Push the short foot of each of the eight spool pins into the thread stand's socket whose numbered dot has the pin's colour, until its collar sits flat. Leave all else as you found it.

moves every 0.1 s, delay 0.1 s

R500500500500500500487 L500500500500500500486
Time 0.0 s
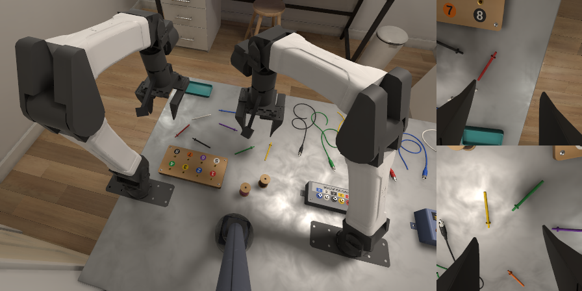C559 R529635339500600498403500524075 L460634355500600499403500524075

R501500500 L502500500502501501500
R503499501501502501483 L506500499506503502486
R505499501501503502500 L512499498511506504500
R508500501501504503487 L519498496516509505487
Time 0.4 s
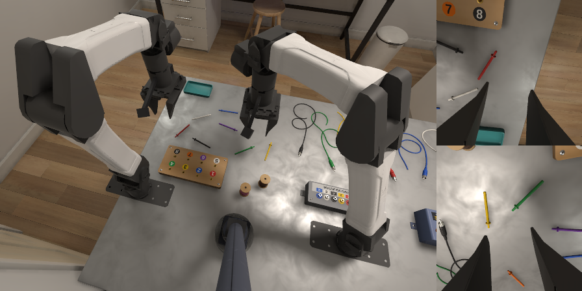C559 R529635339499600499403500525049 L462634355498600505404497527047

R511500502501505503500 L526496494522511504500
R513501502501506503488 L533495492528513502486
R515502501501507503500 L538492488532514498500
R516503500501507504500 L540490486533514493500
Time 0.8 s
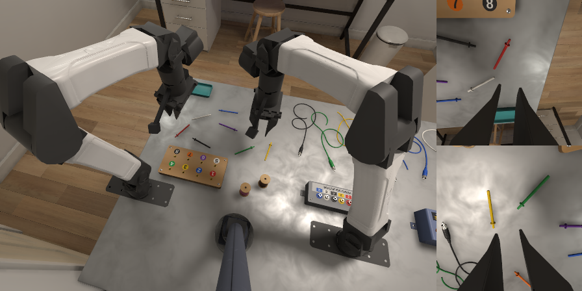C559 R534637340497600499405497531024 L475631352500592539410483540020

R516504499502507504500 L541488482532513488500
R516505498502507504500 L541486478530512483500
R515509497501506503500 L540484472527512478500
R512513497501506503500 L537482468524511474500
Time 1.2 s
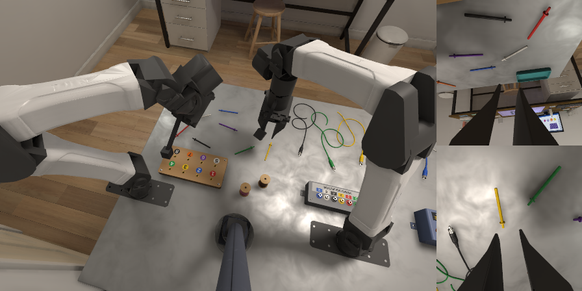C559 R539640339494600500407494537024 L489626344526571566414486548020

R509517498 L532482468519511472500
R506520499501504502500 L527483469513509473500
R504521499500503501500 L520486473508508477500
R502520499499502501500 L514489478505506481500
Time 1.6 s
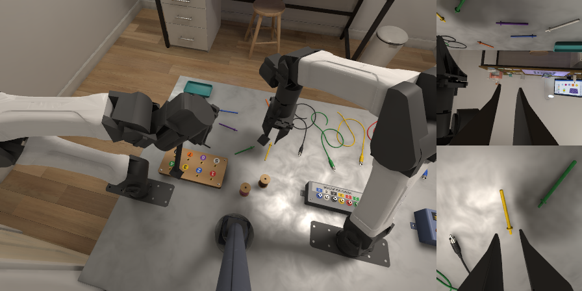C559 R541646339493600501409493540024 L498621335549550571417502556020

R501516499 L508493485503504487500
R501515499498501500500
R502513499 L502499497501500496500
hold
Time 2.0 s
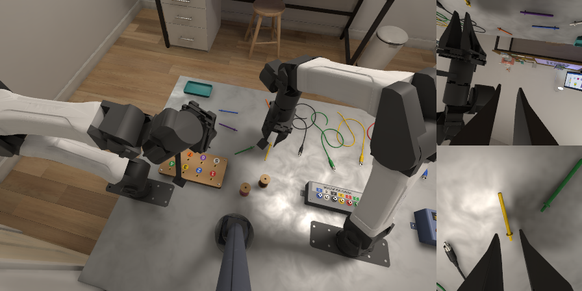C559 R541650339492600501409492541024 L500619331557543570420509559020

hold
hold
R502509497499500500500
R502512497499499500500
R503515497
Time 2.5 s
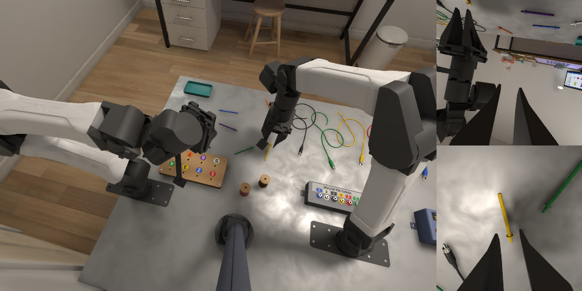C559 R541651339492600501409493541024 L500619331557542570420509559020

R503516499499499500500
R502518499
R502518498
R502516498
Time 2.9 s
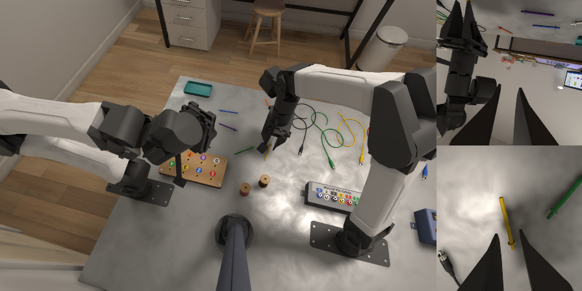C559 R542656339492600501409492540024 L500619331557542570420509559020

R503512498498500500476
R502509499
hold
hold
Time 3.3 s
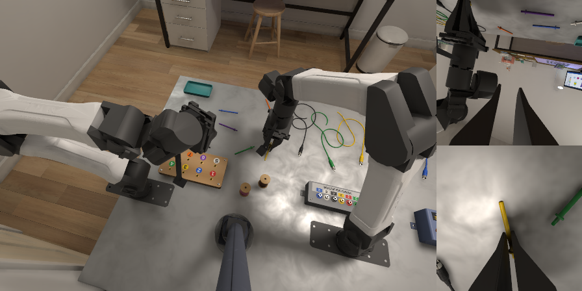C559 R542658339492600501409493540004 L500619331557542570420509559020

R502504499499500500500
R501496500500500500500
R500487501501500501500
R500478501
R498470502 L500500500
R491465504501502504500 L500499499
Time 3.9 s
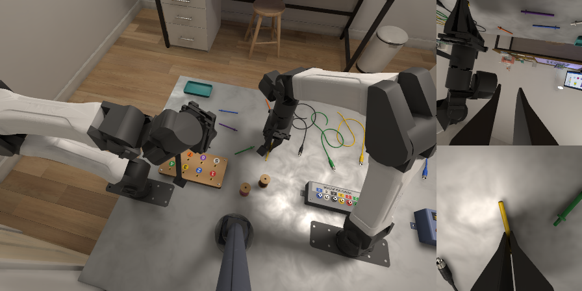C559 R542656338493600499408494540004 L500619331557542570420509559020

R483464503498504508500 L499497499
R469467500493508514500 L498496498
R455470498488510519500 L497495498
R445473497483512522500
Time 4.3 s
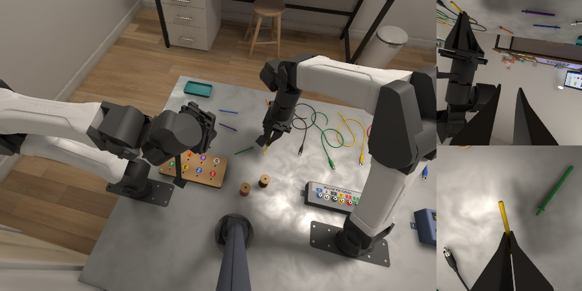C559 R536645338483598495412487545004 L500619331557542570420509559020

R441476497479513523500 L498493499499500498500
R443474497477513523500 L498493499
R447470498476512522500 L499493498
R454469499477511520500 L499494497
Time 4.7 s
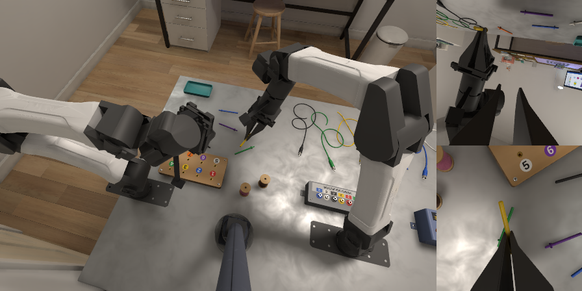C559 R515635337452584476427476564004 L499618330557542570420510559020

R463473500480509517500 L499494497
R474479500484506513500
R482485500487504509500 L499495499
R489492500
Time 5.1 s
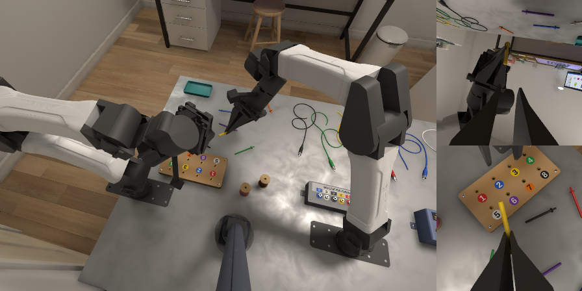C559 R505627337437570467437478574004 L499617329558542570420510560020

R493496500
hold
hold
L503505505500500499500
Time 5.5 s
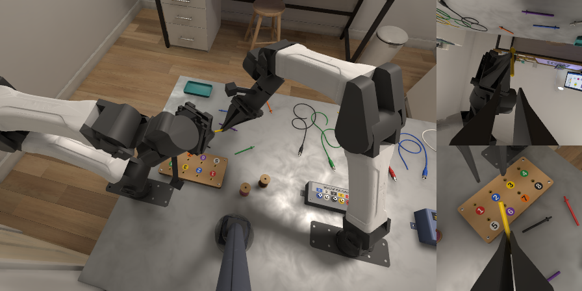C559 R504625337435567465438479576004 L499617329558543570420510560020

L507514510500501499500
L510521514500502499500
L511523515
L510518513
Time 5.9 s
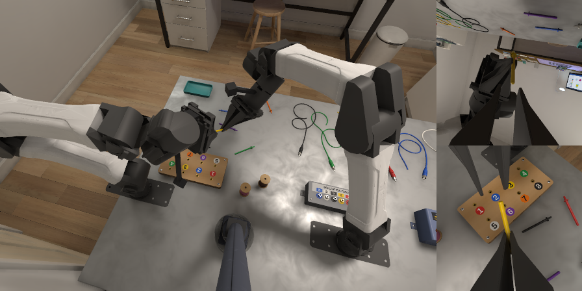C559 R504625337435567465438479576004 L501622333559542569421511560020

L509513510500501500480
L505509507
hold
hold
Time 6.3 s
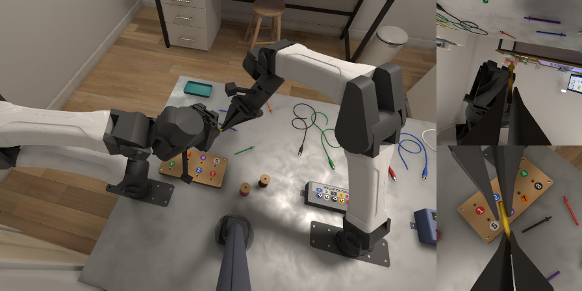C559 R504626338435568466438479576004 L503625336560542569422512561004

R496500498498500501516
hold
hold
hold
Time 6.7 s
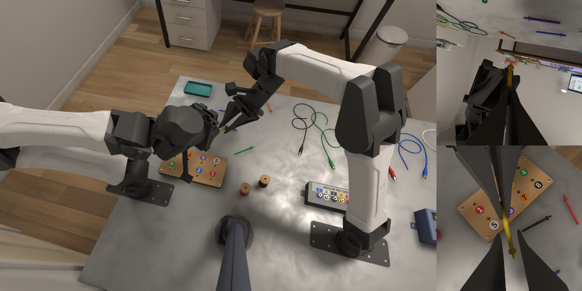C559 R504625338435568466439480576020 L503625336559542569421511561004

R497500498 L501504500
R501498501 L500499498500500500500
R506496505499500502500 L499493496500500499500
R509492508 L496490494
R514490512500501501504 L494487492
R518491513501503497500 L492487491499500499500
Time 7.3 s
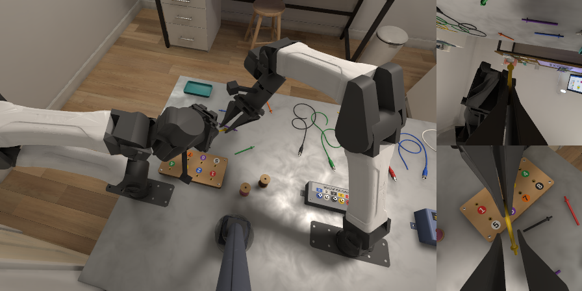C559 R506624339435567465438479576020 L502624334559542569422511561004

R520495511502505492500 L489490491497500502500
R518508504503506485500 L483499492492500508500
R516517497504509480500 L477507492486500514500
R518524492505512477500 L471515487480500519500
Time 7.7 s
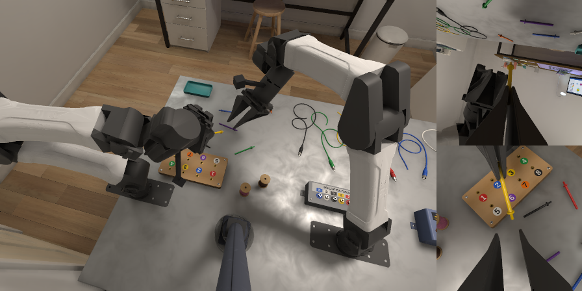C559 R513626341443577470441487580024 L497624331556553564421508561004

R518530488506514475500 L465517483475498521500
R517533489507515476500 L461517478472497521500
R517535491508515478500 L461514475470495519500
R516535495507513483500 L467514474472494517500
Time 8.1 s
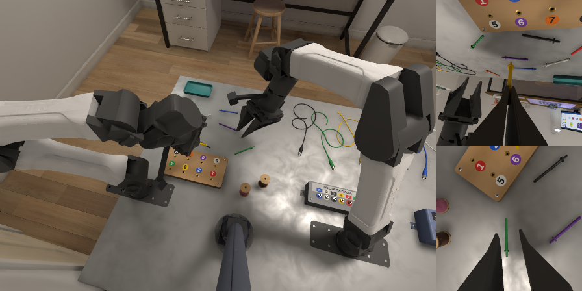C559 R519637338463592484454497588024 L484631325537581545418506557003

R512534497506510487500 L474516476476494514500
R508532498503506492500 L485520483483495510500
R504529497502503495500 L494522491489496506500
R502522497 L497522496
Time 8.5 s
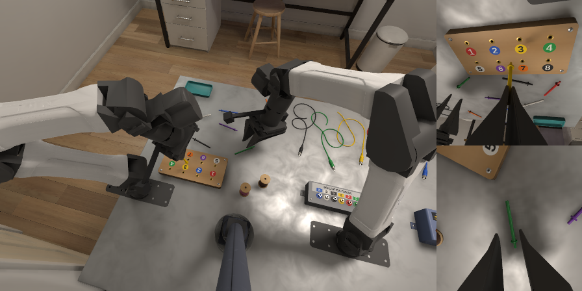C559 R522648338473596491461498592024 L478635319525593528415508551004

R500517498500501499500 L499517498497498503500
L500511499498499503500
hold
R501507497
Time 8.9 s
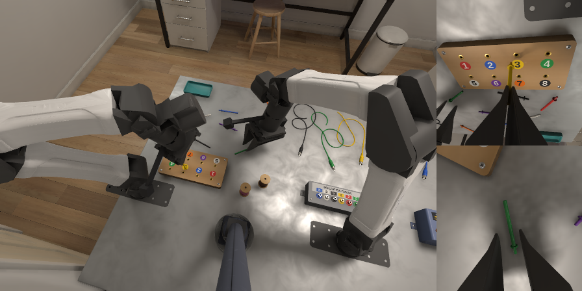C559 R522651338473596493462496593024 L478640318521595525414506550004

hold
hold
hold
L499501499499499502500
L498500498498497503500
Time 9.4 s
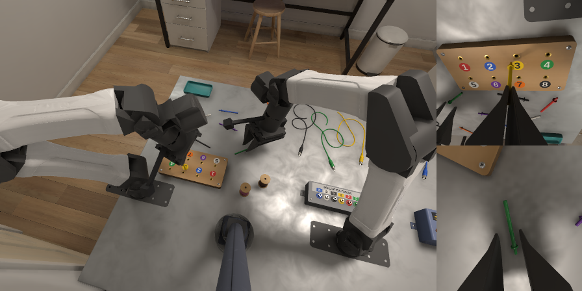C559 R522651338473596493462497593024 L478640318521595525413506550004

L497499498498497503500
L498498498498497503500
L500497499
hold
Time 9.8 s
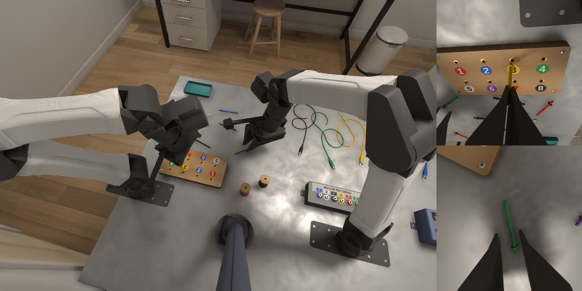C559 R522651337473596493462497593024 L477641318516596523412503547004

hold
R499509497499499500500 L500499500499500501500
R498512497498498501500 L499502500499500502500
R498515497 L499502500499500503500
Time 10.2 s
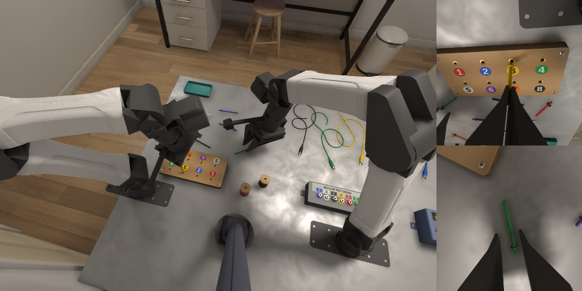C559 R522653338473596492462497592024 L477641318515596523412502547004

R499516498 L499503500499500503500
R500514498 L499507501
R499511497 L498510501
R500508498 L494514501499501503500
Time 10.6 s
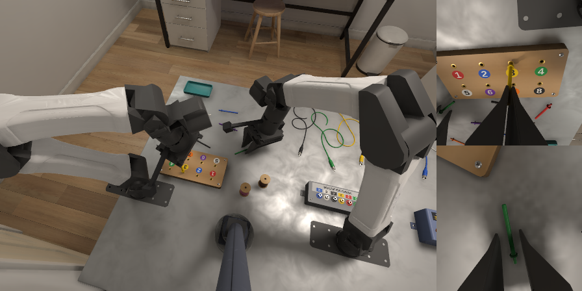C559 R522656338473596492461497592024 L477642318513597522412501547004

L490516501499501505500
L487517499499500507500
L485517498499500508500
L488511499499500506500
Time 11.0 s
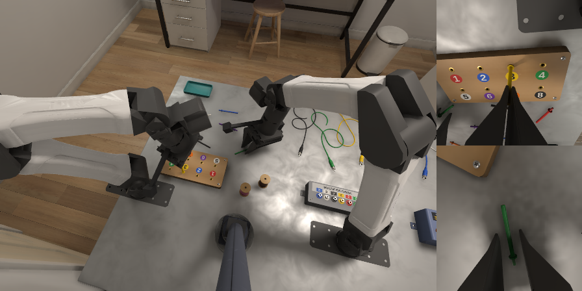C560 R519654334472596492462497593024 L473642315514597521413502549004

L493507501500500503500
L496505501500500502500
L498503500500500501500
L500501500500500500500
L501500500500500499500
hold
hold
R500506497499499500476 L501500500500500499516
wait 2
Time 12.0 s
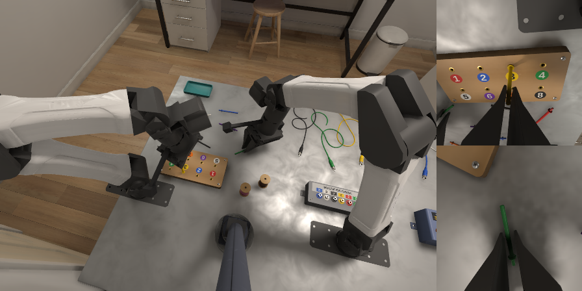C559 R521656338472596493461496592004 L477644318514597520412502548019

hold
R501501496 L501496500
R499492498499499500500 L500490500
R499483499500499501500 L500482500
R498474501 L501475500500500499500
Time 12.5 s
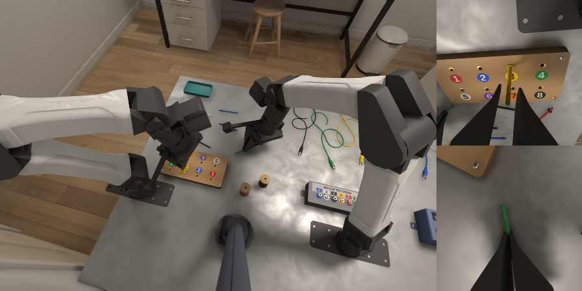C559 R522656337473596491461497592004 L476643317513597520412502548019

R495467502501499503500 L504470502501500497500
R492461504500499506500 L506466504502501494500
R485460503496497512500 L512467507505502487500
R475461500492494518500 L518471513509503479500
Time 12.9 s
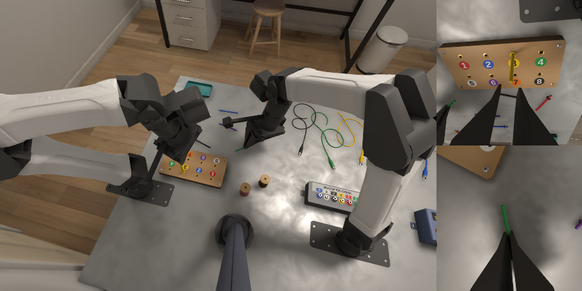C559 R521647338471595489461498592005 L478633318518596522413505548019

R467463499488492525500 L522472518514503473500
R462466500485490530500 L526469524518503468500
R464468501484490531500 L524469524520503469500
R468468503486492529500 L519474523519502474500
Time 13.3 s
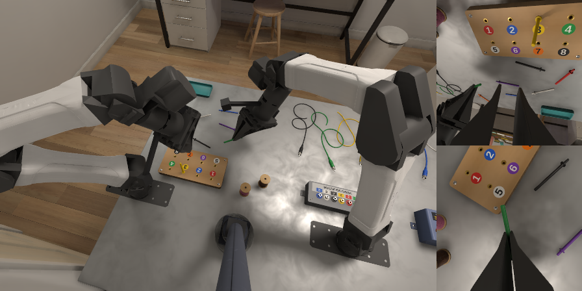C559 R508633337443577470451497587004 L486622325551577537421526555019

R476469505489494525500 L516482520515501481500
R483474506492496521500 L514491518511500487500
R490482505494498515500 L513500515507500492500
R495491503 L510505511
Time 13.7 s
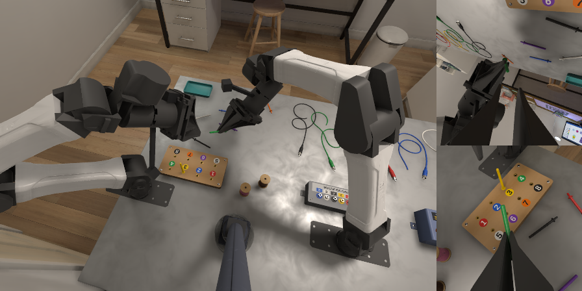C559 R501624338428556460447492584004 L491617331564561547426532559019

L506506507
hold
R500500503
hold
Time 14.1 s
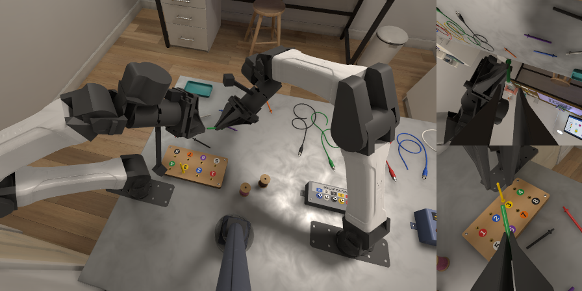C559 R501623338427554459447493584004 L493618333565559548427532560019

hold
L506506503
L511510506501501499500
L515514509
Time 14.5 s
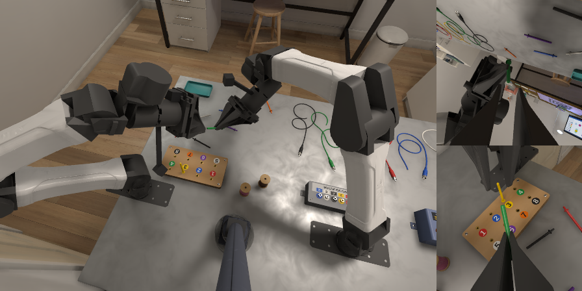C559 R500623338427554459447493584004 L494619334565559548427533560019

L516515510501501499500
L514513509
L511511507500501500480
L506508505
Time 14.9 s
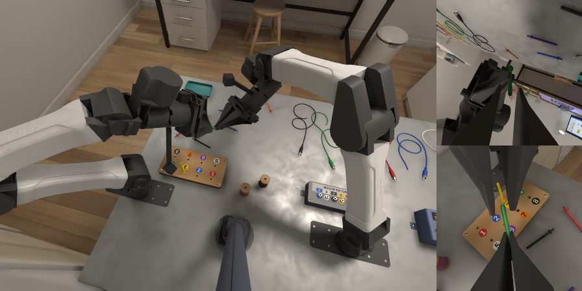C559 R501623338427554459447493584004 L499623337566558548428533561018

L503506503
hold
R499500502499500502516 L502504500500500500500
hold
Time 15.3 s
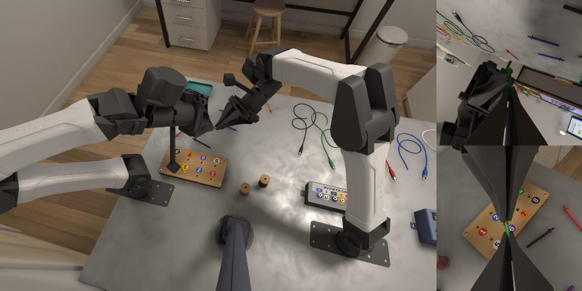C559 R501623338427554459447493584006 L499624337566557548428533561003

L501505501
hold
L501503500
R502499503499500501500 L500498499
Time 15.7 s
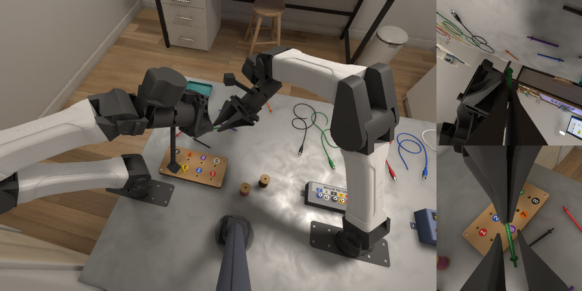C559 R501623338427554459447493584020 L499624337566558548428533561004

R505496505 L497494498500500499500
R509493508500501500500 L495491495500501499500
R512492511500501499504 L493488492500501499500
R512494515501501497500 L488489491498499501500
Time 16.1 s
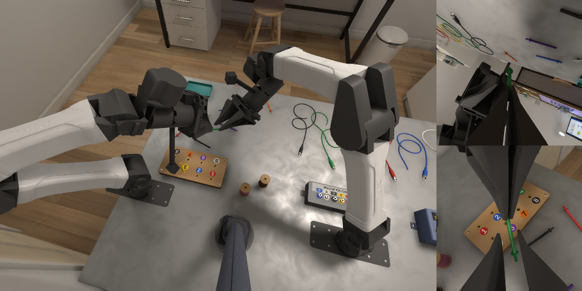C559 R503621339427554459447493585021 L498624336566558547428533561004

R508499520503501494500 L482494491495498505500
R496511527506503489500 L473505491491496513500
R484523533508505484500 L466514490486494519500
R474534541510508480500 L460518488482492523500
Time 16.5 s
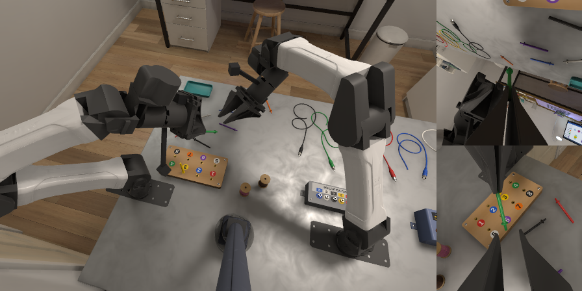C559 R504621346430562463448493585024 L491624333559567545423529557004

R465540544512511478500 L457519485479492526500
R460542545514514479500 L455515479477492527500
R461541544514516481500 L455511475476492526500
R467539539513515486500 L462512475478493523500
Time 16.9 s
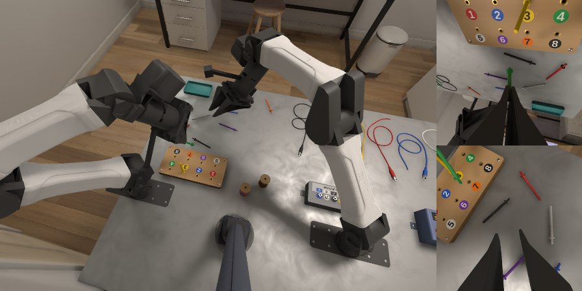C559 R491635362445583486461490591024 L474632327526593526411513543004

R474538531511513490500 L471515479481494519500
R483531519508509494500 L484518486486496512500
R488519513507505498500 L492522492491497508500
R493517505 L495522494
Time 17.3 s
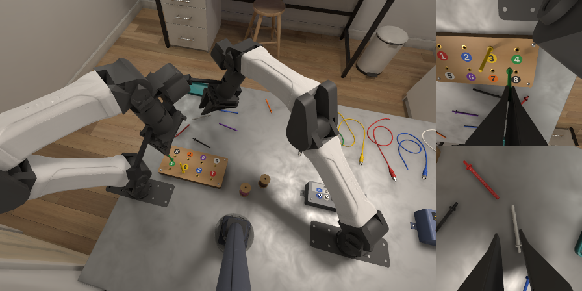C559 R484643371451587501471482594024 L467636322510599512407505537004

R497517500500501499500 L497516496496499503500
L499510498
hold
hold
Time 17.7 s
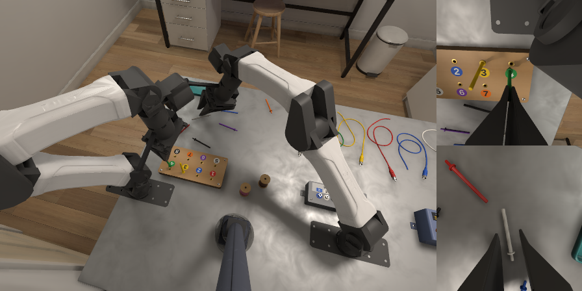C559 R484647372452587503472481594024 L466641321506599508407503536004

R498505498
hold
hold
hold
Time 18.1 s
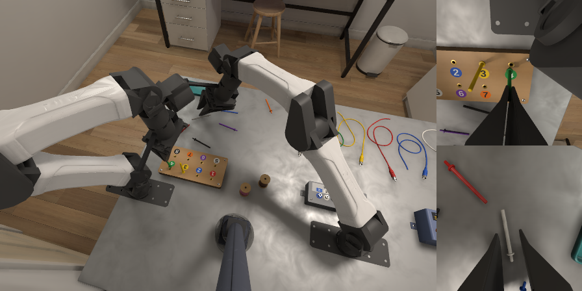C559 R484647372452587503472481594024 L466641321506599508407503536004

L500500500499499500500
L500498500499498501500
hold
L501497500499498501500
hold
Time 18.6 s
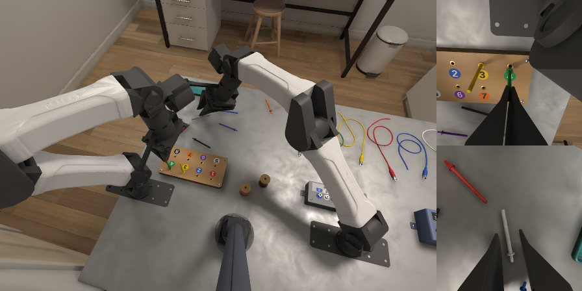C559 R484647372452587503472481594024 L466641320504600507406502535004

hold
hold
R499511499499500499500 L500500501499500501500
R499517498498500498500 L499503500498500503500
R499521498 L499503500497500503500
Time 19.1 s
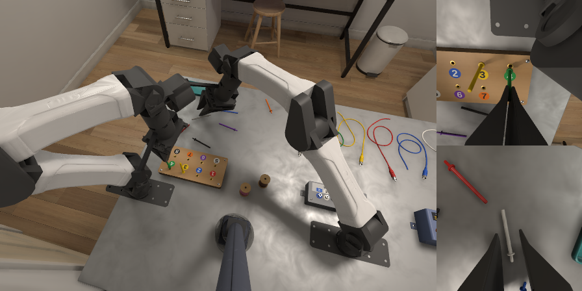C559 R484648372452587503472481594024 L466641320504600506406501535004

R499523498498500498500 L499504500497500503500
R499523498 L500507501499500501500
R499523497 L499510501
R500521497 L498513501
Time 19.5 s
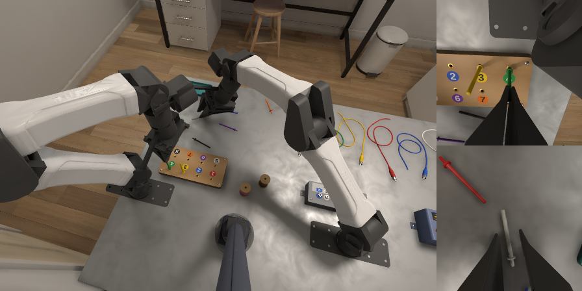C559 R483652372452588502472482594024 L466642320501600504406500535004

R500518497 L498515501
R500515497 L497515501500501502500
L497514501
L497510501
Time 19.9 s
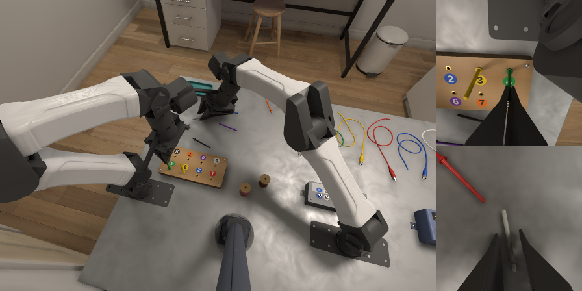C559 R481651368452588502473482595024 L463642317502600503407501536004

L498507501500500501500
L499505500500500500500
L499503500
L500501500500501499500
L500500500
hold
hold
R500514497
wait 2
R500515497499500498476 L500500500501500499516
hold
R499513499
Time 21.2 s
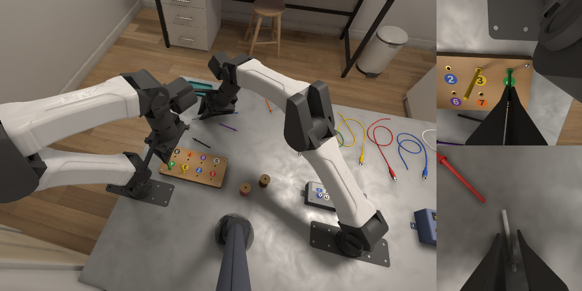C560 R481652368452588502472483595004 L463641317503600504407501536020

L500500500500500500500
R500511497 L500499500
R500501498500501498500 L500494500
R499490499501501499500 L500487501
R499481499 L501479501499500500500
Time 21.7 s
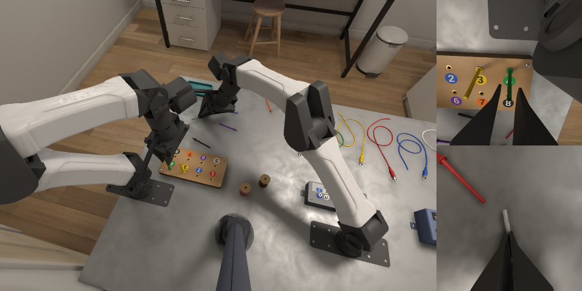C559 R483654371452587502472482594004 L466643320502600504406501535020

R499472499501500499500 L502474503
R500463498501498502500 L505472506505504499500
R503461495501496504500 L507472511512509498500
R507464485497492506500 L510476516519514498500
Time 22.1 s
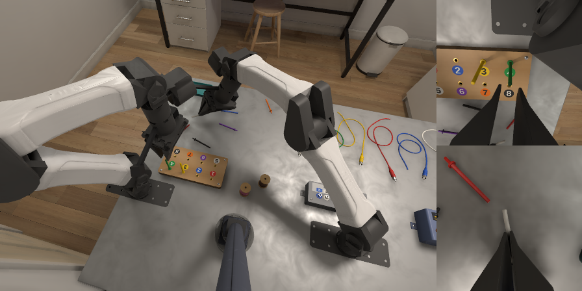C559 R484646370451587500471483594004 L467634322503600508408500539020

R510462477496489509500 L513481519524518497500
R513459474495488513500 L517484519527521497500
R516457472496488515500 L522484519530523495500
R517459469496487517500 L528480517531524492500
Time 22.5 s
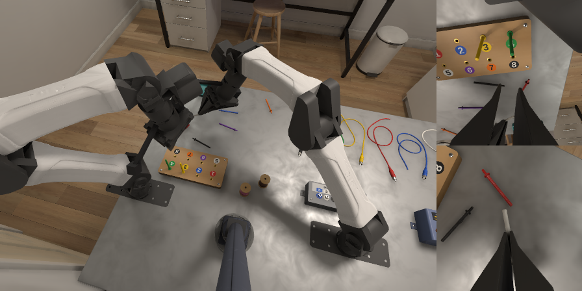C559 R488635362442581487460485590004 L472629328511593535419487558020

R517461466496487518500 L531475514531523488500
R518462464497487519500 L533471508530522485500
R521462463497488520500 L535467502529521483500
R524460463498489522500 L535463495527519480500
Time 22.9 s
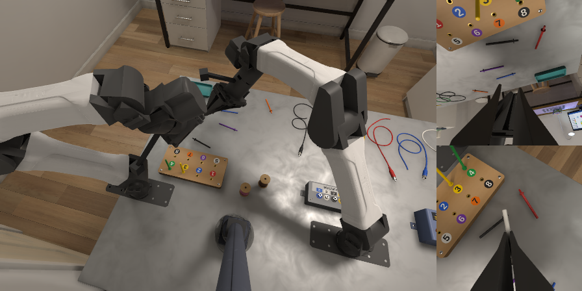C559 R494624350430566473450481584004 L483619331537572559434476571020

R525459464499490522500 L534460490524517477500
R523462467500492521500 L530463488519515477500
R520467472500494519500 L525470489514512479500
R516474477500496515500 L519483494509507486500
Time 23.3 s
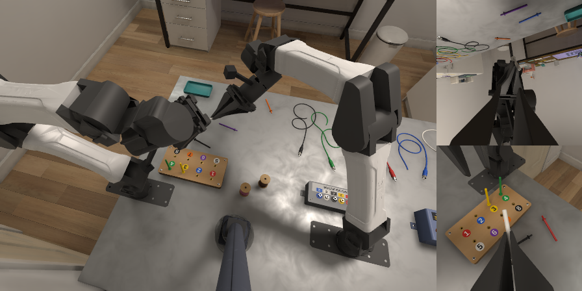C559 R501612339420548464447471580004 L494607328564543563441475577020

R513480483500497512500 L514494500505504491500
R509486489 L509500504
R505491494501499505500 L507503505
L504503504
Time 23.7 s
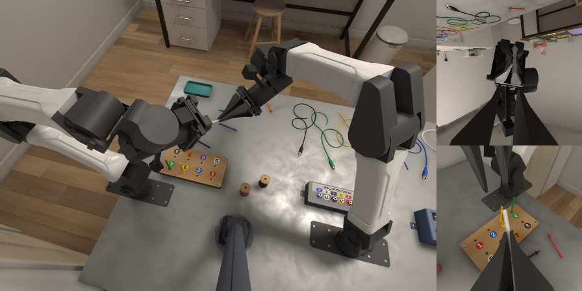C559 R504608334417540461447467578004 L498605328569536563442476578020

hold
hold
L501502501
hold
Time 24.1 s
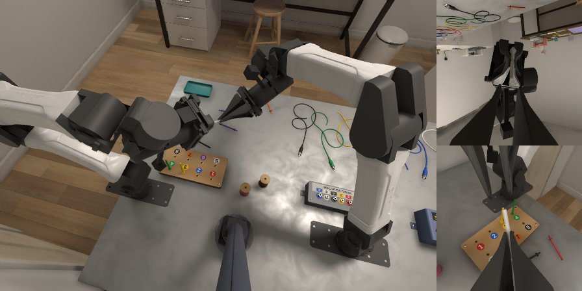C559 R504609334417540461447467578004 L498606329569535563441477578020

hold
L502507503500501500500
L504512507499502499500
L507515510
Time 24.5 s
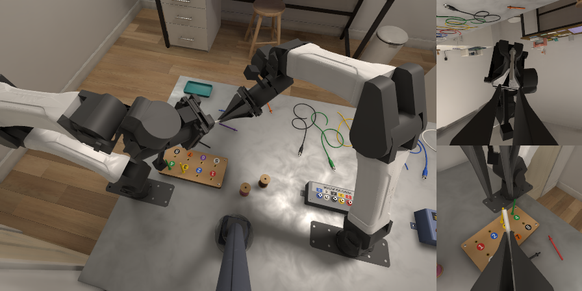C559 R504609334417540461447467578004 L499608330570536562442477578020

L509514511
L510511510
L508510508500501500480
L506507506
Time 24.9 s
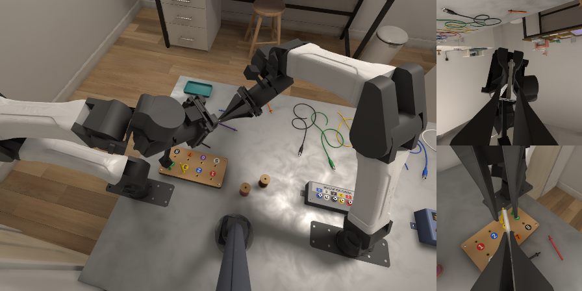C559 R504609334417540461447467578004 L502612333570536561443478579005

hold
R502494498
R502494498501500502516
hold
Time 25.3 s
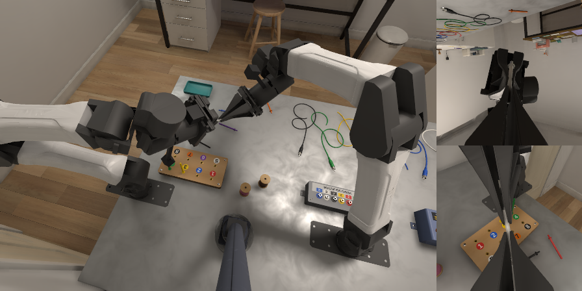C559 R504609335417540462448467579019 L502612334571536561443478579004

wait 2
L501502500
R503496501500500501500 L499498499501500500500
R505496504499500501500 L497493497500500498500
R509492507 L494491495
R513489511501500501504 L493490493500500500500
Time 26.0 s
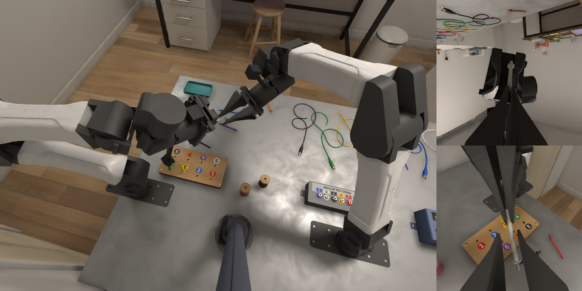C559 R506608335417540461448467579020 L501611333571535561443478579004

R516494514504500499500 L493491491500501503500
R518503516509499497500 L495494489499503508500
R519517519517496493500 L497501491497505513500
R520528522524493490500 L500509494496506518500
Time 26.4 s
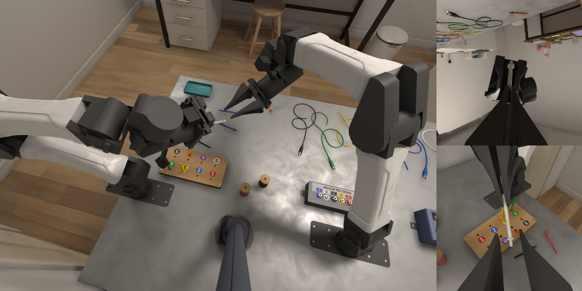C559 R511606338418544463446463576024 L499610330570540559446475580004

R520538527529491488500 L502516494494507520500
R521543532532489486500 L502518496493507520500
R523545535533488484500 L502517497491507519500
R526544538532487483500 L503518497490507518500
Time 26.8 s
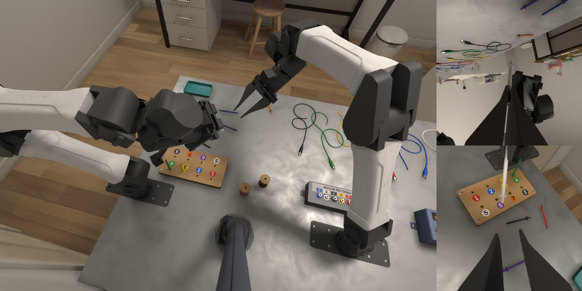C559 R517618347429566474433449553024 L500615328563559550459470586004

R529543542531486482500 L502517496489507518500
R532541545531486480500 L501517495488507517500
R536537548530485479500 L501516494486506516500
R539533549529485477500 L500516494485506516500
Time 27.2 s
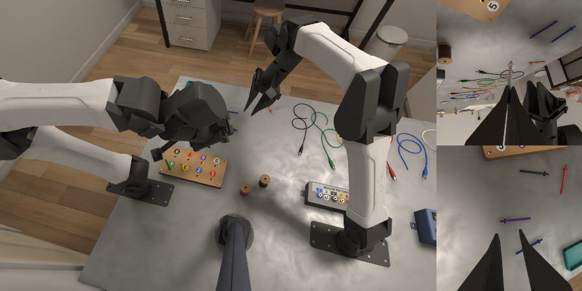C559 R527632360449585492415451521024 L501622327552577537473475593004

R542530551526485476500 L500517494483505515500
R543529550524485475500 L500518494483505514500
R540531545520487477500 L499522494483504513500
R535532536516489480500 L499526495484503512500
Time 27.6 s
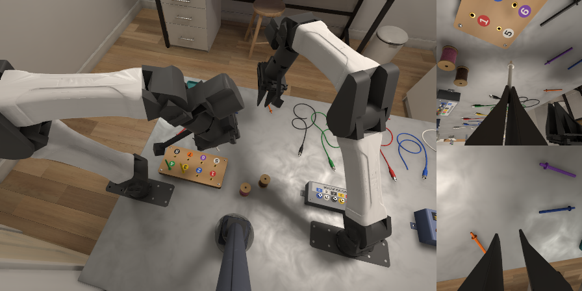C559 R542643378477596516403478489024 L500630324537592515482491598004

R525531524511493486500 L500527497487502509500
R516529511505496491500 L501526498491501507500
R510525503 L500523499
R507517500 L499519499497500504500
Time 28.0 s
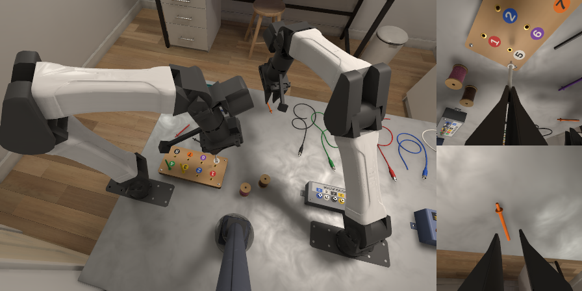C559 R547651384487596524402491482024 L501637323530595504484501599004

L498512500
hold
L498505500
hold
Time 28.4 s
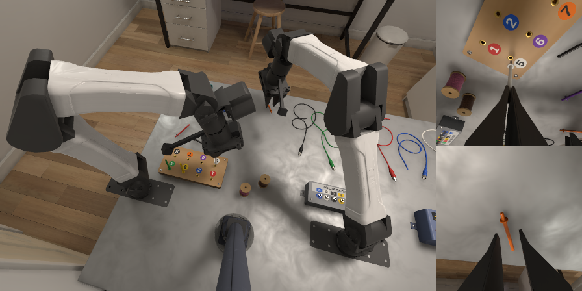C559 R548654384487596524402492481024 L501640323528596503483502599004

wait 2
L498502499500499500500
L498501499499498500500
L498500499499497500500
L498500498
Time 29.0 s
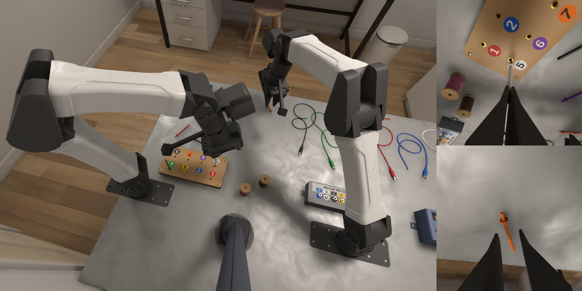C559 R548654384487596524402492481024 L500640323528596503482503598004

L498500498500498499500
hold
hold
L499500500500499500500
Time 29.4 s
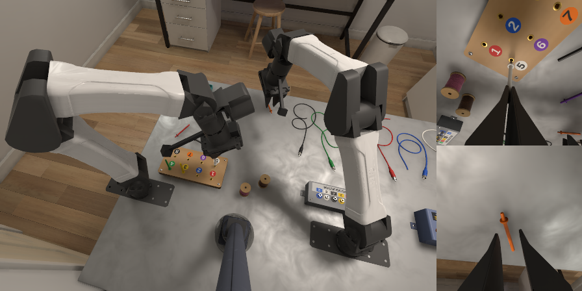C559 R548654384487596524402492481024 L500640323528596503481503598004

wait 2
R504502502502500499500 L499503500500500501500
R504502503503500499500 L499505501499500502500
R505503502503500500500 L499506500499500503500
R504502503 L499508500499500504500
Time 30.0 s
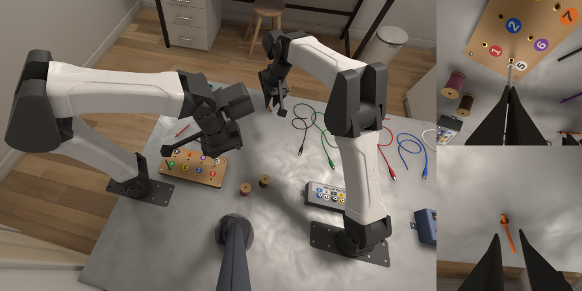C559 R548656384488596524402492481024 L500641323527596502481503598004

R503499503 L498510499500500503500
R502496504 L495512497
R502496503503500500500 L489517496500500505500
L482521494499500508500
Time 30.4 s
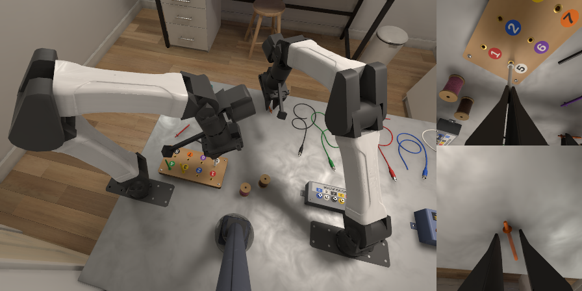C560 R546655380488596525402492482024 L497640319527596502482502598004

R502496503 L478522493497500511500
L476521492497500512500
L480516494497500510500
L486512495498500507500
L491508497499500504500
L496505499500500502500
L499502500500500500500
L502500500501500498500
L502499500
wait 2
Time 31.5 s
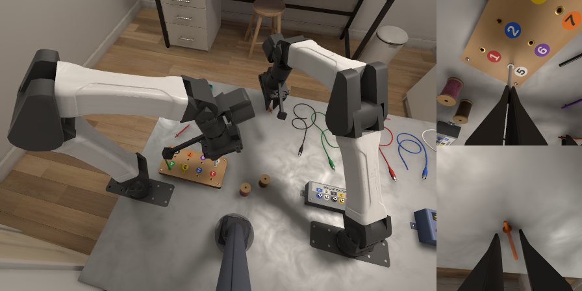C559 R549658384488596525402492481024 L500643323527596503481502598004

R502496503502500500476 L502499501501500498516
hold
hold
hold
R502493503 L502496500
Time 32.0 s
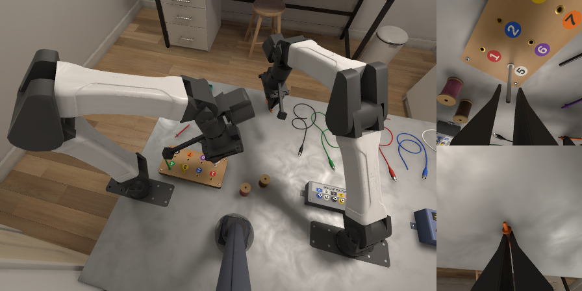C559 R549658384488596525402492481004 L500643323527596503481502598020

R502488503 L501490500501500499500
R503482504 L501482500
R503473504 L501474500
R499465503504498501500 L503470501500500498500
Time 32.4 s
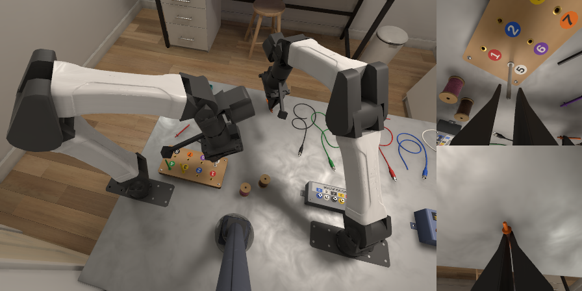C559 R549654384488596525402492481004 L500638323527596503481502598020

R492459497504494504500 L504470502498501498500
R486453488504487508500 L507470505493504495500
R479447479506479512500 L511470508488507492500
R473444471509472516500 L516471514485509487500
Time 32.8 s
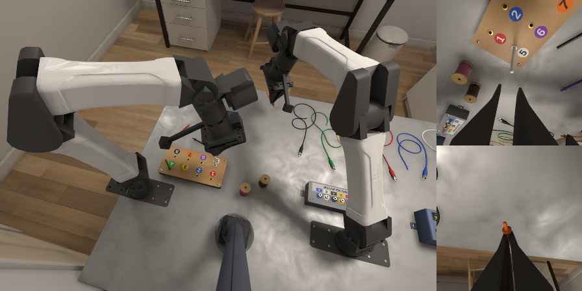C559 R544640380475593526408484465004 L503629324533594493487512598020

R470445461511468518500 L521471519483511481500
R471450455512466519500 L523469526484511475500
R474454452514466519500 L524466532487511470500
R479457450516466519500 L523462538491509466500
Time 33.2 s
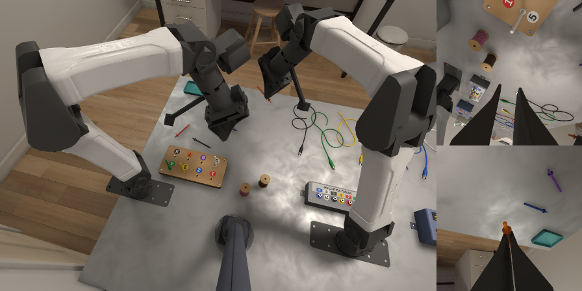C559 R535623365446581522433474431004 L510619333556578472506530595020

R482458449518467520500 L520458543495508463500
R484461452517470518500 L517458544499506464500
R486467457516474516500 L514462541503504466500
R489475465513479513500 L512471531504502473500
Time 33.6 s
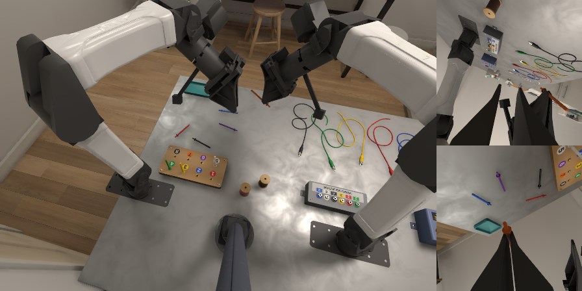C559 R531612351427566514462477410004 L515607345578553466523527594020

R492483472511484510500 L512482517503501481500
R495488481508489507500 L512491507502501489500
R497493488 L509500503501500495500
L505504500
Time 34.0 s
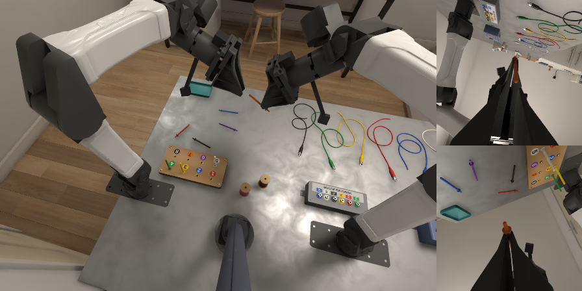C559 R530608344419558509477483404004 L519603350585540467527519594020

hold
hold
hold
L506502496500500499500
L512504494
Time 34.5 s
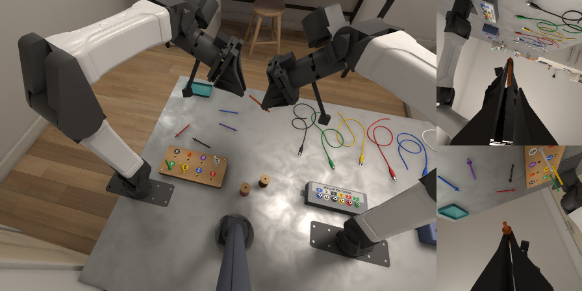C559 R530608344419558509477483404004 L519604350586540467527520594020

L516507492500500498500
L516508492
L513508493
L510506495501500500480
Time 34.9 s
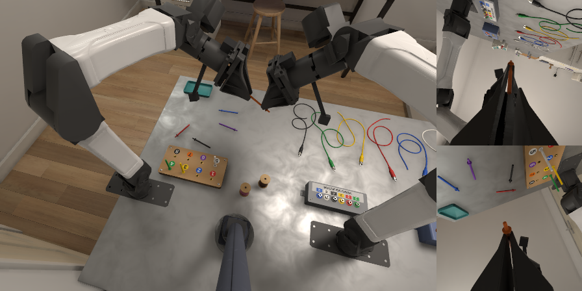C559 R530608344419558509477483404004 L525606348586538467527520594020

L506503497
hold
hold
R498497497502498502516
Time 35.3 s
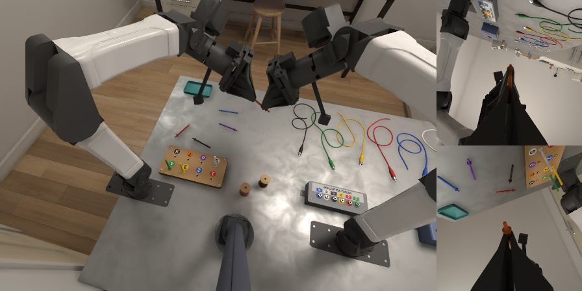C559 R530608344419558509477483404004 L526607347586538467527519594004

hold
hold
hold
R499496499
R504492501502500501500 L499497501501500499500
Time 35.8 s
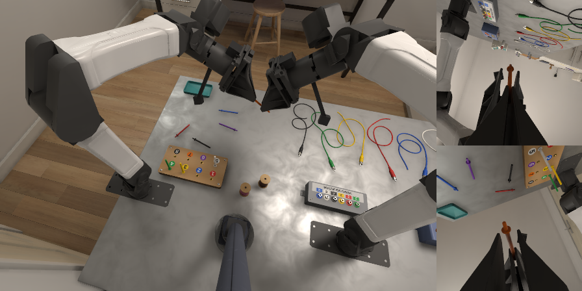C559 R530608344419558509477483404020 L526607347586538467527519594004

R510487502502501501500 L496493503501500498500
R515483501 L492490504
R517481500502501501504 L489489504501500499500
R512490502499500497500 L484494502503499503500
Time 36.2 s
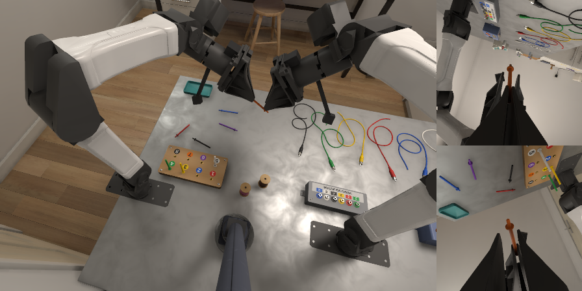C559 R534606344420559510476483404024 L524606348586539467527520594004

R503505506496499492500 L478503496506498509500
R490527514492499486500 L469518485509498517500
R478549518489499480500 L461530476512498525500
R466565516487499476500 L451542467514499532500
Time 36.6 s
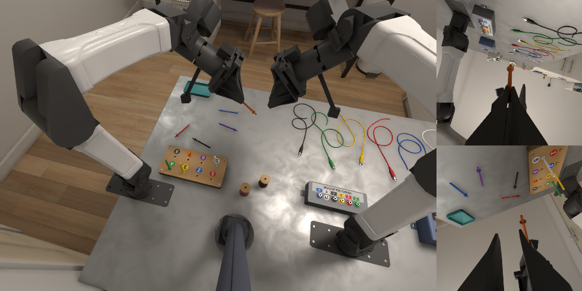C560 R529610344428569506473480406024 L513608341579555472523516596004

R461570514489500473500 L442549462515500537500
R462565514493503472500 L435548464515500539500
R464558517497505473500 L431545467515500539500
R468552518501507476500 L436538474514501534500
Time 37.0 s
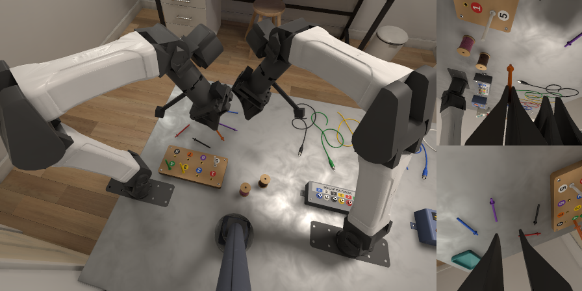C559 R519634354452588500466481408024 L496627332547587486517507598004

R473549517504508480500 L444533482513501528500
R481545512504507485500 L460529491510502520500
R487539508504505491500 L474526496507503514500
R491529505 L485521498503503509500
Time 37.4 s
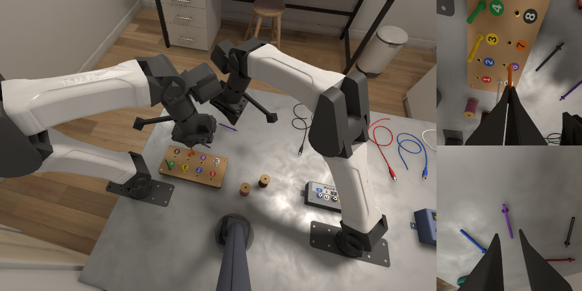C559 R512649359470595507455493411024 L481637328522597497519499598004

R494520502 L492516499501501506500
R498515499500500498500 L497510500
L499506500499500502500
L499504500
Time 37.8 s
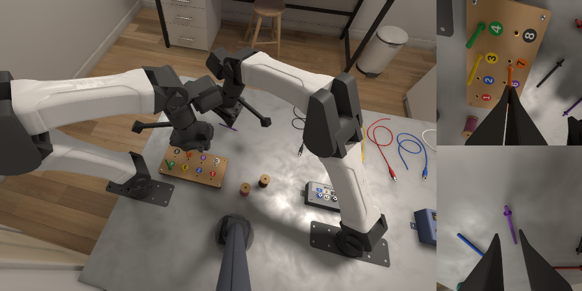C559 R510651360470595510455496411024 L479640328518598497519499598004

hold
hold
L501503499499502500500
L501503499499503501500
L501503499498503501500
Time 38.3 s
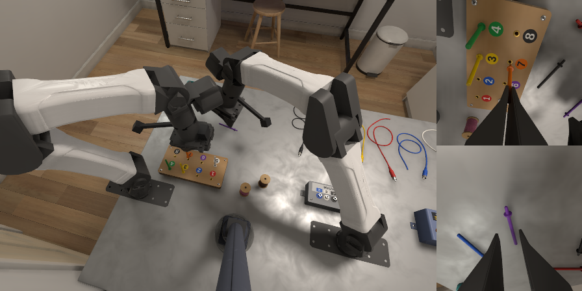C559 R510651360470595510455495411024 L479640328517598497521500598004

L501503500498503501500
hold
hold
hold
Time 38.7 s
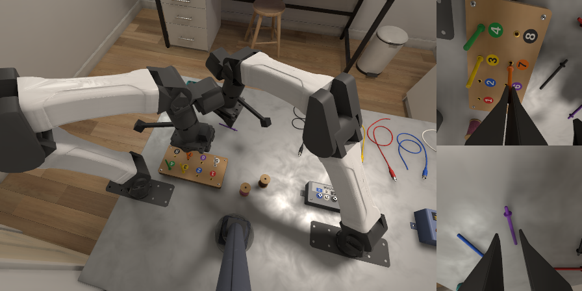C559 R510651360470595510455495411024 L479641328516599496523501597004

hold
hold
L500500501501501500500
L499500502
L499499502
L500499501501500499500
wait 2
L499500501501500500500
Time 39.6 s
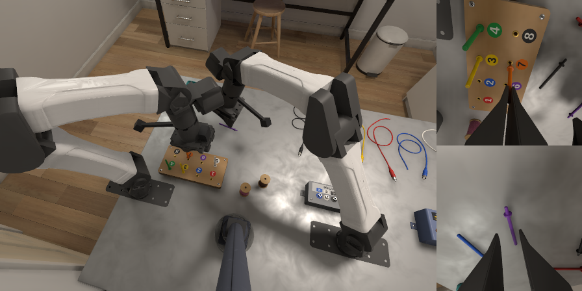C559 R510651360470595510455495411024 L479641328516599496524500597004

hold
R500510497
R499513496498500499500 L499502500499500501500
R498516495498499500500 L499504500498500502500
R498519495 L499505499498500503500
R498520495 L499506499498500504500
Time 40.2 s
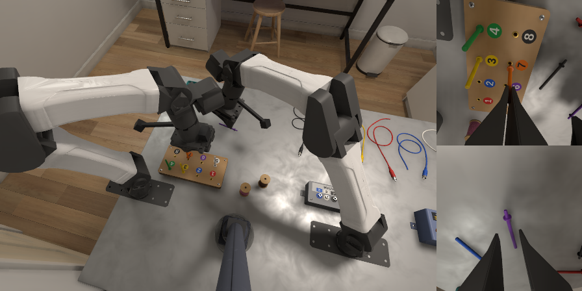C559 R510655359470595510455495411024 L479642328514599495524502597004

R499517496 L498508499498500501500
R499514497 L497511498
L494514496498500500500
R499509496 L491516494496500502500
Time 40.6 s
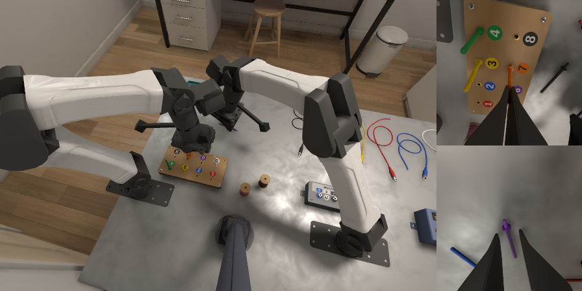C559 R510657359470595510455495411024 L479643328515599494523502597004

L490517492495500504500
L489517491495500505500
L491512493496500504500
L493509495497500503500
L496506497498500502500
L497504498499500501500
L499502500500500500500
L500501501500500499500
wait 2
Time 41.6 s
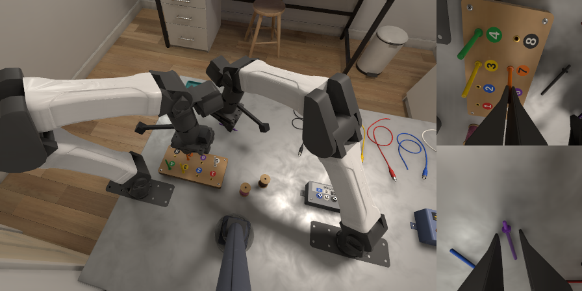C560 R508655356470595510454495411024 L476642325516599494524502597004

R499507496498500499476 L500501501501500499516
hold
R499507497
L500501500500500500500
R498501498499499500500 L500497500
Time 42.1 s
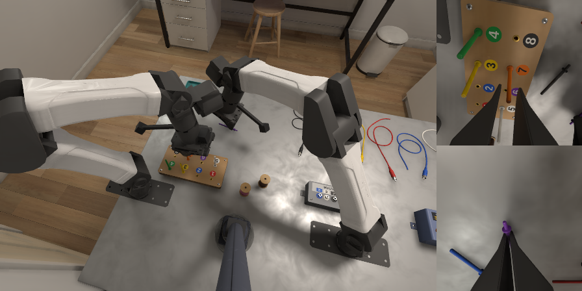C559 R510657359470595510455495411004 L479644328516598494523502597020

R497490499500499501500 L500491500
R497480500501499502500 L500483500500500499500
R497473500 L501474500
R497465501502498504500 L504468501500500497500
R497455503502497508500 L507466502497499495500
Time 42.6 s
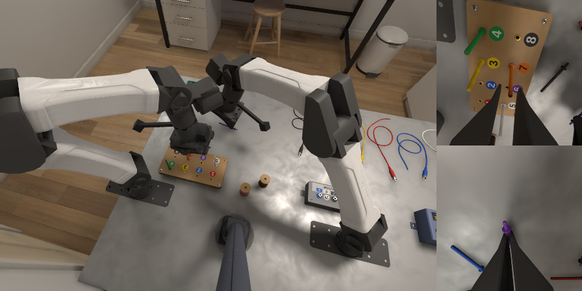C559 R511653359470595509455494411004 L479638328516598494523502597020

R496447504503493515500 L515465505494497489500
R496444503504490522500 L524466512490495481500
R497443502505486528500 L531464521489493473500
R498443498506484531500 L534459531490493466500
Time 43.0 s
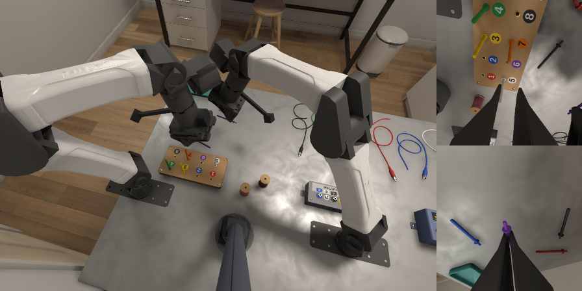C559 R509636360449586507467488406004 L486627331535592486519508598020

R499445494507482531500 L532452540495493462500
R501445491509481531500 L528446548500493459500
R503448489511482529500 L522444549505493462500
R505452489511485526500 L515448545507494466500
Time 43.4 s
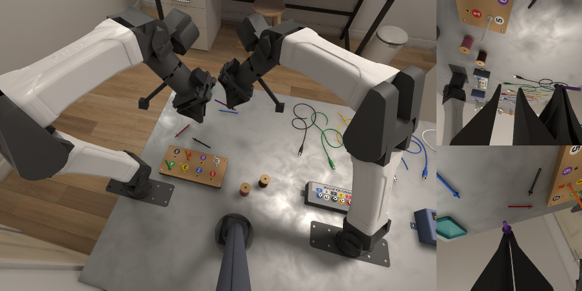C559 R509619358422562499492489401004 L495610345573567487513504599020

R505460490510488521500 L511460535507496474500
R505468491509491516500 L510476522505498482500
R504477493507494511500 L510490512504499490500
L509499507
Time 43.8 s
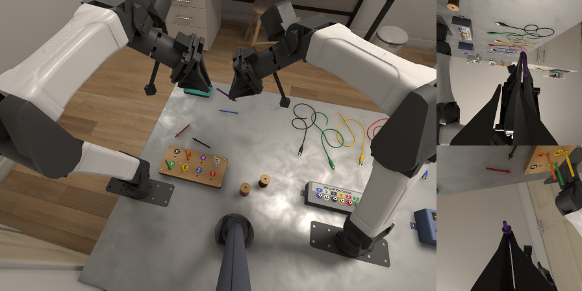C559 R510609355412546495504497400004 L498601353587549494510496599020

L505504503501499498500
R502495499
L502501498
hold
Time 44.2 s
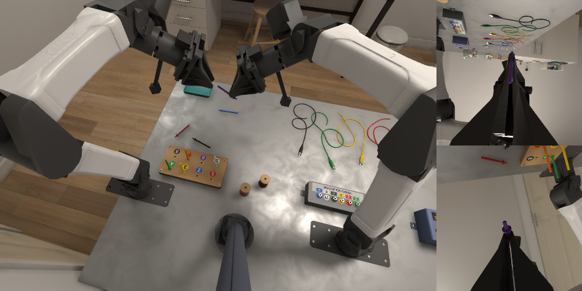C559 R510608354410544494506499400004 L500601355588548495508495600020

hold
L506504498
L510509499
L514513499
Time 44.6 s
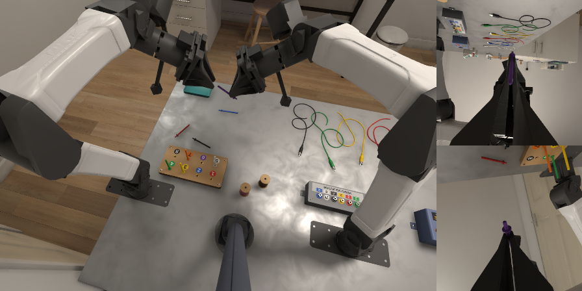C559 R510608354410544494506499400004 L502603355588547495509495600020

L514514500
L513511500501499499500
L510509500501499499480
hold
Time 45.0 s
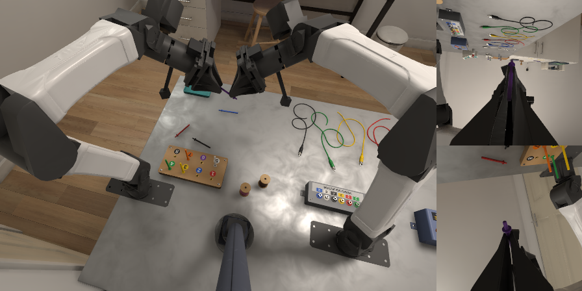C559 R510608354410544494506499400004 L506606355588546496508494600018

hold
hold
R501495499502499502516
hold
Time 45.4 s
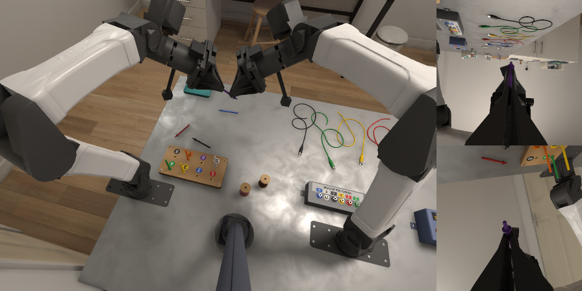C559 R510608354410544494506499400020 L506607355589546496508494600003

R502495499
hold
L500501499
R504491500 L498497500501500500500
R508487500 L496493500
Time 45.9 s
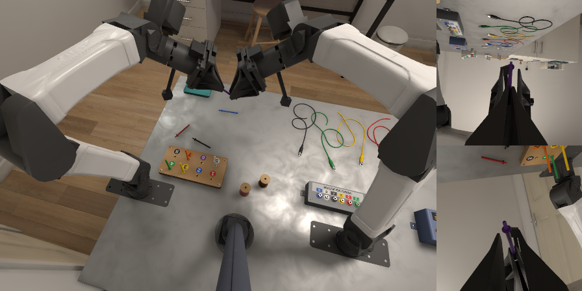C559 R511608354410544494506499400020 L506607355588547496508494600003

R514484500 L493489500
R517481501 L491486500502500499500
R516481501 L489491496503502502500
R512483500502500502500 L488501488504504508500
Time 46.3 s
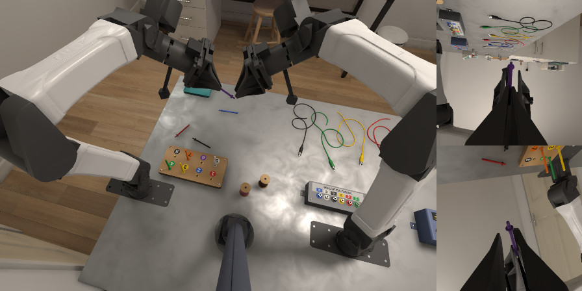C559 R515605355410544494506498400020 L503605355588548496508494599003

R507485497500500503500 L488517478505507515500
R503486496498500505500 L488532470507509522500
R497488494497500506500 L488543462507513527500
R491491492497499506500 L483551457505514531500
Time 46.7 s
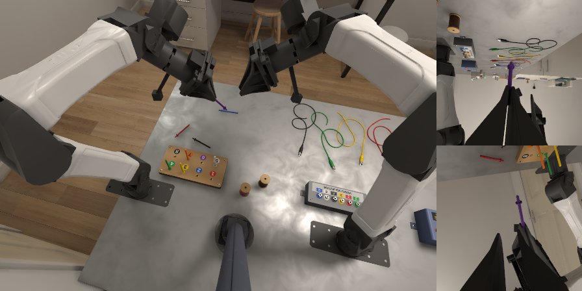C559 R516602354409540492506496400020 L500616344571570490522491597003

R490494491497499506500 L478551455504514533500
R491496492496500505500 L474548456505514533500
R492496492496500505500 L475541462506514529500
R495496492497500504500 L478535471507514525500
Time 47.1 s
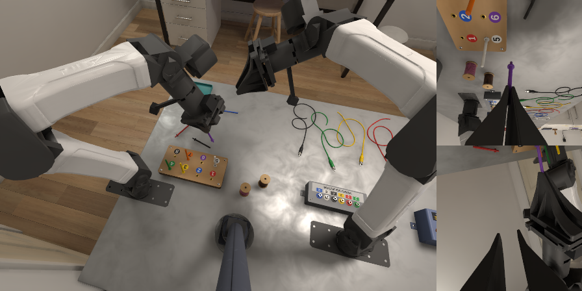C559 R513602352407535492506492401020 L494630332543589486539496592003

R497495493 L485530480506513519500
R498495494499500502500 L491528487504511513500
R498495495500500502500 L494523492501507509500
L497517496
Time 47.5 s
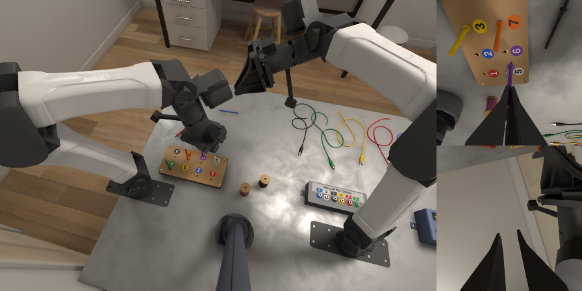C559 R513602352406534492505490401020 L490639327526596486551498586003

hold
L499506499
hold
hold
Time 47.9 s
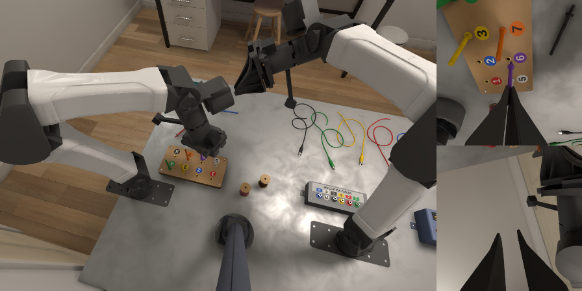C559 R513602352406533492505490401020 L490640326524596486552500586003

hold
L500503499499500501500
L500503499498499501500
L501503498497498501500
L501503497
L501502498498499501500
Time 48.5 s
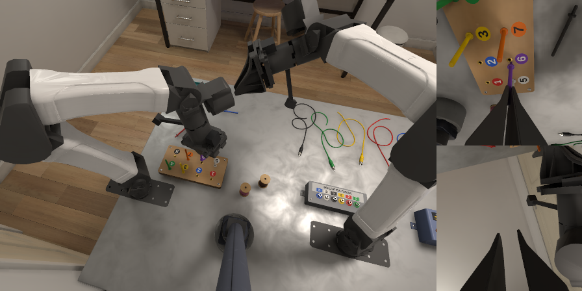C559 R513602352406533492505490401020 L490641326524596484551502586003

hold
hold
hold
L500501500
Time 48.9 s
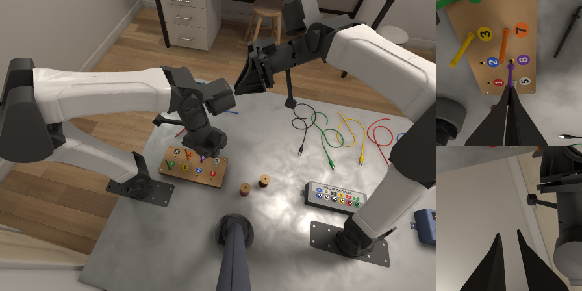C559 R513602352406533492505490401020 L490641326523596484550503586003

L500503500499500501500
L499504500499500502500
L499506499499500503500
L498509498499500502500
L495512496499500501500
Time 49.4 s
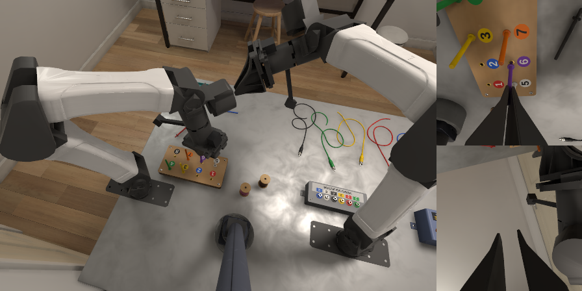C559 R513602352406533492505490401020 L490642325521596483551504586003

L490516494498500503500
L485518493497500505500
L482519491496500508500
R499496496 L481518490496500509500
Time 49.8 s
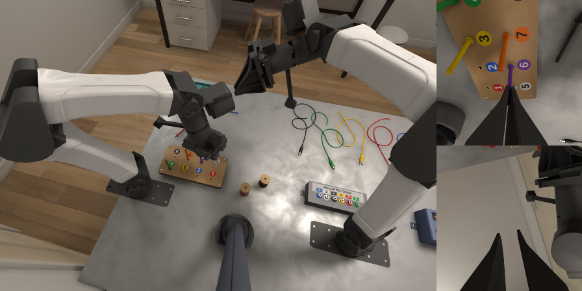C559 R513602352406533492505490401020 L489644325522596484551503586003

L484513492496500507500
L489509494497500505500
L493506495498500503500
L496504497499500501500
L499501498499500500500
L501500499500500499500
L501499499
hold
hold
L501499499500500499516
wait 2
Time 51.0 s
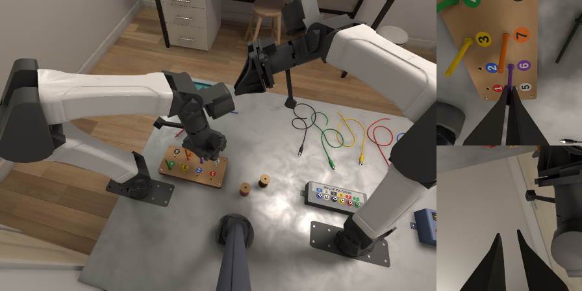C559 R513602352406533492505490401020 L490644325523596484551502586019

hold
L501496499
L501489499
L500481500
L501473502500500498500
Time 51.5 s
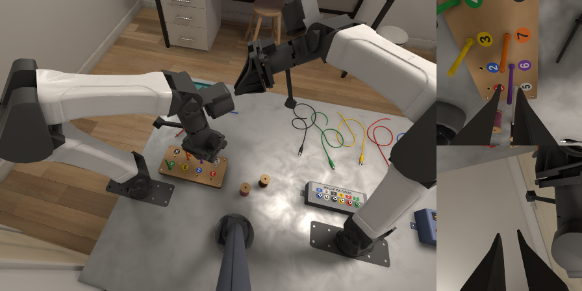C559 R513602352406533492505490401020 L489641325522596484551503586019

R506494495500500502500 L504471508500499499504
R517490494498503502500 L509473516499496500500
R527485493497505502500 L513483530498492503500
R536482494496508502500 L517500545496488505500
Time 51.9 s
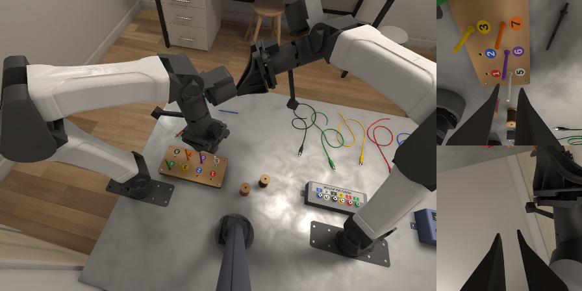C559 R519599351405532495501488401020 L492634332522596485545504589023

R539480493497510502500 L519514559495485507500
R538480490497510502500 L519524568496483507500
R537479489498510502500 L521525574498482505500
R536481489498510502500 L524523577500482503500
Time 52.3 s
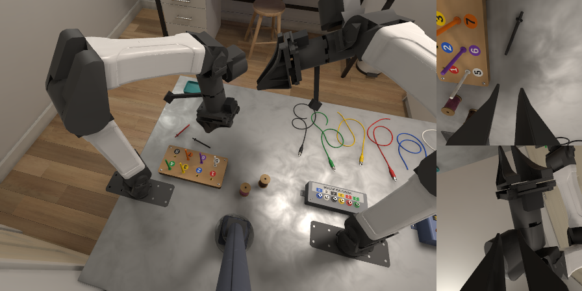C560 R527591346405531506489486401020 L495638348518597483530511595023

R533483491499510501500 L525521574502483502500
R527487492499508501500 L524521566504486500500
R520490493500506501500 L519521553505490499500
R514494493499504501500 L514521541506494498500
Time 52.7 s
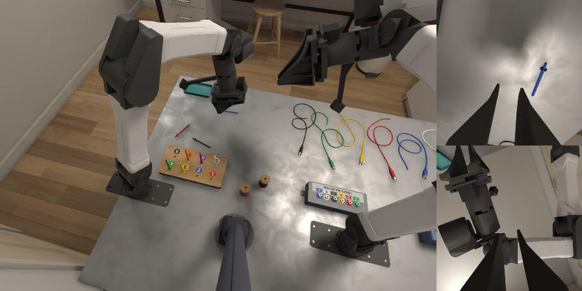C560 R537586344406530516479487403020 L504645371520598491513507599023

R509496495499503501500 L509518528505497498500
L505514516
L503509510
L501506506502499499500
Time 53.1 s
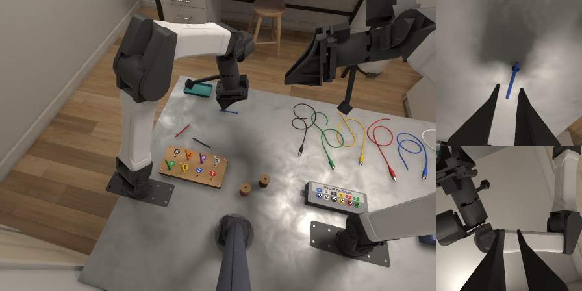C559 R542588347406530517478487403020 L508651379522597494511504599023

hold
hold
hold
L497507500
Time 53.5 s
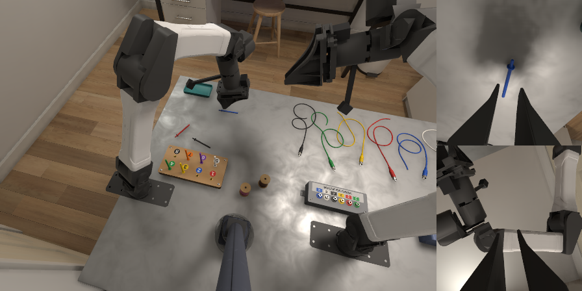C559 R542588347406530517478487403020 L508652380523597495511502599023

L498510499499499501500
L500513498
L501516497
L501518497
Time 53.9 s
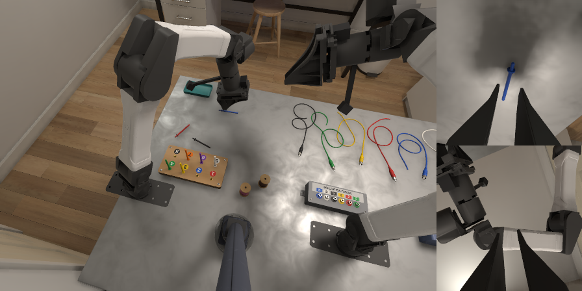C559 R542588347406530517478487403020 L509654380523597496510502599023

L500519496
L500516497
L499513497499500501476
hold
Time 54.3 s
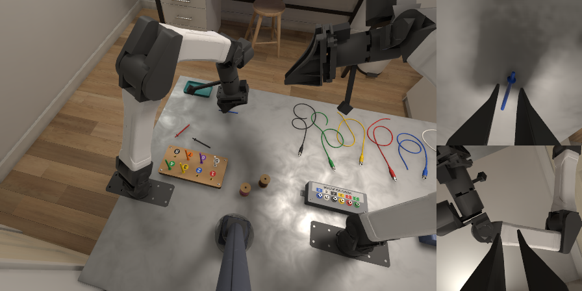C559 R542588347406530517478487403020 L509658379523597495510502599003

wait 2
L500506498
L501497499501500500500
L502487500
L502479500501500499500
R500499498 L503470501
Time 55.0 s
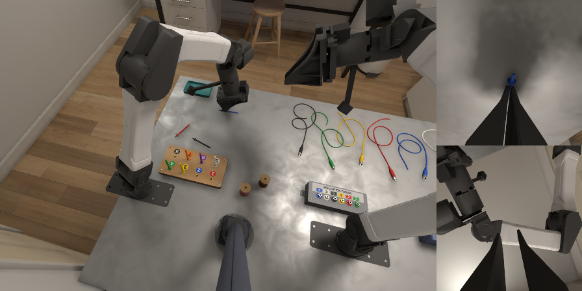C559 R542588347406530517478487403020 L509657379522597495510503599003

R495500502500499501500 L504461502501499494500
R489501508500497502500 L503454500500497490500
R481505515500496502500 L503449491497495482500
R473510522500495502500 L501445485494494474500
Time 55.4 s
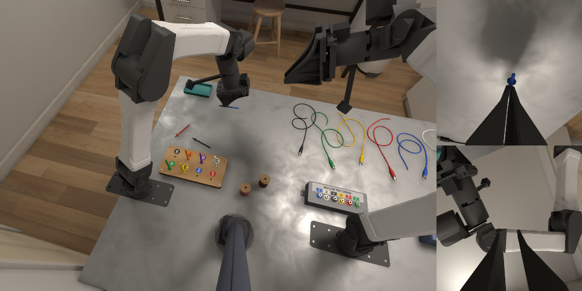C559 R539588349406529515480486403020 L509644378531595494508504600003

R467512526500495503500 L499441479492493467500
R465514527500495503500 L496440472490494465500
R465516524499496502500 L497444470491496467500
R468518518499497501500 L498449472493498470500
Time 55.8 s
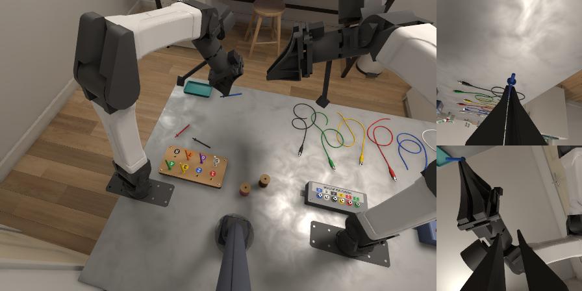C559 R529593356404526510486485402020 L509627372562578489504510599003

R474517512499498501500 L497458476495499475500
R479514507 L496467481497499481500
R485513503 L497479488499499488500
R489514501
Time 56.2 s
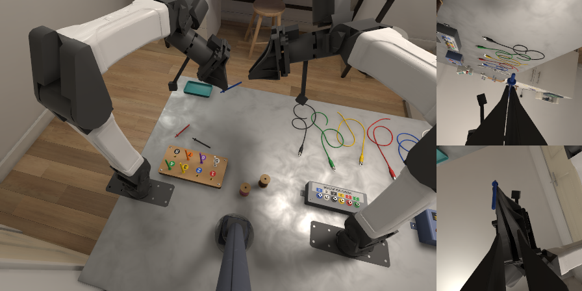C559 R521597360403524508488485402020 L508613364581557487507514599003

R493513500
hold
R497509501498500499500
hold
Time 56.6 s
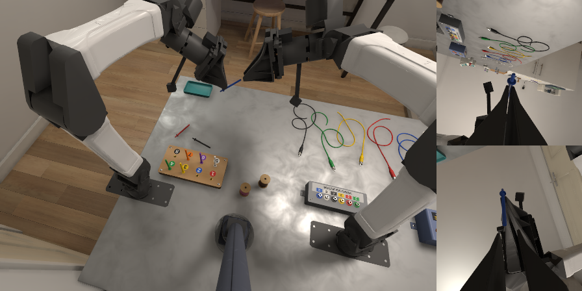C559 R519598360403525507489485402020 L508612363582556487507514599003

hold
R495511501
R491517502
R488520502499500500500
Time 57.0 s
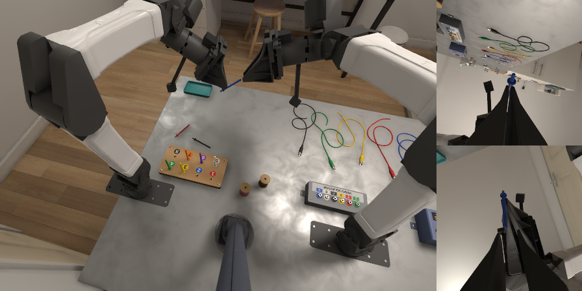C559 R519599360403525507489485402020 L508612363582556487507514599003

R486520501
R487518501
R489515500499500499480
hold
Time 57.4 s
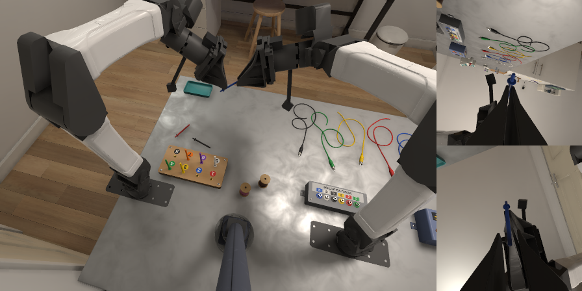C559 R514604360403524507489485402007 L508612363582556487507514599003

hold
L500498498
L500498498500500498517
hold
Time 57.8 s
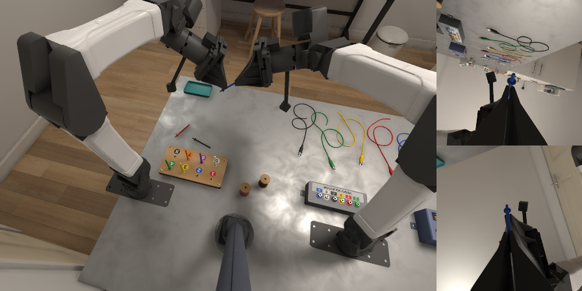C559 R514604360403524507489485402004 L508612363582556487506514599004

hold
hold
R498507500 L500497500
R502499501500500500500 L497493501501500499500
R506492501502500501500 L494489502
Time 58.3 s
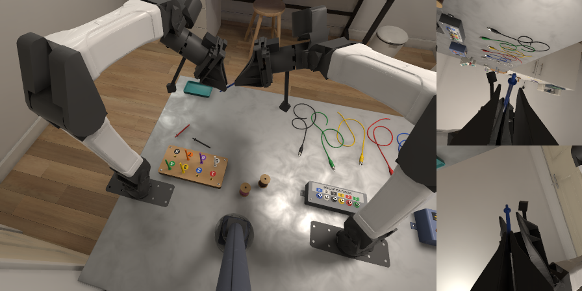C559 R514604361403524507489485402004 L508612363582556487507514599020

R509487500 L490487504
R510485498 L486487506500501499504
R504485492500500498500 L482492505499499502500
R493487483498500495500 L479499504497497505500
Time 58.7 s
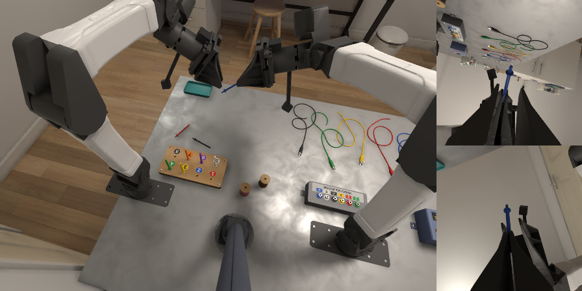C559 R516603359404526506489483402004 L502609364581557487506514599024

R482492473495500491500 L477511502493492512500
R471500463492500487500 L475521502490487519500
R464509451490499483500 L475529502489483524500
R462515445489499480500 L476533502490479526500
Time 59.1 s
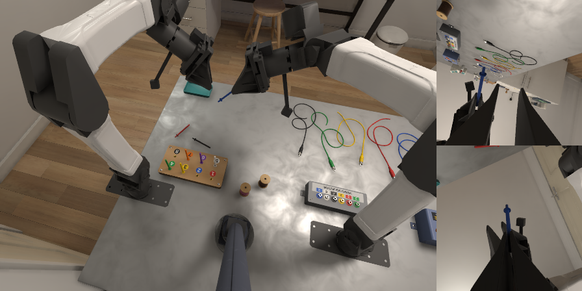C559 R506606346410543502486474404004 L494615365569572492487523596024

R465519443492499478500 L476536498490477527500
R467520444495499476500 L476539494491477527500
R469524447499499475500 L474539491493477527500
R470528451501498475500 L472540488495477528500
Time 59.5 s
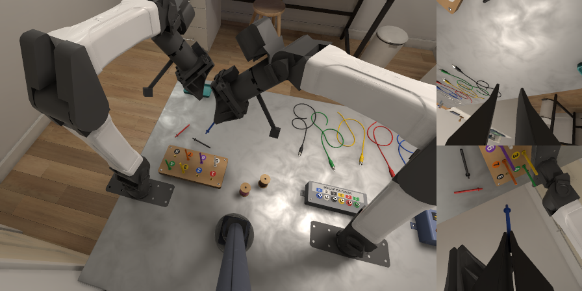C559 R495613327425566498480474405004 L486628363544590499454524585024

R470533455505498475500 L469542484496477529500
R470535460507497476500 L466545481497477528500
R474537468509497479500 L466544482498479525500
R479540478508498483500 L469541485499481521500
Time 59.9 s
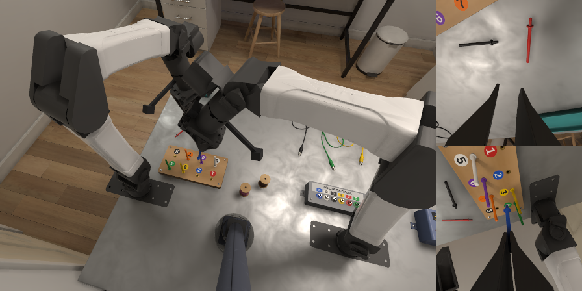C559 R487624315443582501478486403004 L476642358516599502430510571024

R487540486506499487500 L476535490499484515500
R492537492503499490500 L483532494499487509500
R495527497 L490526496498492505500
R498520499500500496500 L494519498
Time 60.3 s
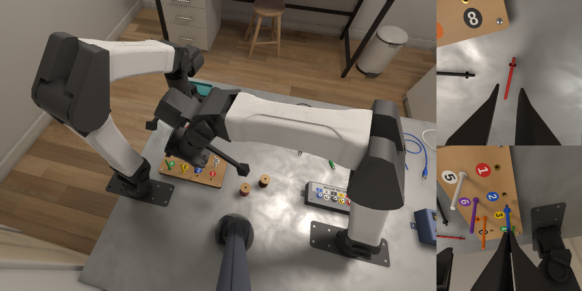C559 R483635312453588505478494403004 L470653355502600502419501559024

R500515499 L497511499
L498506499500498501500
hold
hold
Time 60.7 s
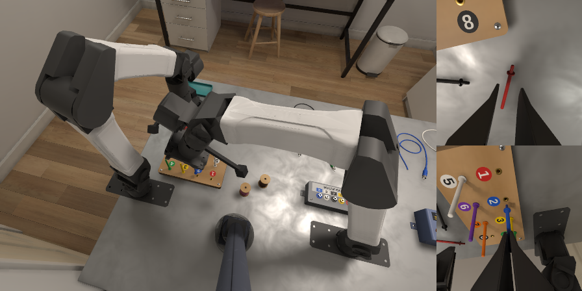C560 R480634309454588506477494403004 L467652352502600502419500559024

hold
R500512499499500497500 L500506498500500501500
R500516500 L501510498500501501500
R500518499498500496500 L501513498
R500516498 L501513498
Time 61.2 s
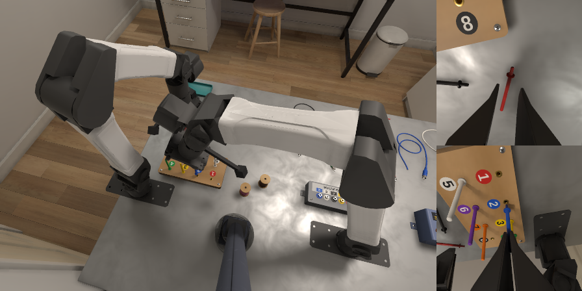C559 R484639312456589504478494403004 L470656355502600503419500559024

R502514497 L500512498
R507516496499500497500 L499510499
R516528492497500492500 L499507499
R525539488495500487500
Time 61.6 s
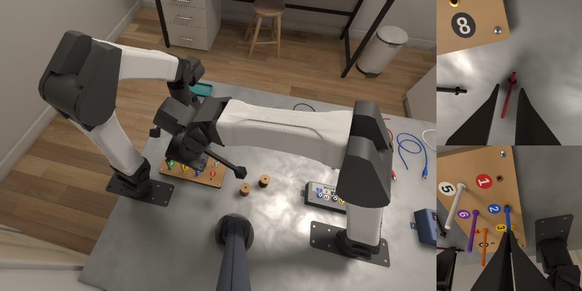C559 R484640312455589504478494403004 L470659355502600503419500559024

R532545486493500483500 L499503498499500501500
R536545485492500481500
R529537487493500484500
R520526490496500489500
R513516494497500493500
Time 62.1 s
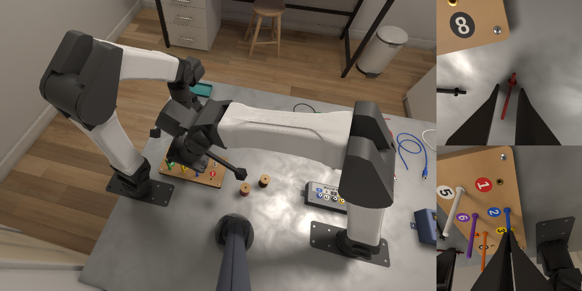C560 R480639309455589505477494403004 L467656352502600503420500560024

R507507498499500497500
R502499498500500500500
R498494499501500502500
R498493500
R498493500
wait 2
R498493499501500502516 L499503499499500501476
hold
R498493500 L499503499
hold
R498490499 L500498500500500500500
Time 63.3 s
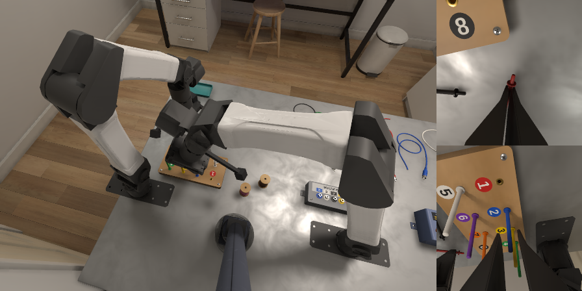C559 R484641312454589505478494403020 L470659355502600502419500559004

R499485500 L501491502501500500500
R500478500501500501500 L502482502502500500500
R499471500 L502475504
R500464505500500503500 L502469504503501496500
R502459511498498506500 L502466502502504493500
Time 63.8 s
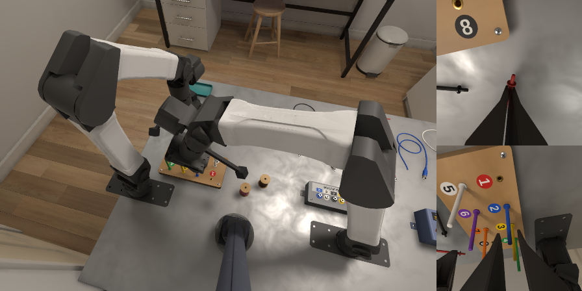C559 R484635312455589505478494403020 L470653355502600503419500559004

R505459520495496511500 L503468500503508487500
R509462533492495516500 L503473499504512482500
R512467543491494520500 L505475497507516477500
R515469549491492524500 L507475494510518474500
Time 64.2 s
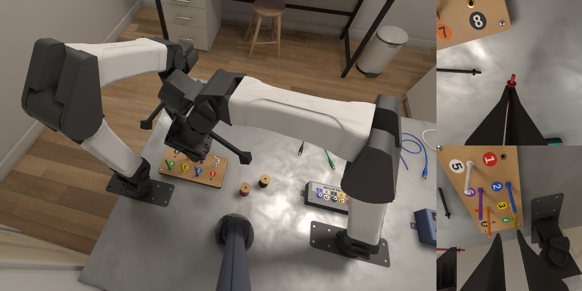C559 R486625322442581494485482403020 L471643355522597506428512569004

R513469551492491527500 L508474489512519474500
R508467553493491529500 L509470486514518474500
R503470552495492529500 L510467484515517475500
R501476549495493526500 L510467482515515478500
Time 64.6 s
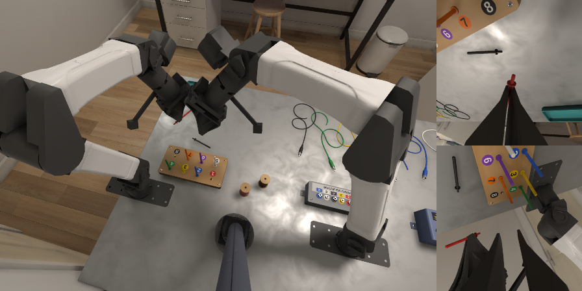C559 R489614339421558481502472404020 L475633352552584513450518585004

R500482540496495521500 L509472482513512482500
R499484530496497516500 L508479484510509487500
R497491518497499511500 L505486488506506491500
R493500506497499505500 L503493492503503495500
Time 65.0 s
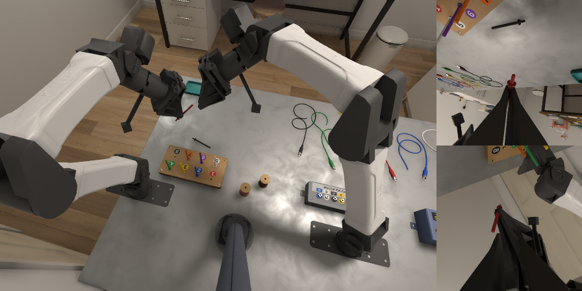C559 R489609349411539475513468406020 L478624347568572517464513592004

R492507500
R494510498
hold
hold
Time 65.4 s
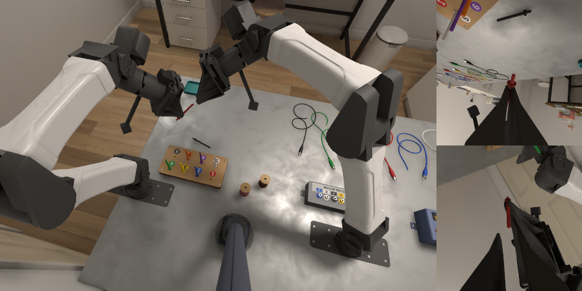C559 R488609350411538475513469406020 L478623347569571518464512593004

R497506497
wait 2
R493502493499498502500
R489501490499498503500
R487505489499498503500
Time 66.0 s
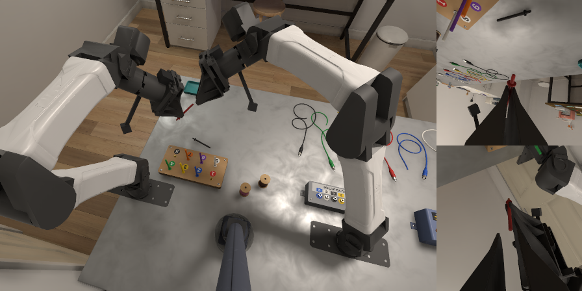C559 R486609349410537475514469406020 L478623347569571518464512593004

R487506490499499502500
R488508492499499501500
R490509494499500500480
R493508496500500500500
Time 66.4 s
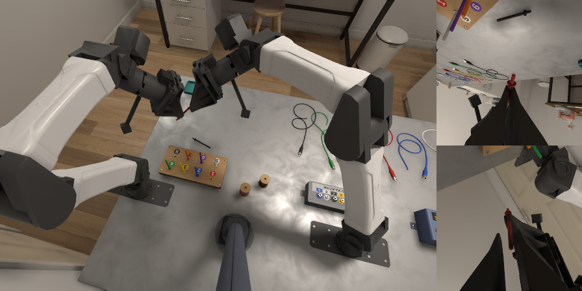C559 R482614347410535473515466407020 L478623347569571518464512593004

hold
hold
L501501497499501499516
hold
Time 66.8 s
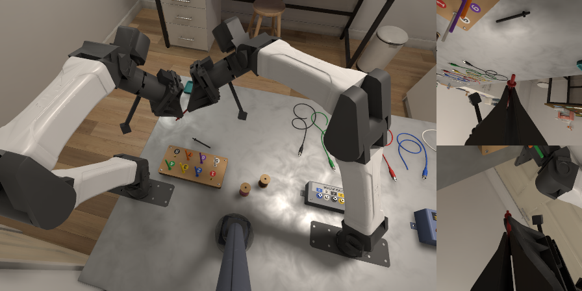C559 R481614346410535473515467407004 L477624347568571518464512593012

hold
hold
R499503498 L501500497
R502499501500500500500 L498496498500501498500
R506494504501500501500 L495491498501501498500
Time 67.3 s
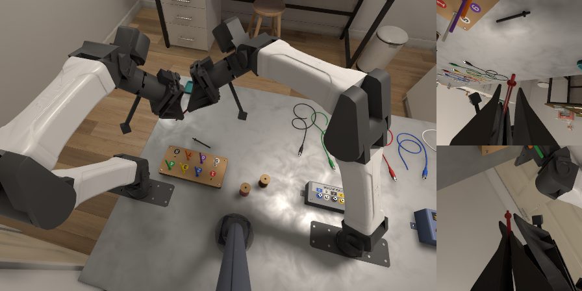C559 R482614347410535473515467407004 L477624347569571517464512593020

R509486504502500502500 L490487498
R511479503 L487485497500500499504
R511477497501502498500 L485489498496496501500
R510480488500504494500 L485496498490492503500
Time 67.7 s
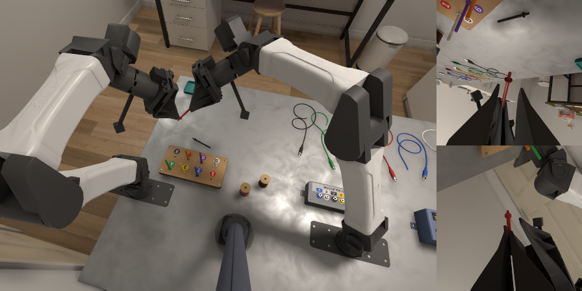C559 R484613347411536473514465407004 L473621346568571517463513592024

R508485481499505490500 L488504500484487505500
R506490475498506487500 L492511501479483507500
R505497467496507485500 L496517502476478508500
R506502464496508483500 L500521503475475510500
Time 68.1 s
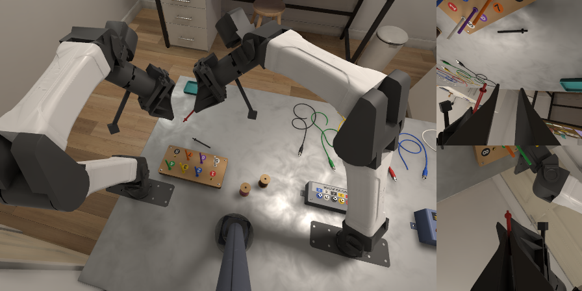C559 R487610338416549478501461408004 L470625346559580511442532575024

R508505464496509482500 L505523505476473511500
R510506467497509482500 L507525506477472512500
R512505468498509483500 L508526505478471512500
R514504469499509484500 L509526504480471513500
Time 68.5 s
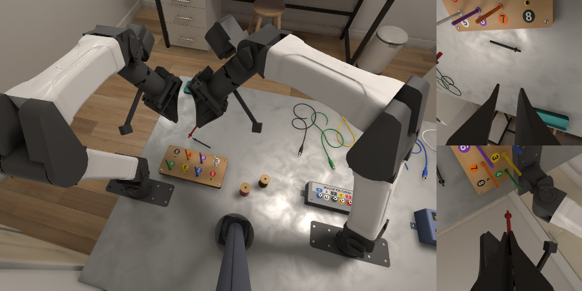C559 R490613328426565484483459410004 L472632348545589506418539542024

R514504470500509485500 L510525503482470513500
R514504472500509485500 L511523503484470513500
R514506474501509486500 L511522502486469512500
R513507476501509486500 L511521501487469512500
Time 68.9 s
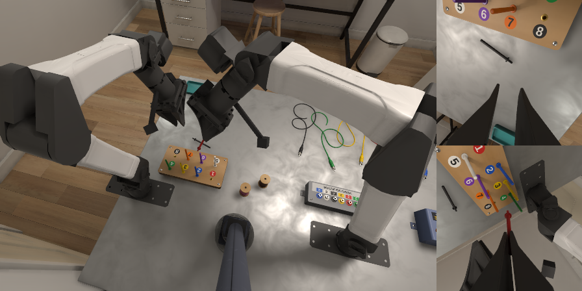C559 R494615319437577492467464413004 L476639349531595503405530503024

R512507478501510487500 L510519498488468513500
R510507480501510488500 L510517497489467513500
R508509481502510488500 L509515496490467513500
R505511482502510489500 L508514495491467513500
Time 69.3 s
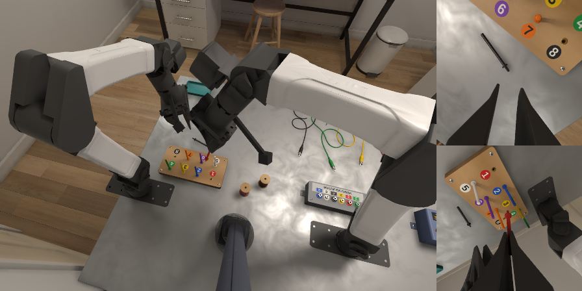C559 R496618314447585499454470416004 L479643348518598500407517467024

R502514484502510489500 L506513494492467513500
R501517486502510490500 L504512493493467513500
R499522488503510490500 L504512494495467512500
R498529490503510489500 L505512496496468512500
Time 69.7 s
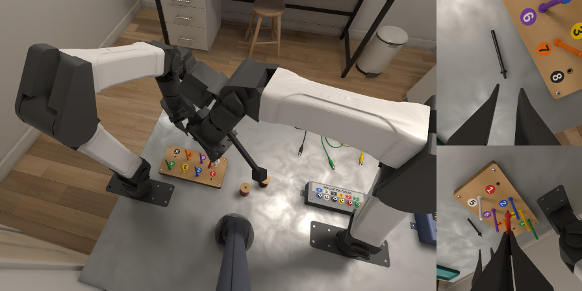C559 R496624309459591508440480422004 L482647347504600497429501429024

R496533494503508490500 L507513496498471510500
R495535497502507491500 L509515496499475507500
R496535501501505492500 L511516496501483503500
R496533503501504493500 L513517497501489500500
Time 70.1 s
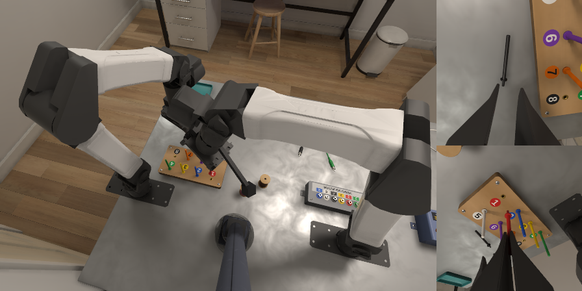C559 R495632308467594513433487426004 L485650347499600497450497414024

R498527503 L510516498501494500500
R499520501500501496500 L505513498
R500513499 L502509498500499500500
R500510499
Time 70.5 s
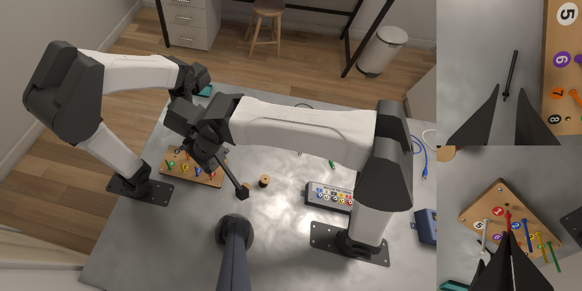C559 R494638309471595514432490428004 L488654347500600499454499411024

hold
hold
hold
R500508498499498498500
R500508498499496498500
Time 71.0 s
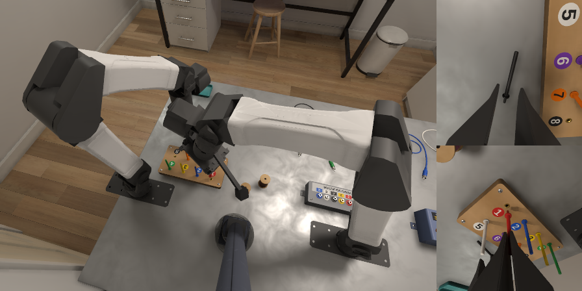C559 R494639309471595514432490427004 L488654347500600499454499411024

R500508498499495498500
R500507498
R500505498499497499500
hold
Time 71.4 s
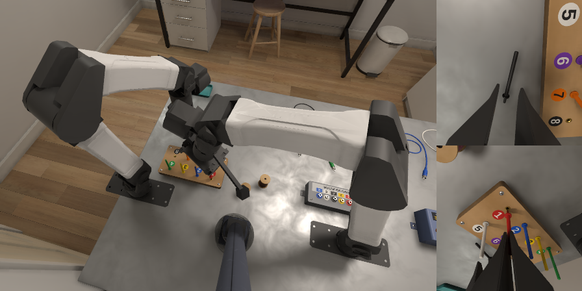C559 R494639309471595512435490425004 L488654347500600499454499411024

R500505498
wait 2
R500507499499500498500 L498507499500500501500
R501510501 L498511500
R501512501499500497500 L498514500500500502500
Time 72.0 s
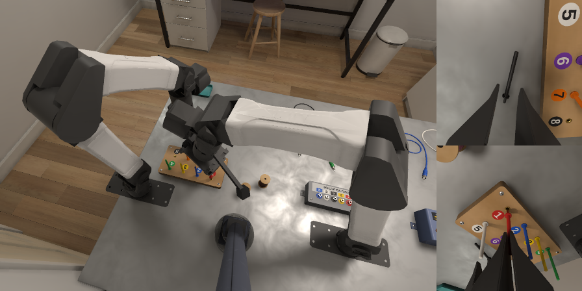C559 R495640309472595512435491425004 L488655347499600499454499411024

R501513499499499497500 L498514499
R502512498499499498500 L498513499
R504514495499499499500 L498510499
R510523493497499496500
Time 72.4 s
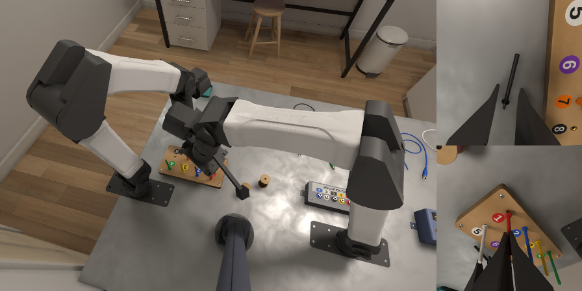C559 R494641308472595512435490424004 L487659347499600499454499411024

R517531491495499492500 L499505499
R520536489494499488500
R522535487493499487500
R518528490494499489500
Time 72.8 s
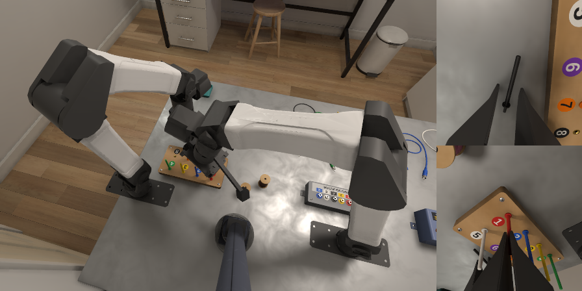C560 R491640305471595512435490425004 L485657344499600499453499412024

R512520492496499493500
R508512495497499496500
R503505497499499499500
R500500497500499501500
R498496499500499503500
R497495499
hold
hold
R497495499500499503516 L498504498500500501476
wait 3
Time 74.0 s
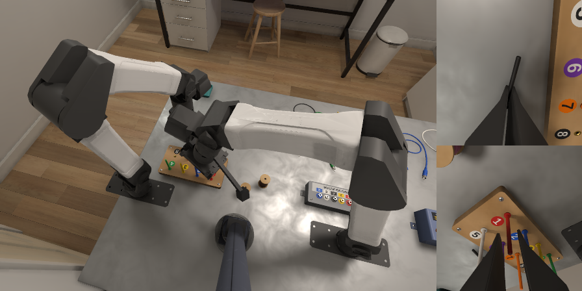C559 R494643309471595512436490424020 L488659347499600500454499411004

L498501498
R498491499501499502500 L499495499500500501500
R499485499501499501500 L499487500501500500500
R500476499 L500479502
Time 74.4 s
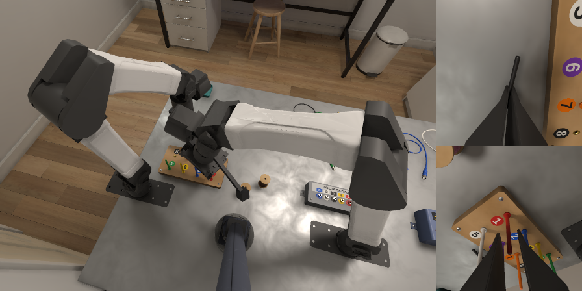C559 R495642308471595512436490424020 L487659346498600499454498411004

R499467501 L502472504502500498500
R498461510502501506500 L503468507500499496500
R499456521503503511500 L503467510498496492500
R502453538506506519500 L503468518495492485500
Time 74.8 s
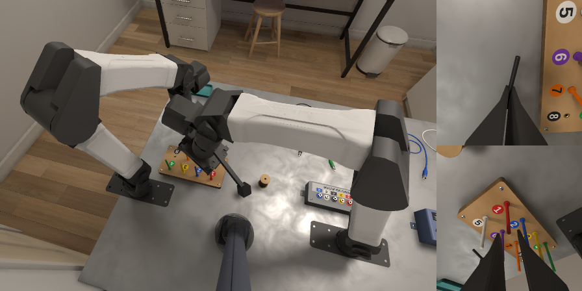C559 R494631312466593514435487425020 L487648349504600497457499410004

R506450553508509526500 L503468526494488477500
R508449565512511532500 L503466534493486469500
R510451568514511534500 L503463537493485464500
R510455571514512534500 L504458534493485462500
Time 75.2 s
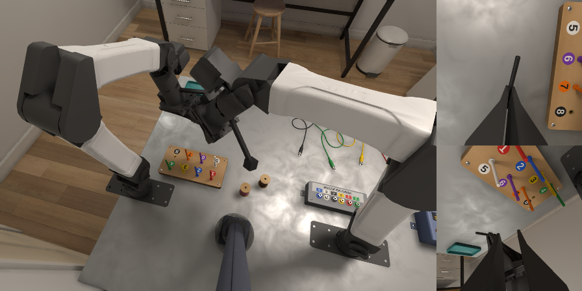C559 R496615335438572532433472432020 L488637359539592492473503404004

R508459573513512533500 L505454530493486461500
R507466568510511529500 L505452525493488464500
R506472560509509525500 L504454521494490468500
R505477548508508519500 L503461517496493474500
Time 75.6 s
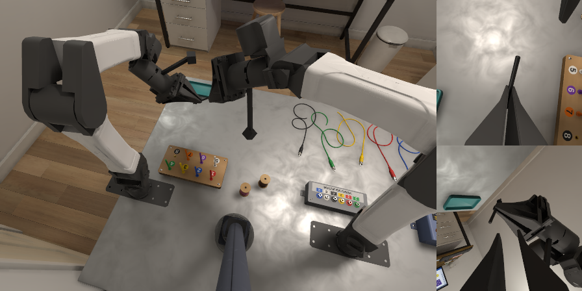C559 R498603357424543548436459435020 L490622367573568494489504401004

R501485538506508514500 L501469514497495480500
R496498522503505507500 L500480510498497488500
R492509508500501503500
L500494504500499497500
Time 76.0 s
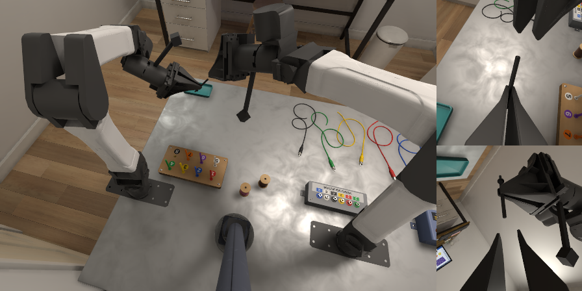C560 R494597361423533554436456437020 L488614366582558494491503400004

R497511501 L499497503
hold
R498507500
R497507500
R493508502
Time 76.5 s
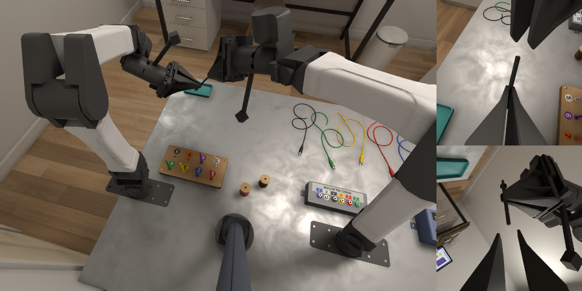C559 R497600364422533554437456436020 L490616369582557496493503400004

R488510503 L500498502
R485517503499500499500
R485520502499500499500
R487516502
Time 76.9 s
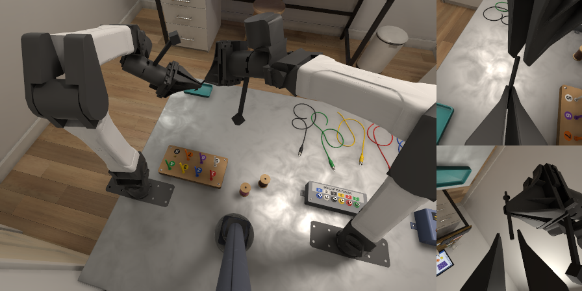C559 R493605365423536553436456437020 L490616369582557496493503400004

R490512502500500500480
R493511501
hold
hold
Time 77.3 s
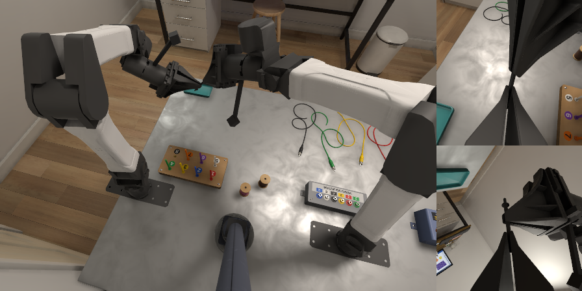C559 R491606365423535553436456436004 L490616369582557496493503400004

L500498502500500499516
hold
hold
hold
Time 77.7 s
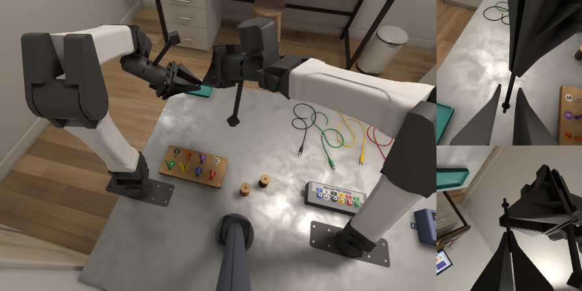C559 R491606365423535553437456436004 L490616369582557496493503400020

R497509500
R500500501500500500500 L496497502
R504490501501500501500 L492495502
R506486500 L486494503
R506484498502499500500 L482493503500500500514
R500489492502495497500 L481493503
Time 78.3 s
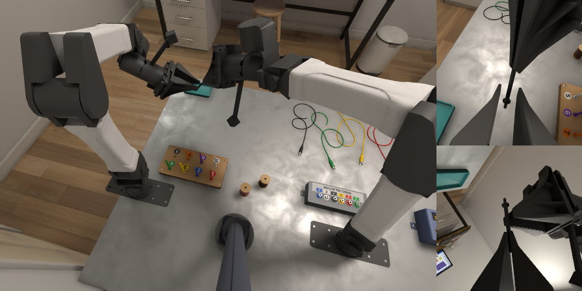C559 R493607365423536552436456437004 L486615370582557495493502400030

R491496486502491493500 L481494503501500501517
R478508478502486488500 L478497504504499502500
R465523470501481483500 L473501505507499502514
R457540461500477479500 L468506507511498503500
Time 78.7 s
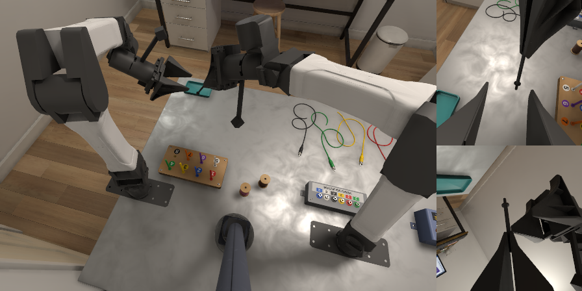C559 R487608359421544543441465428004 L479614370581558498494506400061

R458550454500475476500 L465509509514497504513
R462552449502474475500 L465509510516496503500
R465549448504473476500 L466509509516496502500
R469541451506475480500 L469509507514496501500
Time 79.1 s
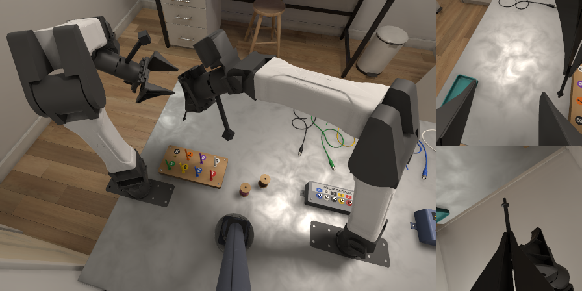C559 R474624343427565521457481412004 L468616374579560513497524403074

R472534456506477484500 L474507506511496500500
R477527466507482488500 L480506505509497499500
R480523475507487492500 L485504504507498499500
R487519486505492495500
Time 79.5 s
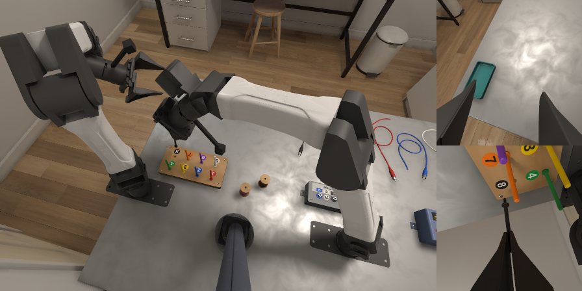C559 R466633330434574511477494403004 L460617375578559523500536407074

R493514493502496496500
hold
R497505500 L499502501
hold
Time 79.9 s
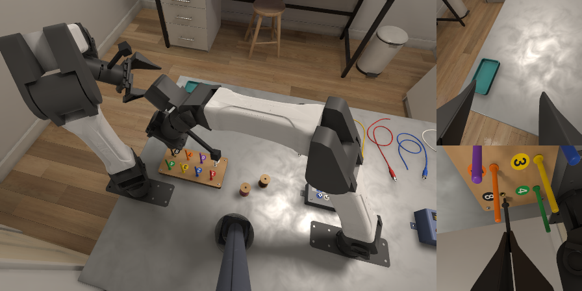C559 R465636328435576510479495402004 L459617375578559524500537407074

hold
R501500500500501500500
R503498499500502499500
R504498498500503499500
hold
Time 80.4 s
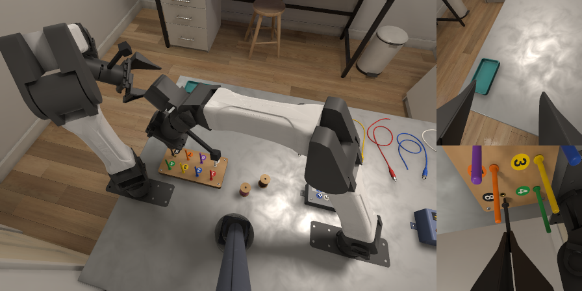C559 R465636328436576511478495403004 L459618375578559523500537407074

hold
hold
R502494499
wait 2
R501501499500500500500
R500507501499500499500
R499510500499500498500
R501513499
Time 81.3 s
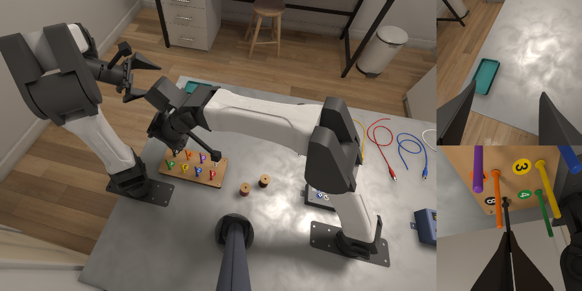C559 R466638329437577511477495403004 L459618375578559523500537407074

R505515501498500497500
R511521498496501495500
R524540492492501488500
R537559485488501481500
R547569480486502475500
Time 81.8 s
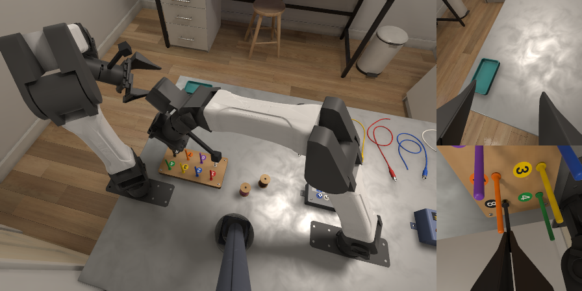C560 R463638326437577510476493403004 L457615373578559523499537407074

R552574477485502472500
R541557482488502477500
R529539488492502484500
R519523493495502490500
R510509497498501496500
R504498500500501500500
R499489502501501503500
R499488502502501504500
R498488502
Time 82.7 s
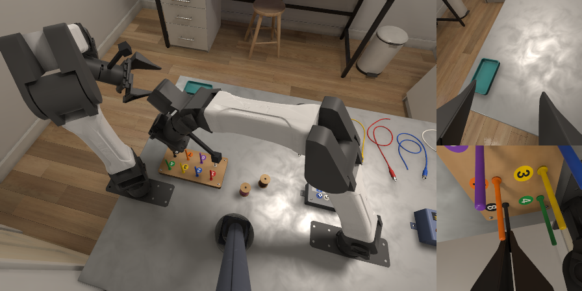C559 R466640329436576511477494403004 L459618375578559523500537407074

hold
hold
R498488501501500503516
hold
hold
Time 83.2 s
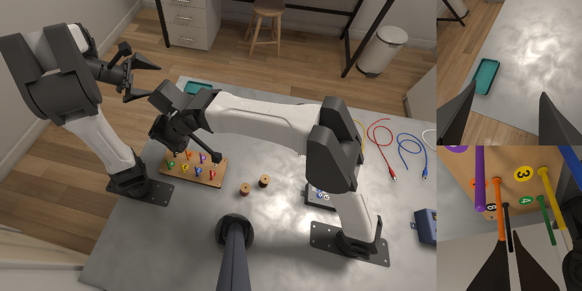C559 R466640329435576511477494403020 L459618375578559523500537407074

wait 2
R499485501
R501480501500500502500
R501473501
R501465501500500502514
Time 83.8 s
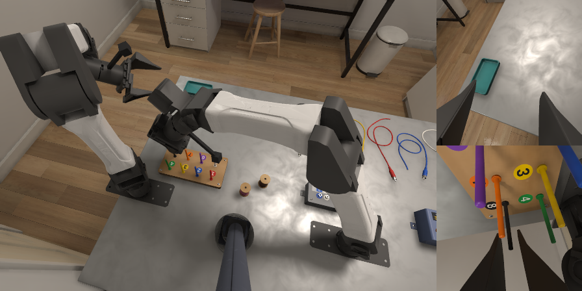C559 R466638329436576510477494403020 L459618375578559523500537407074

R503459502501500502500
R509458502501500502517
R520459502501499501500
R531462502501499501514
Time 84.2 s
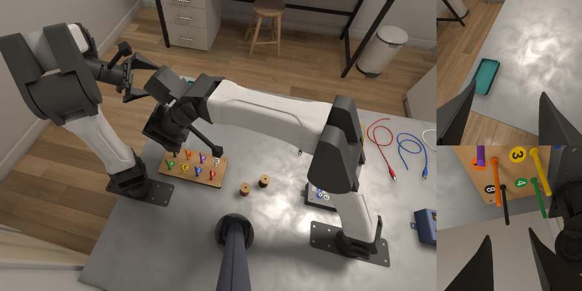C559 R468628329436576510477494403048 L459618375578559523500537407074

R537465501
R539470500501500501513
R534479498
R526487498
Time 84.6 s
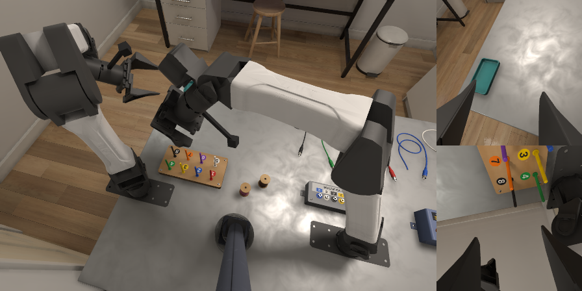C559 R480617330435575511477495403075 L459618375578559523500537407074

R517494498
R510497498
hold
hold
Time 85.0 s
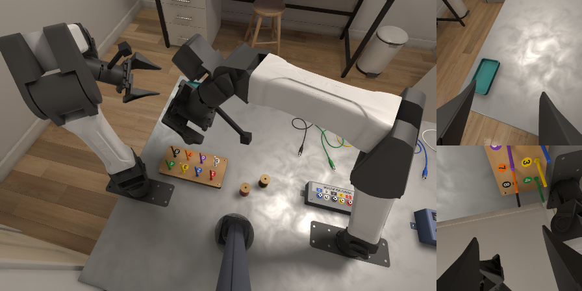C559 R483616330435576511477495403075 L459618375578559523500537407074

hold
hold
hold
hold
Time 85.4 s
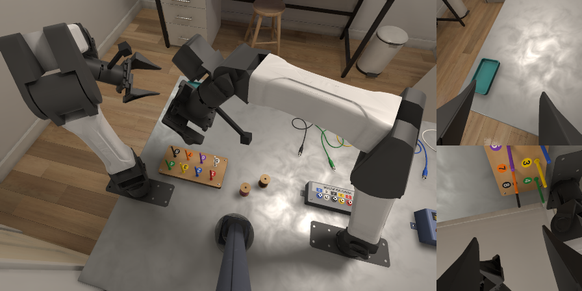C559 R483616330436576511477495403075 L459618375578559523500537407074

hold
hold
hold
hold
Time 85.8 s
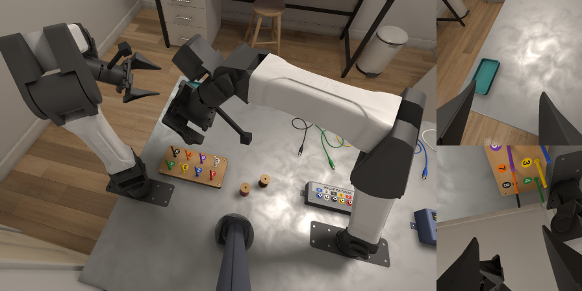C559 R483616330436576511477495403075 L459618375578559523500537407074

done
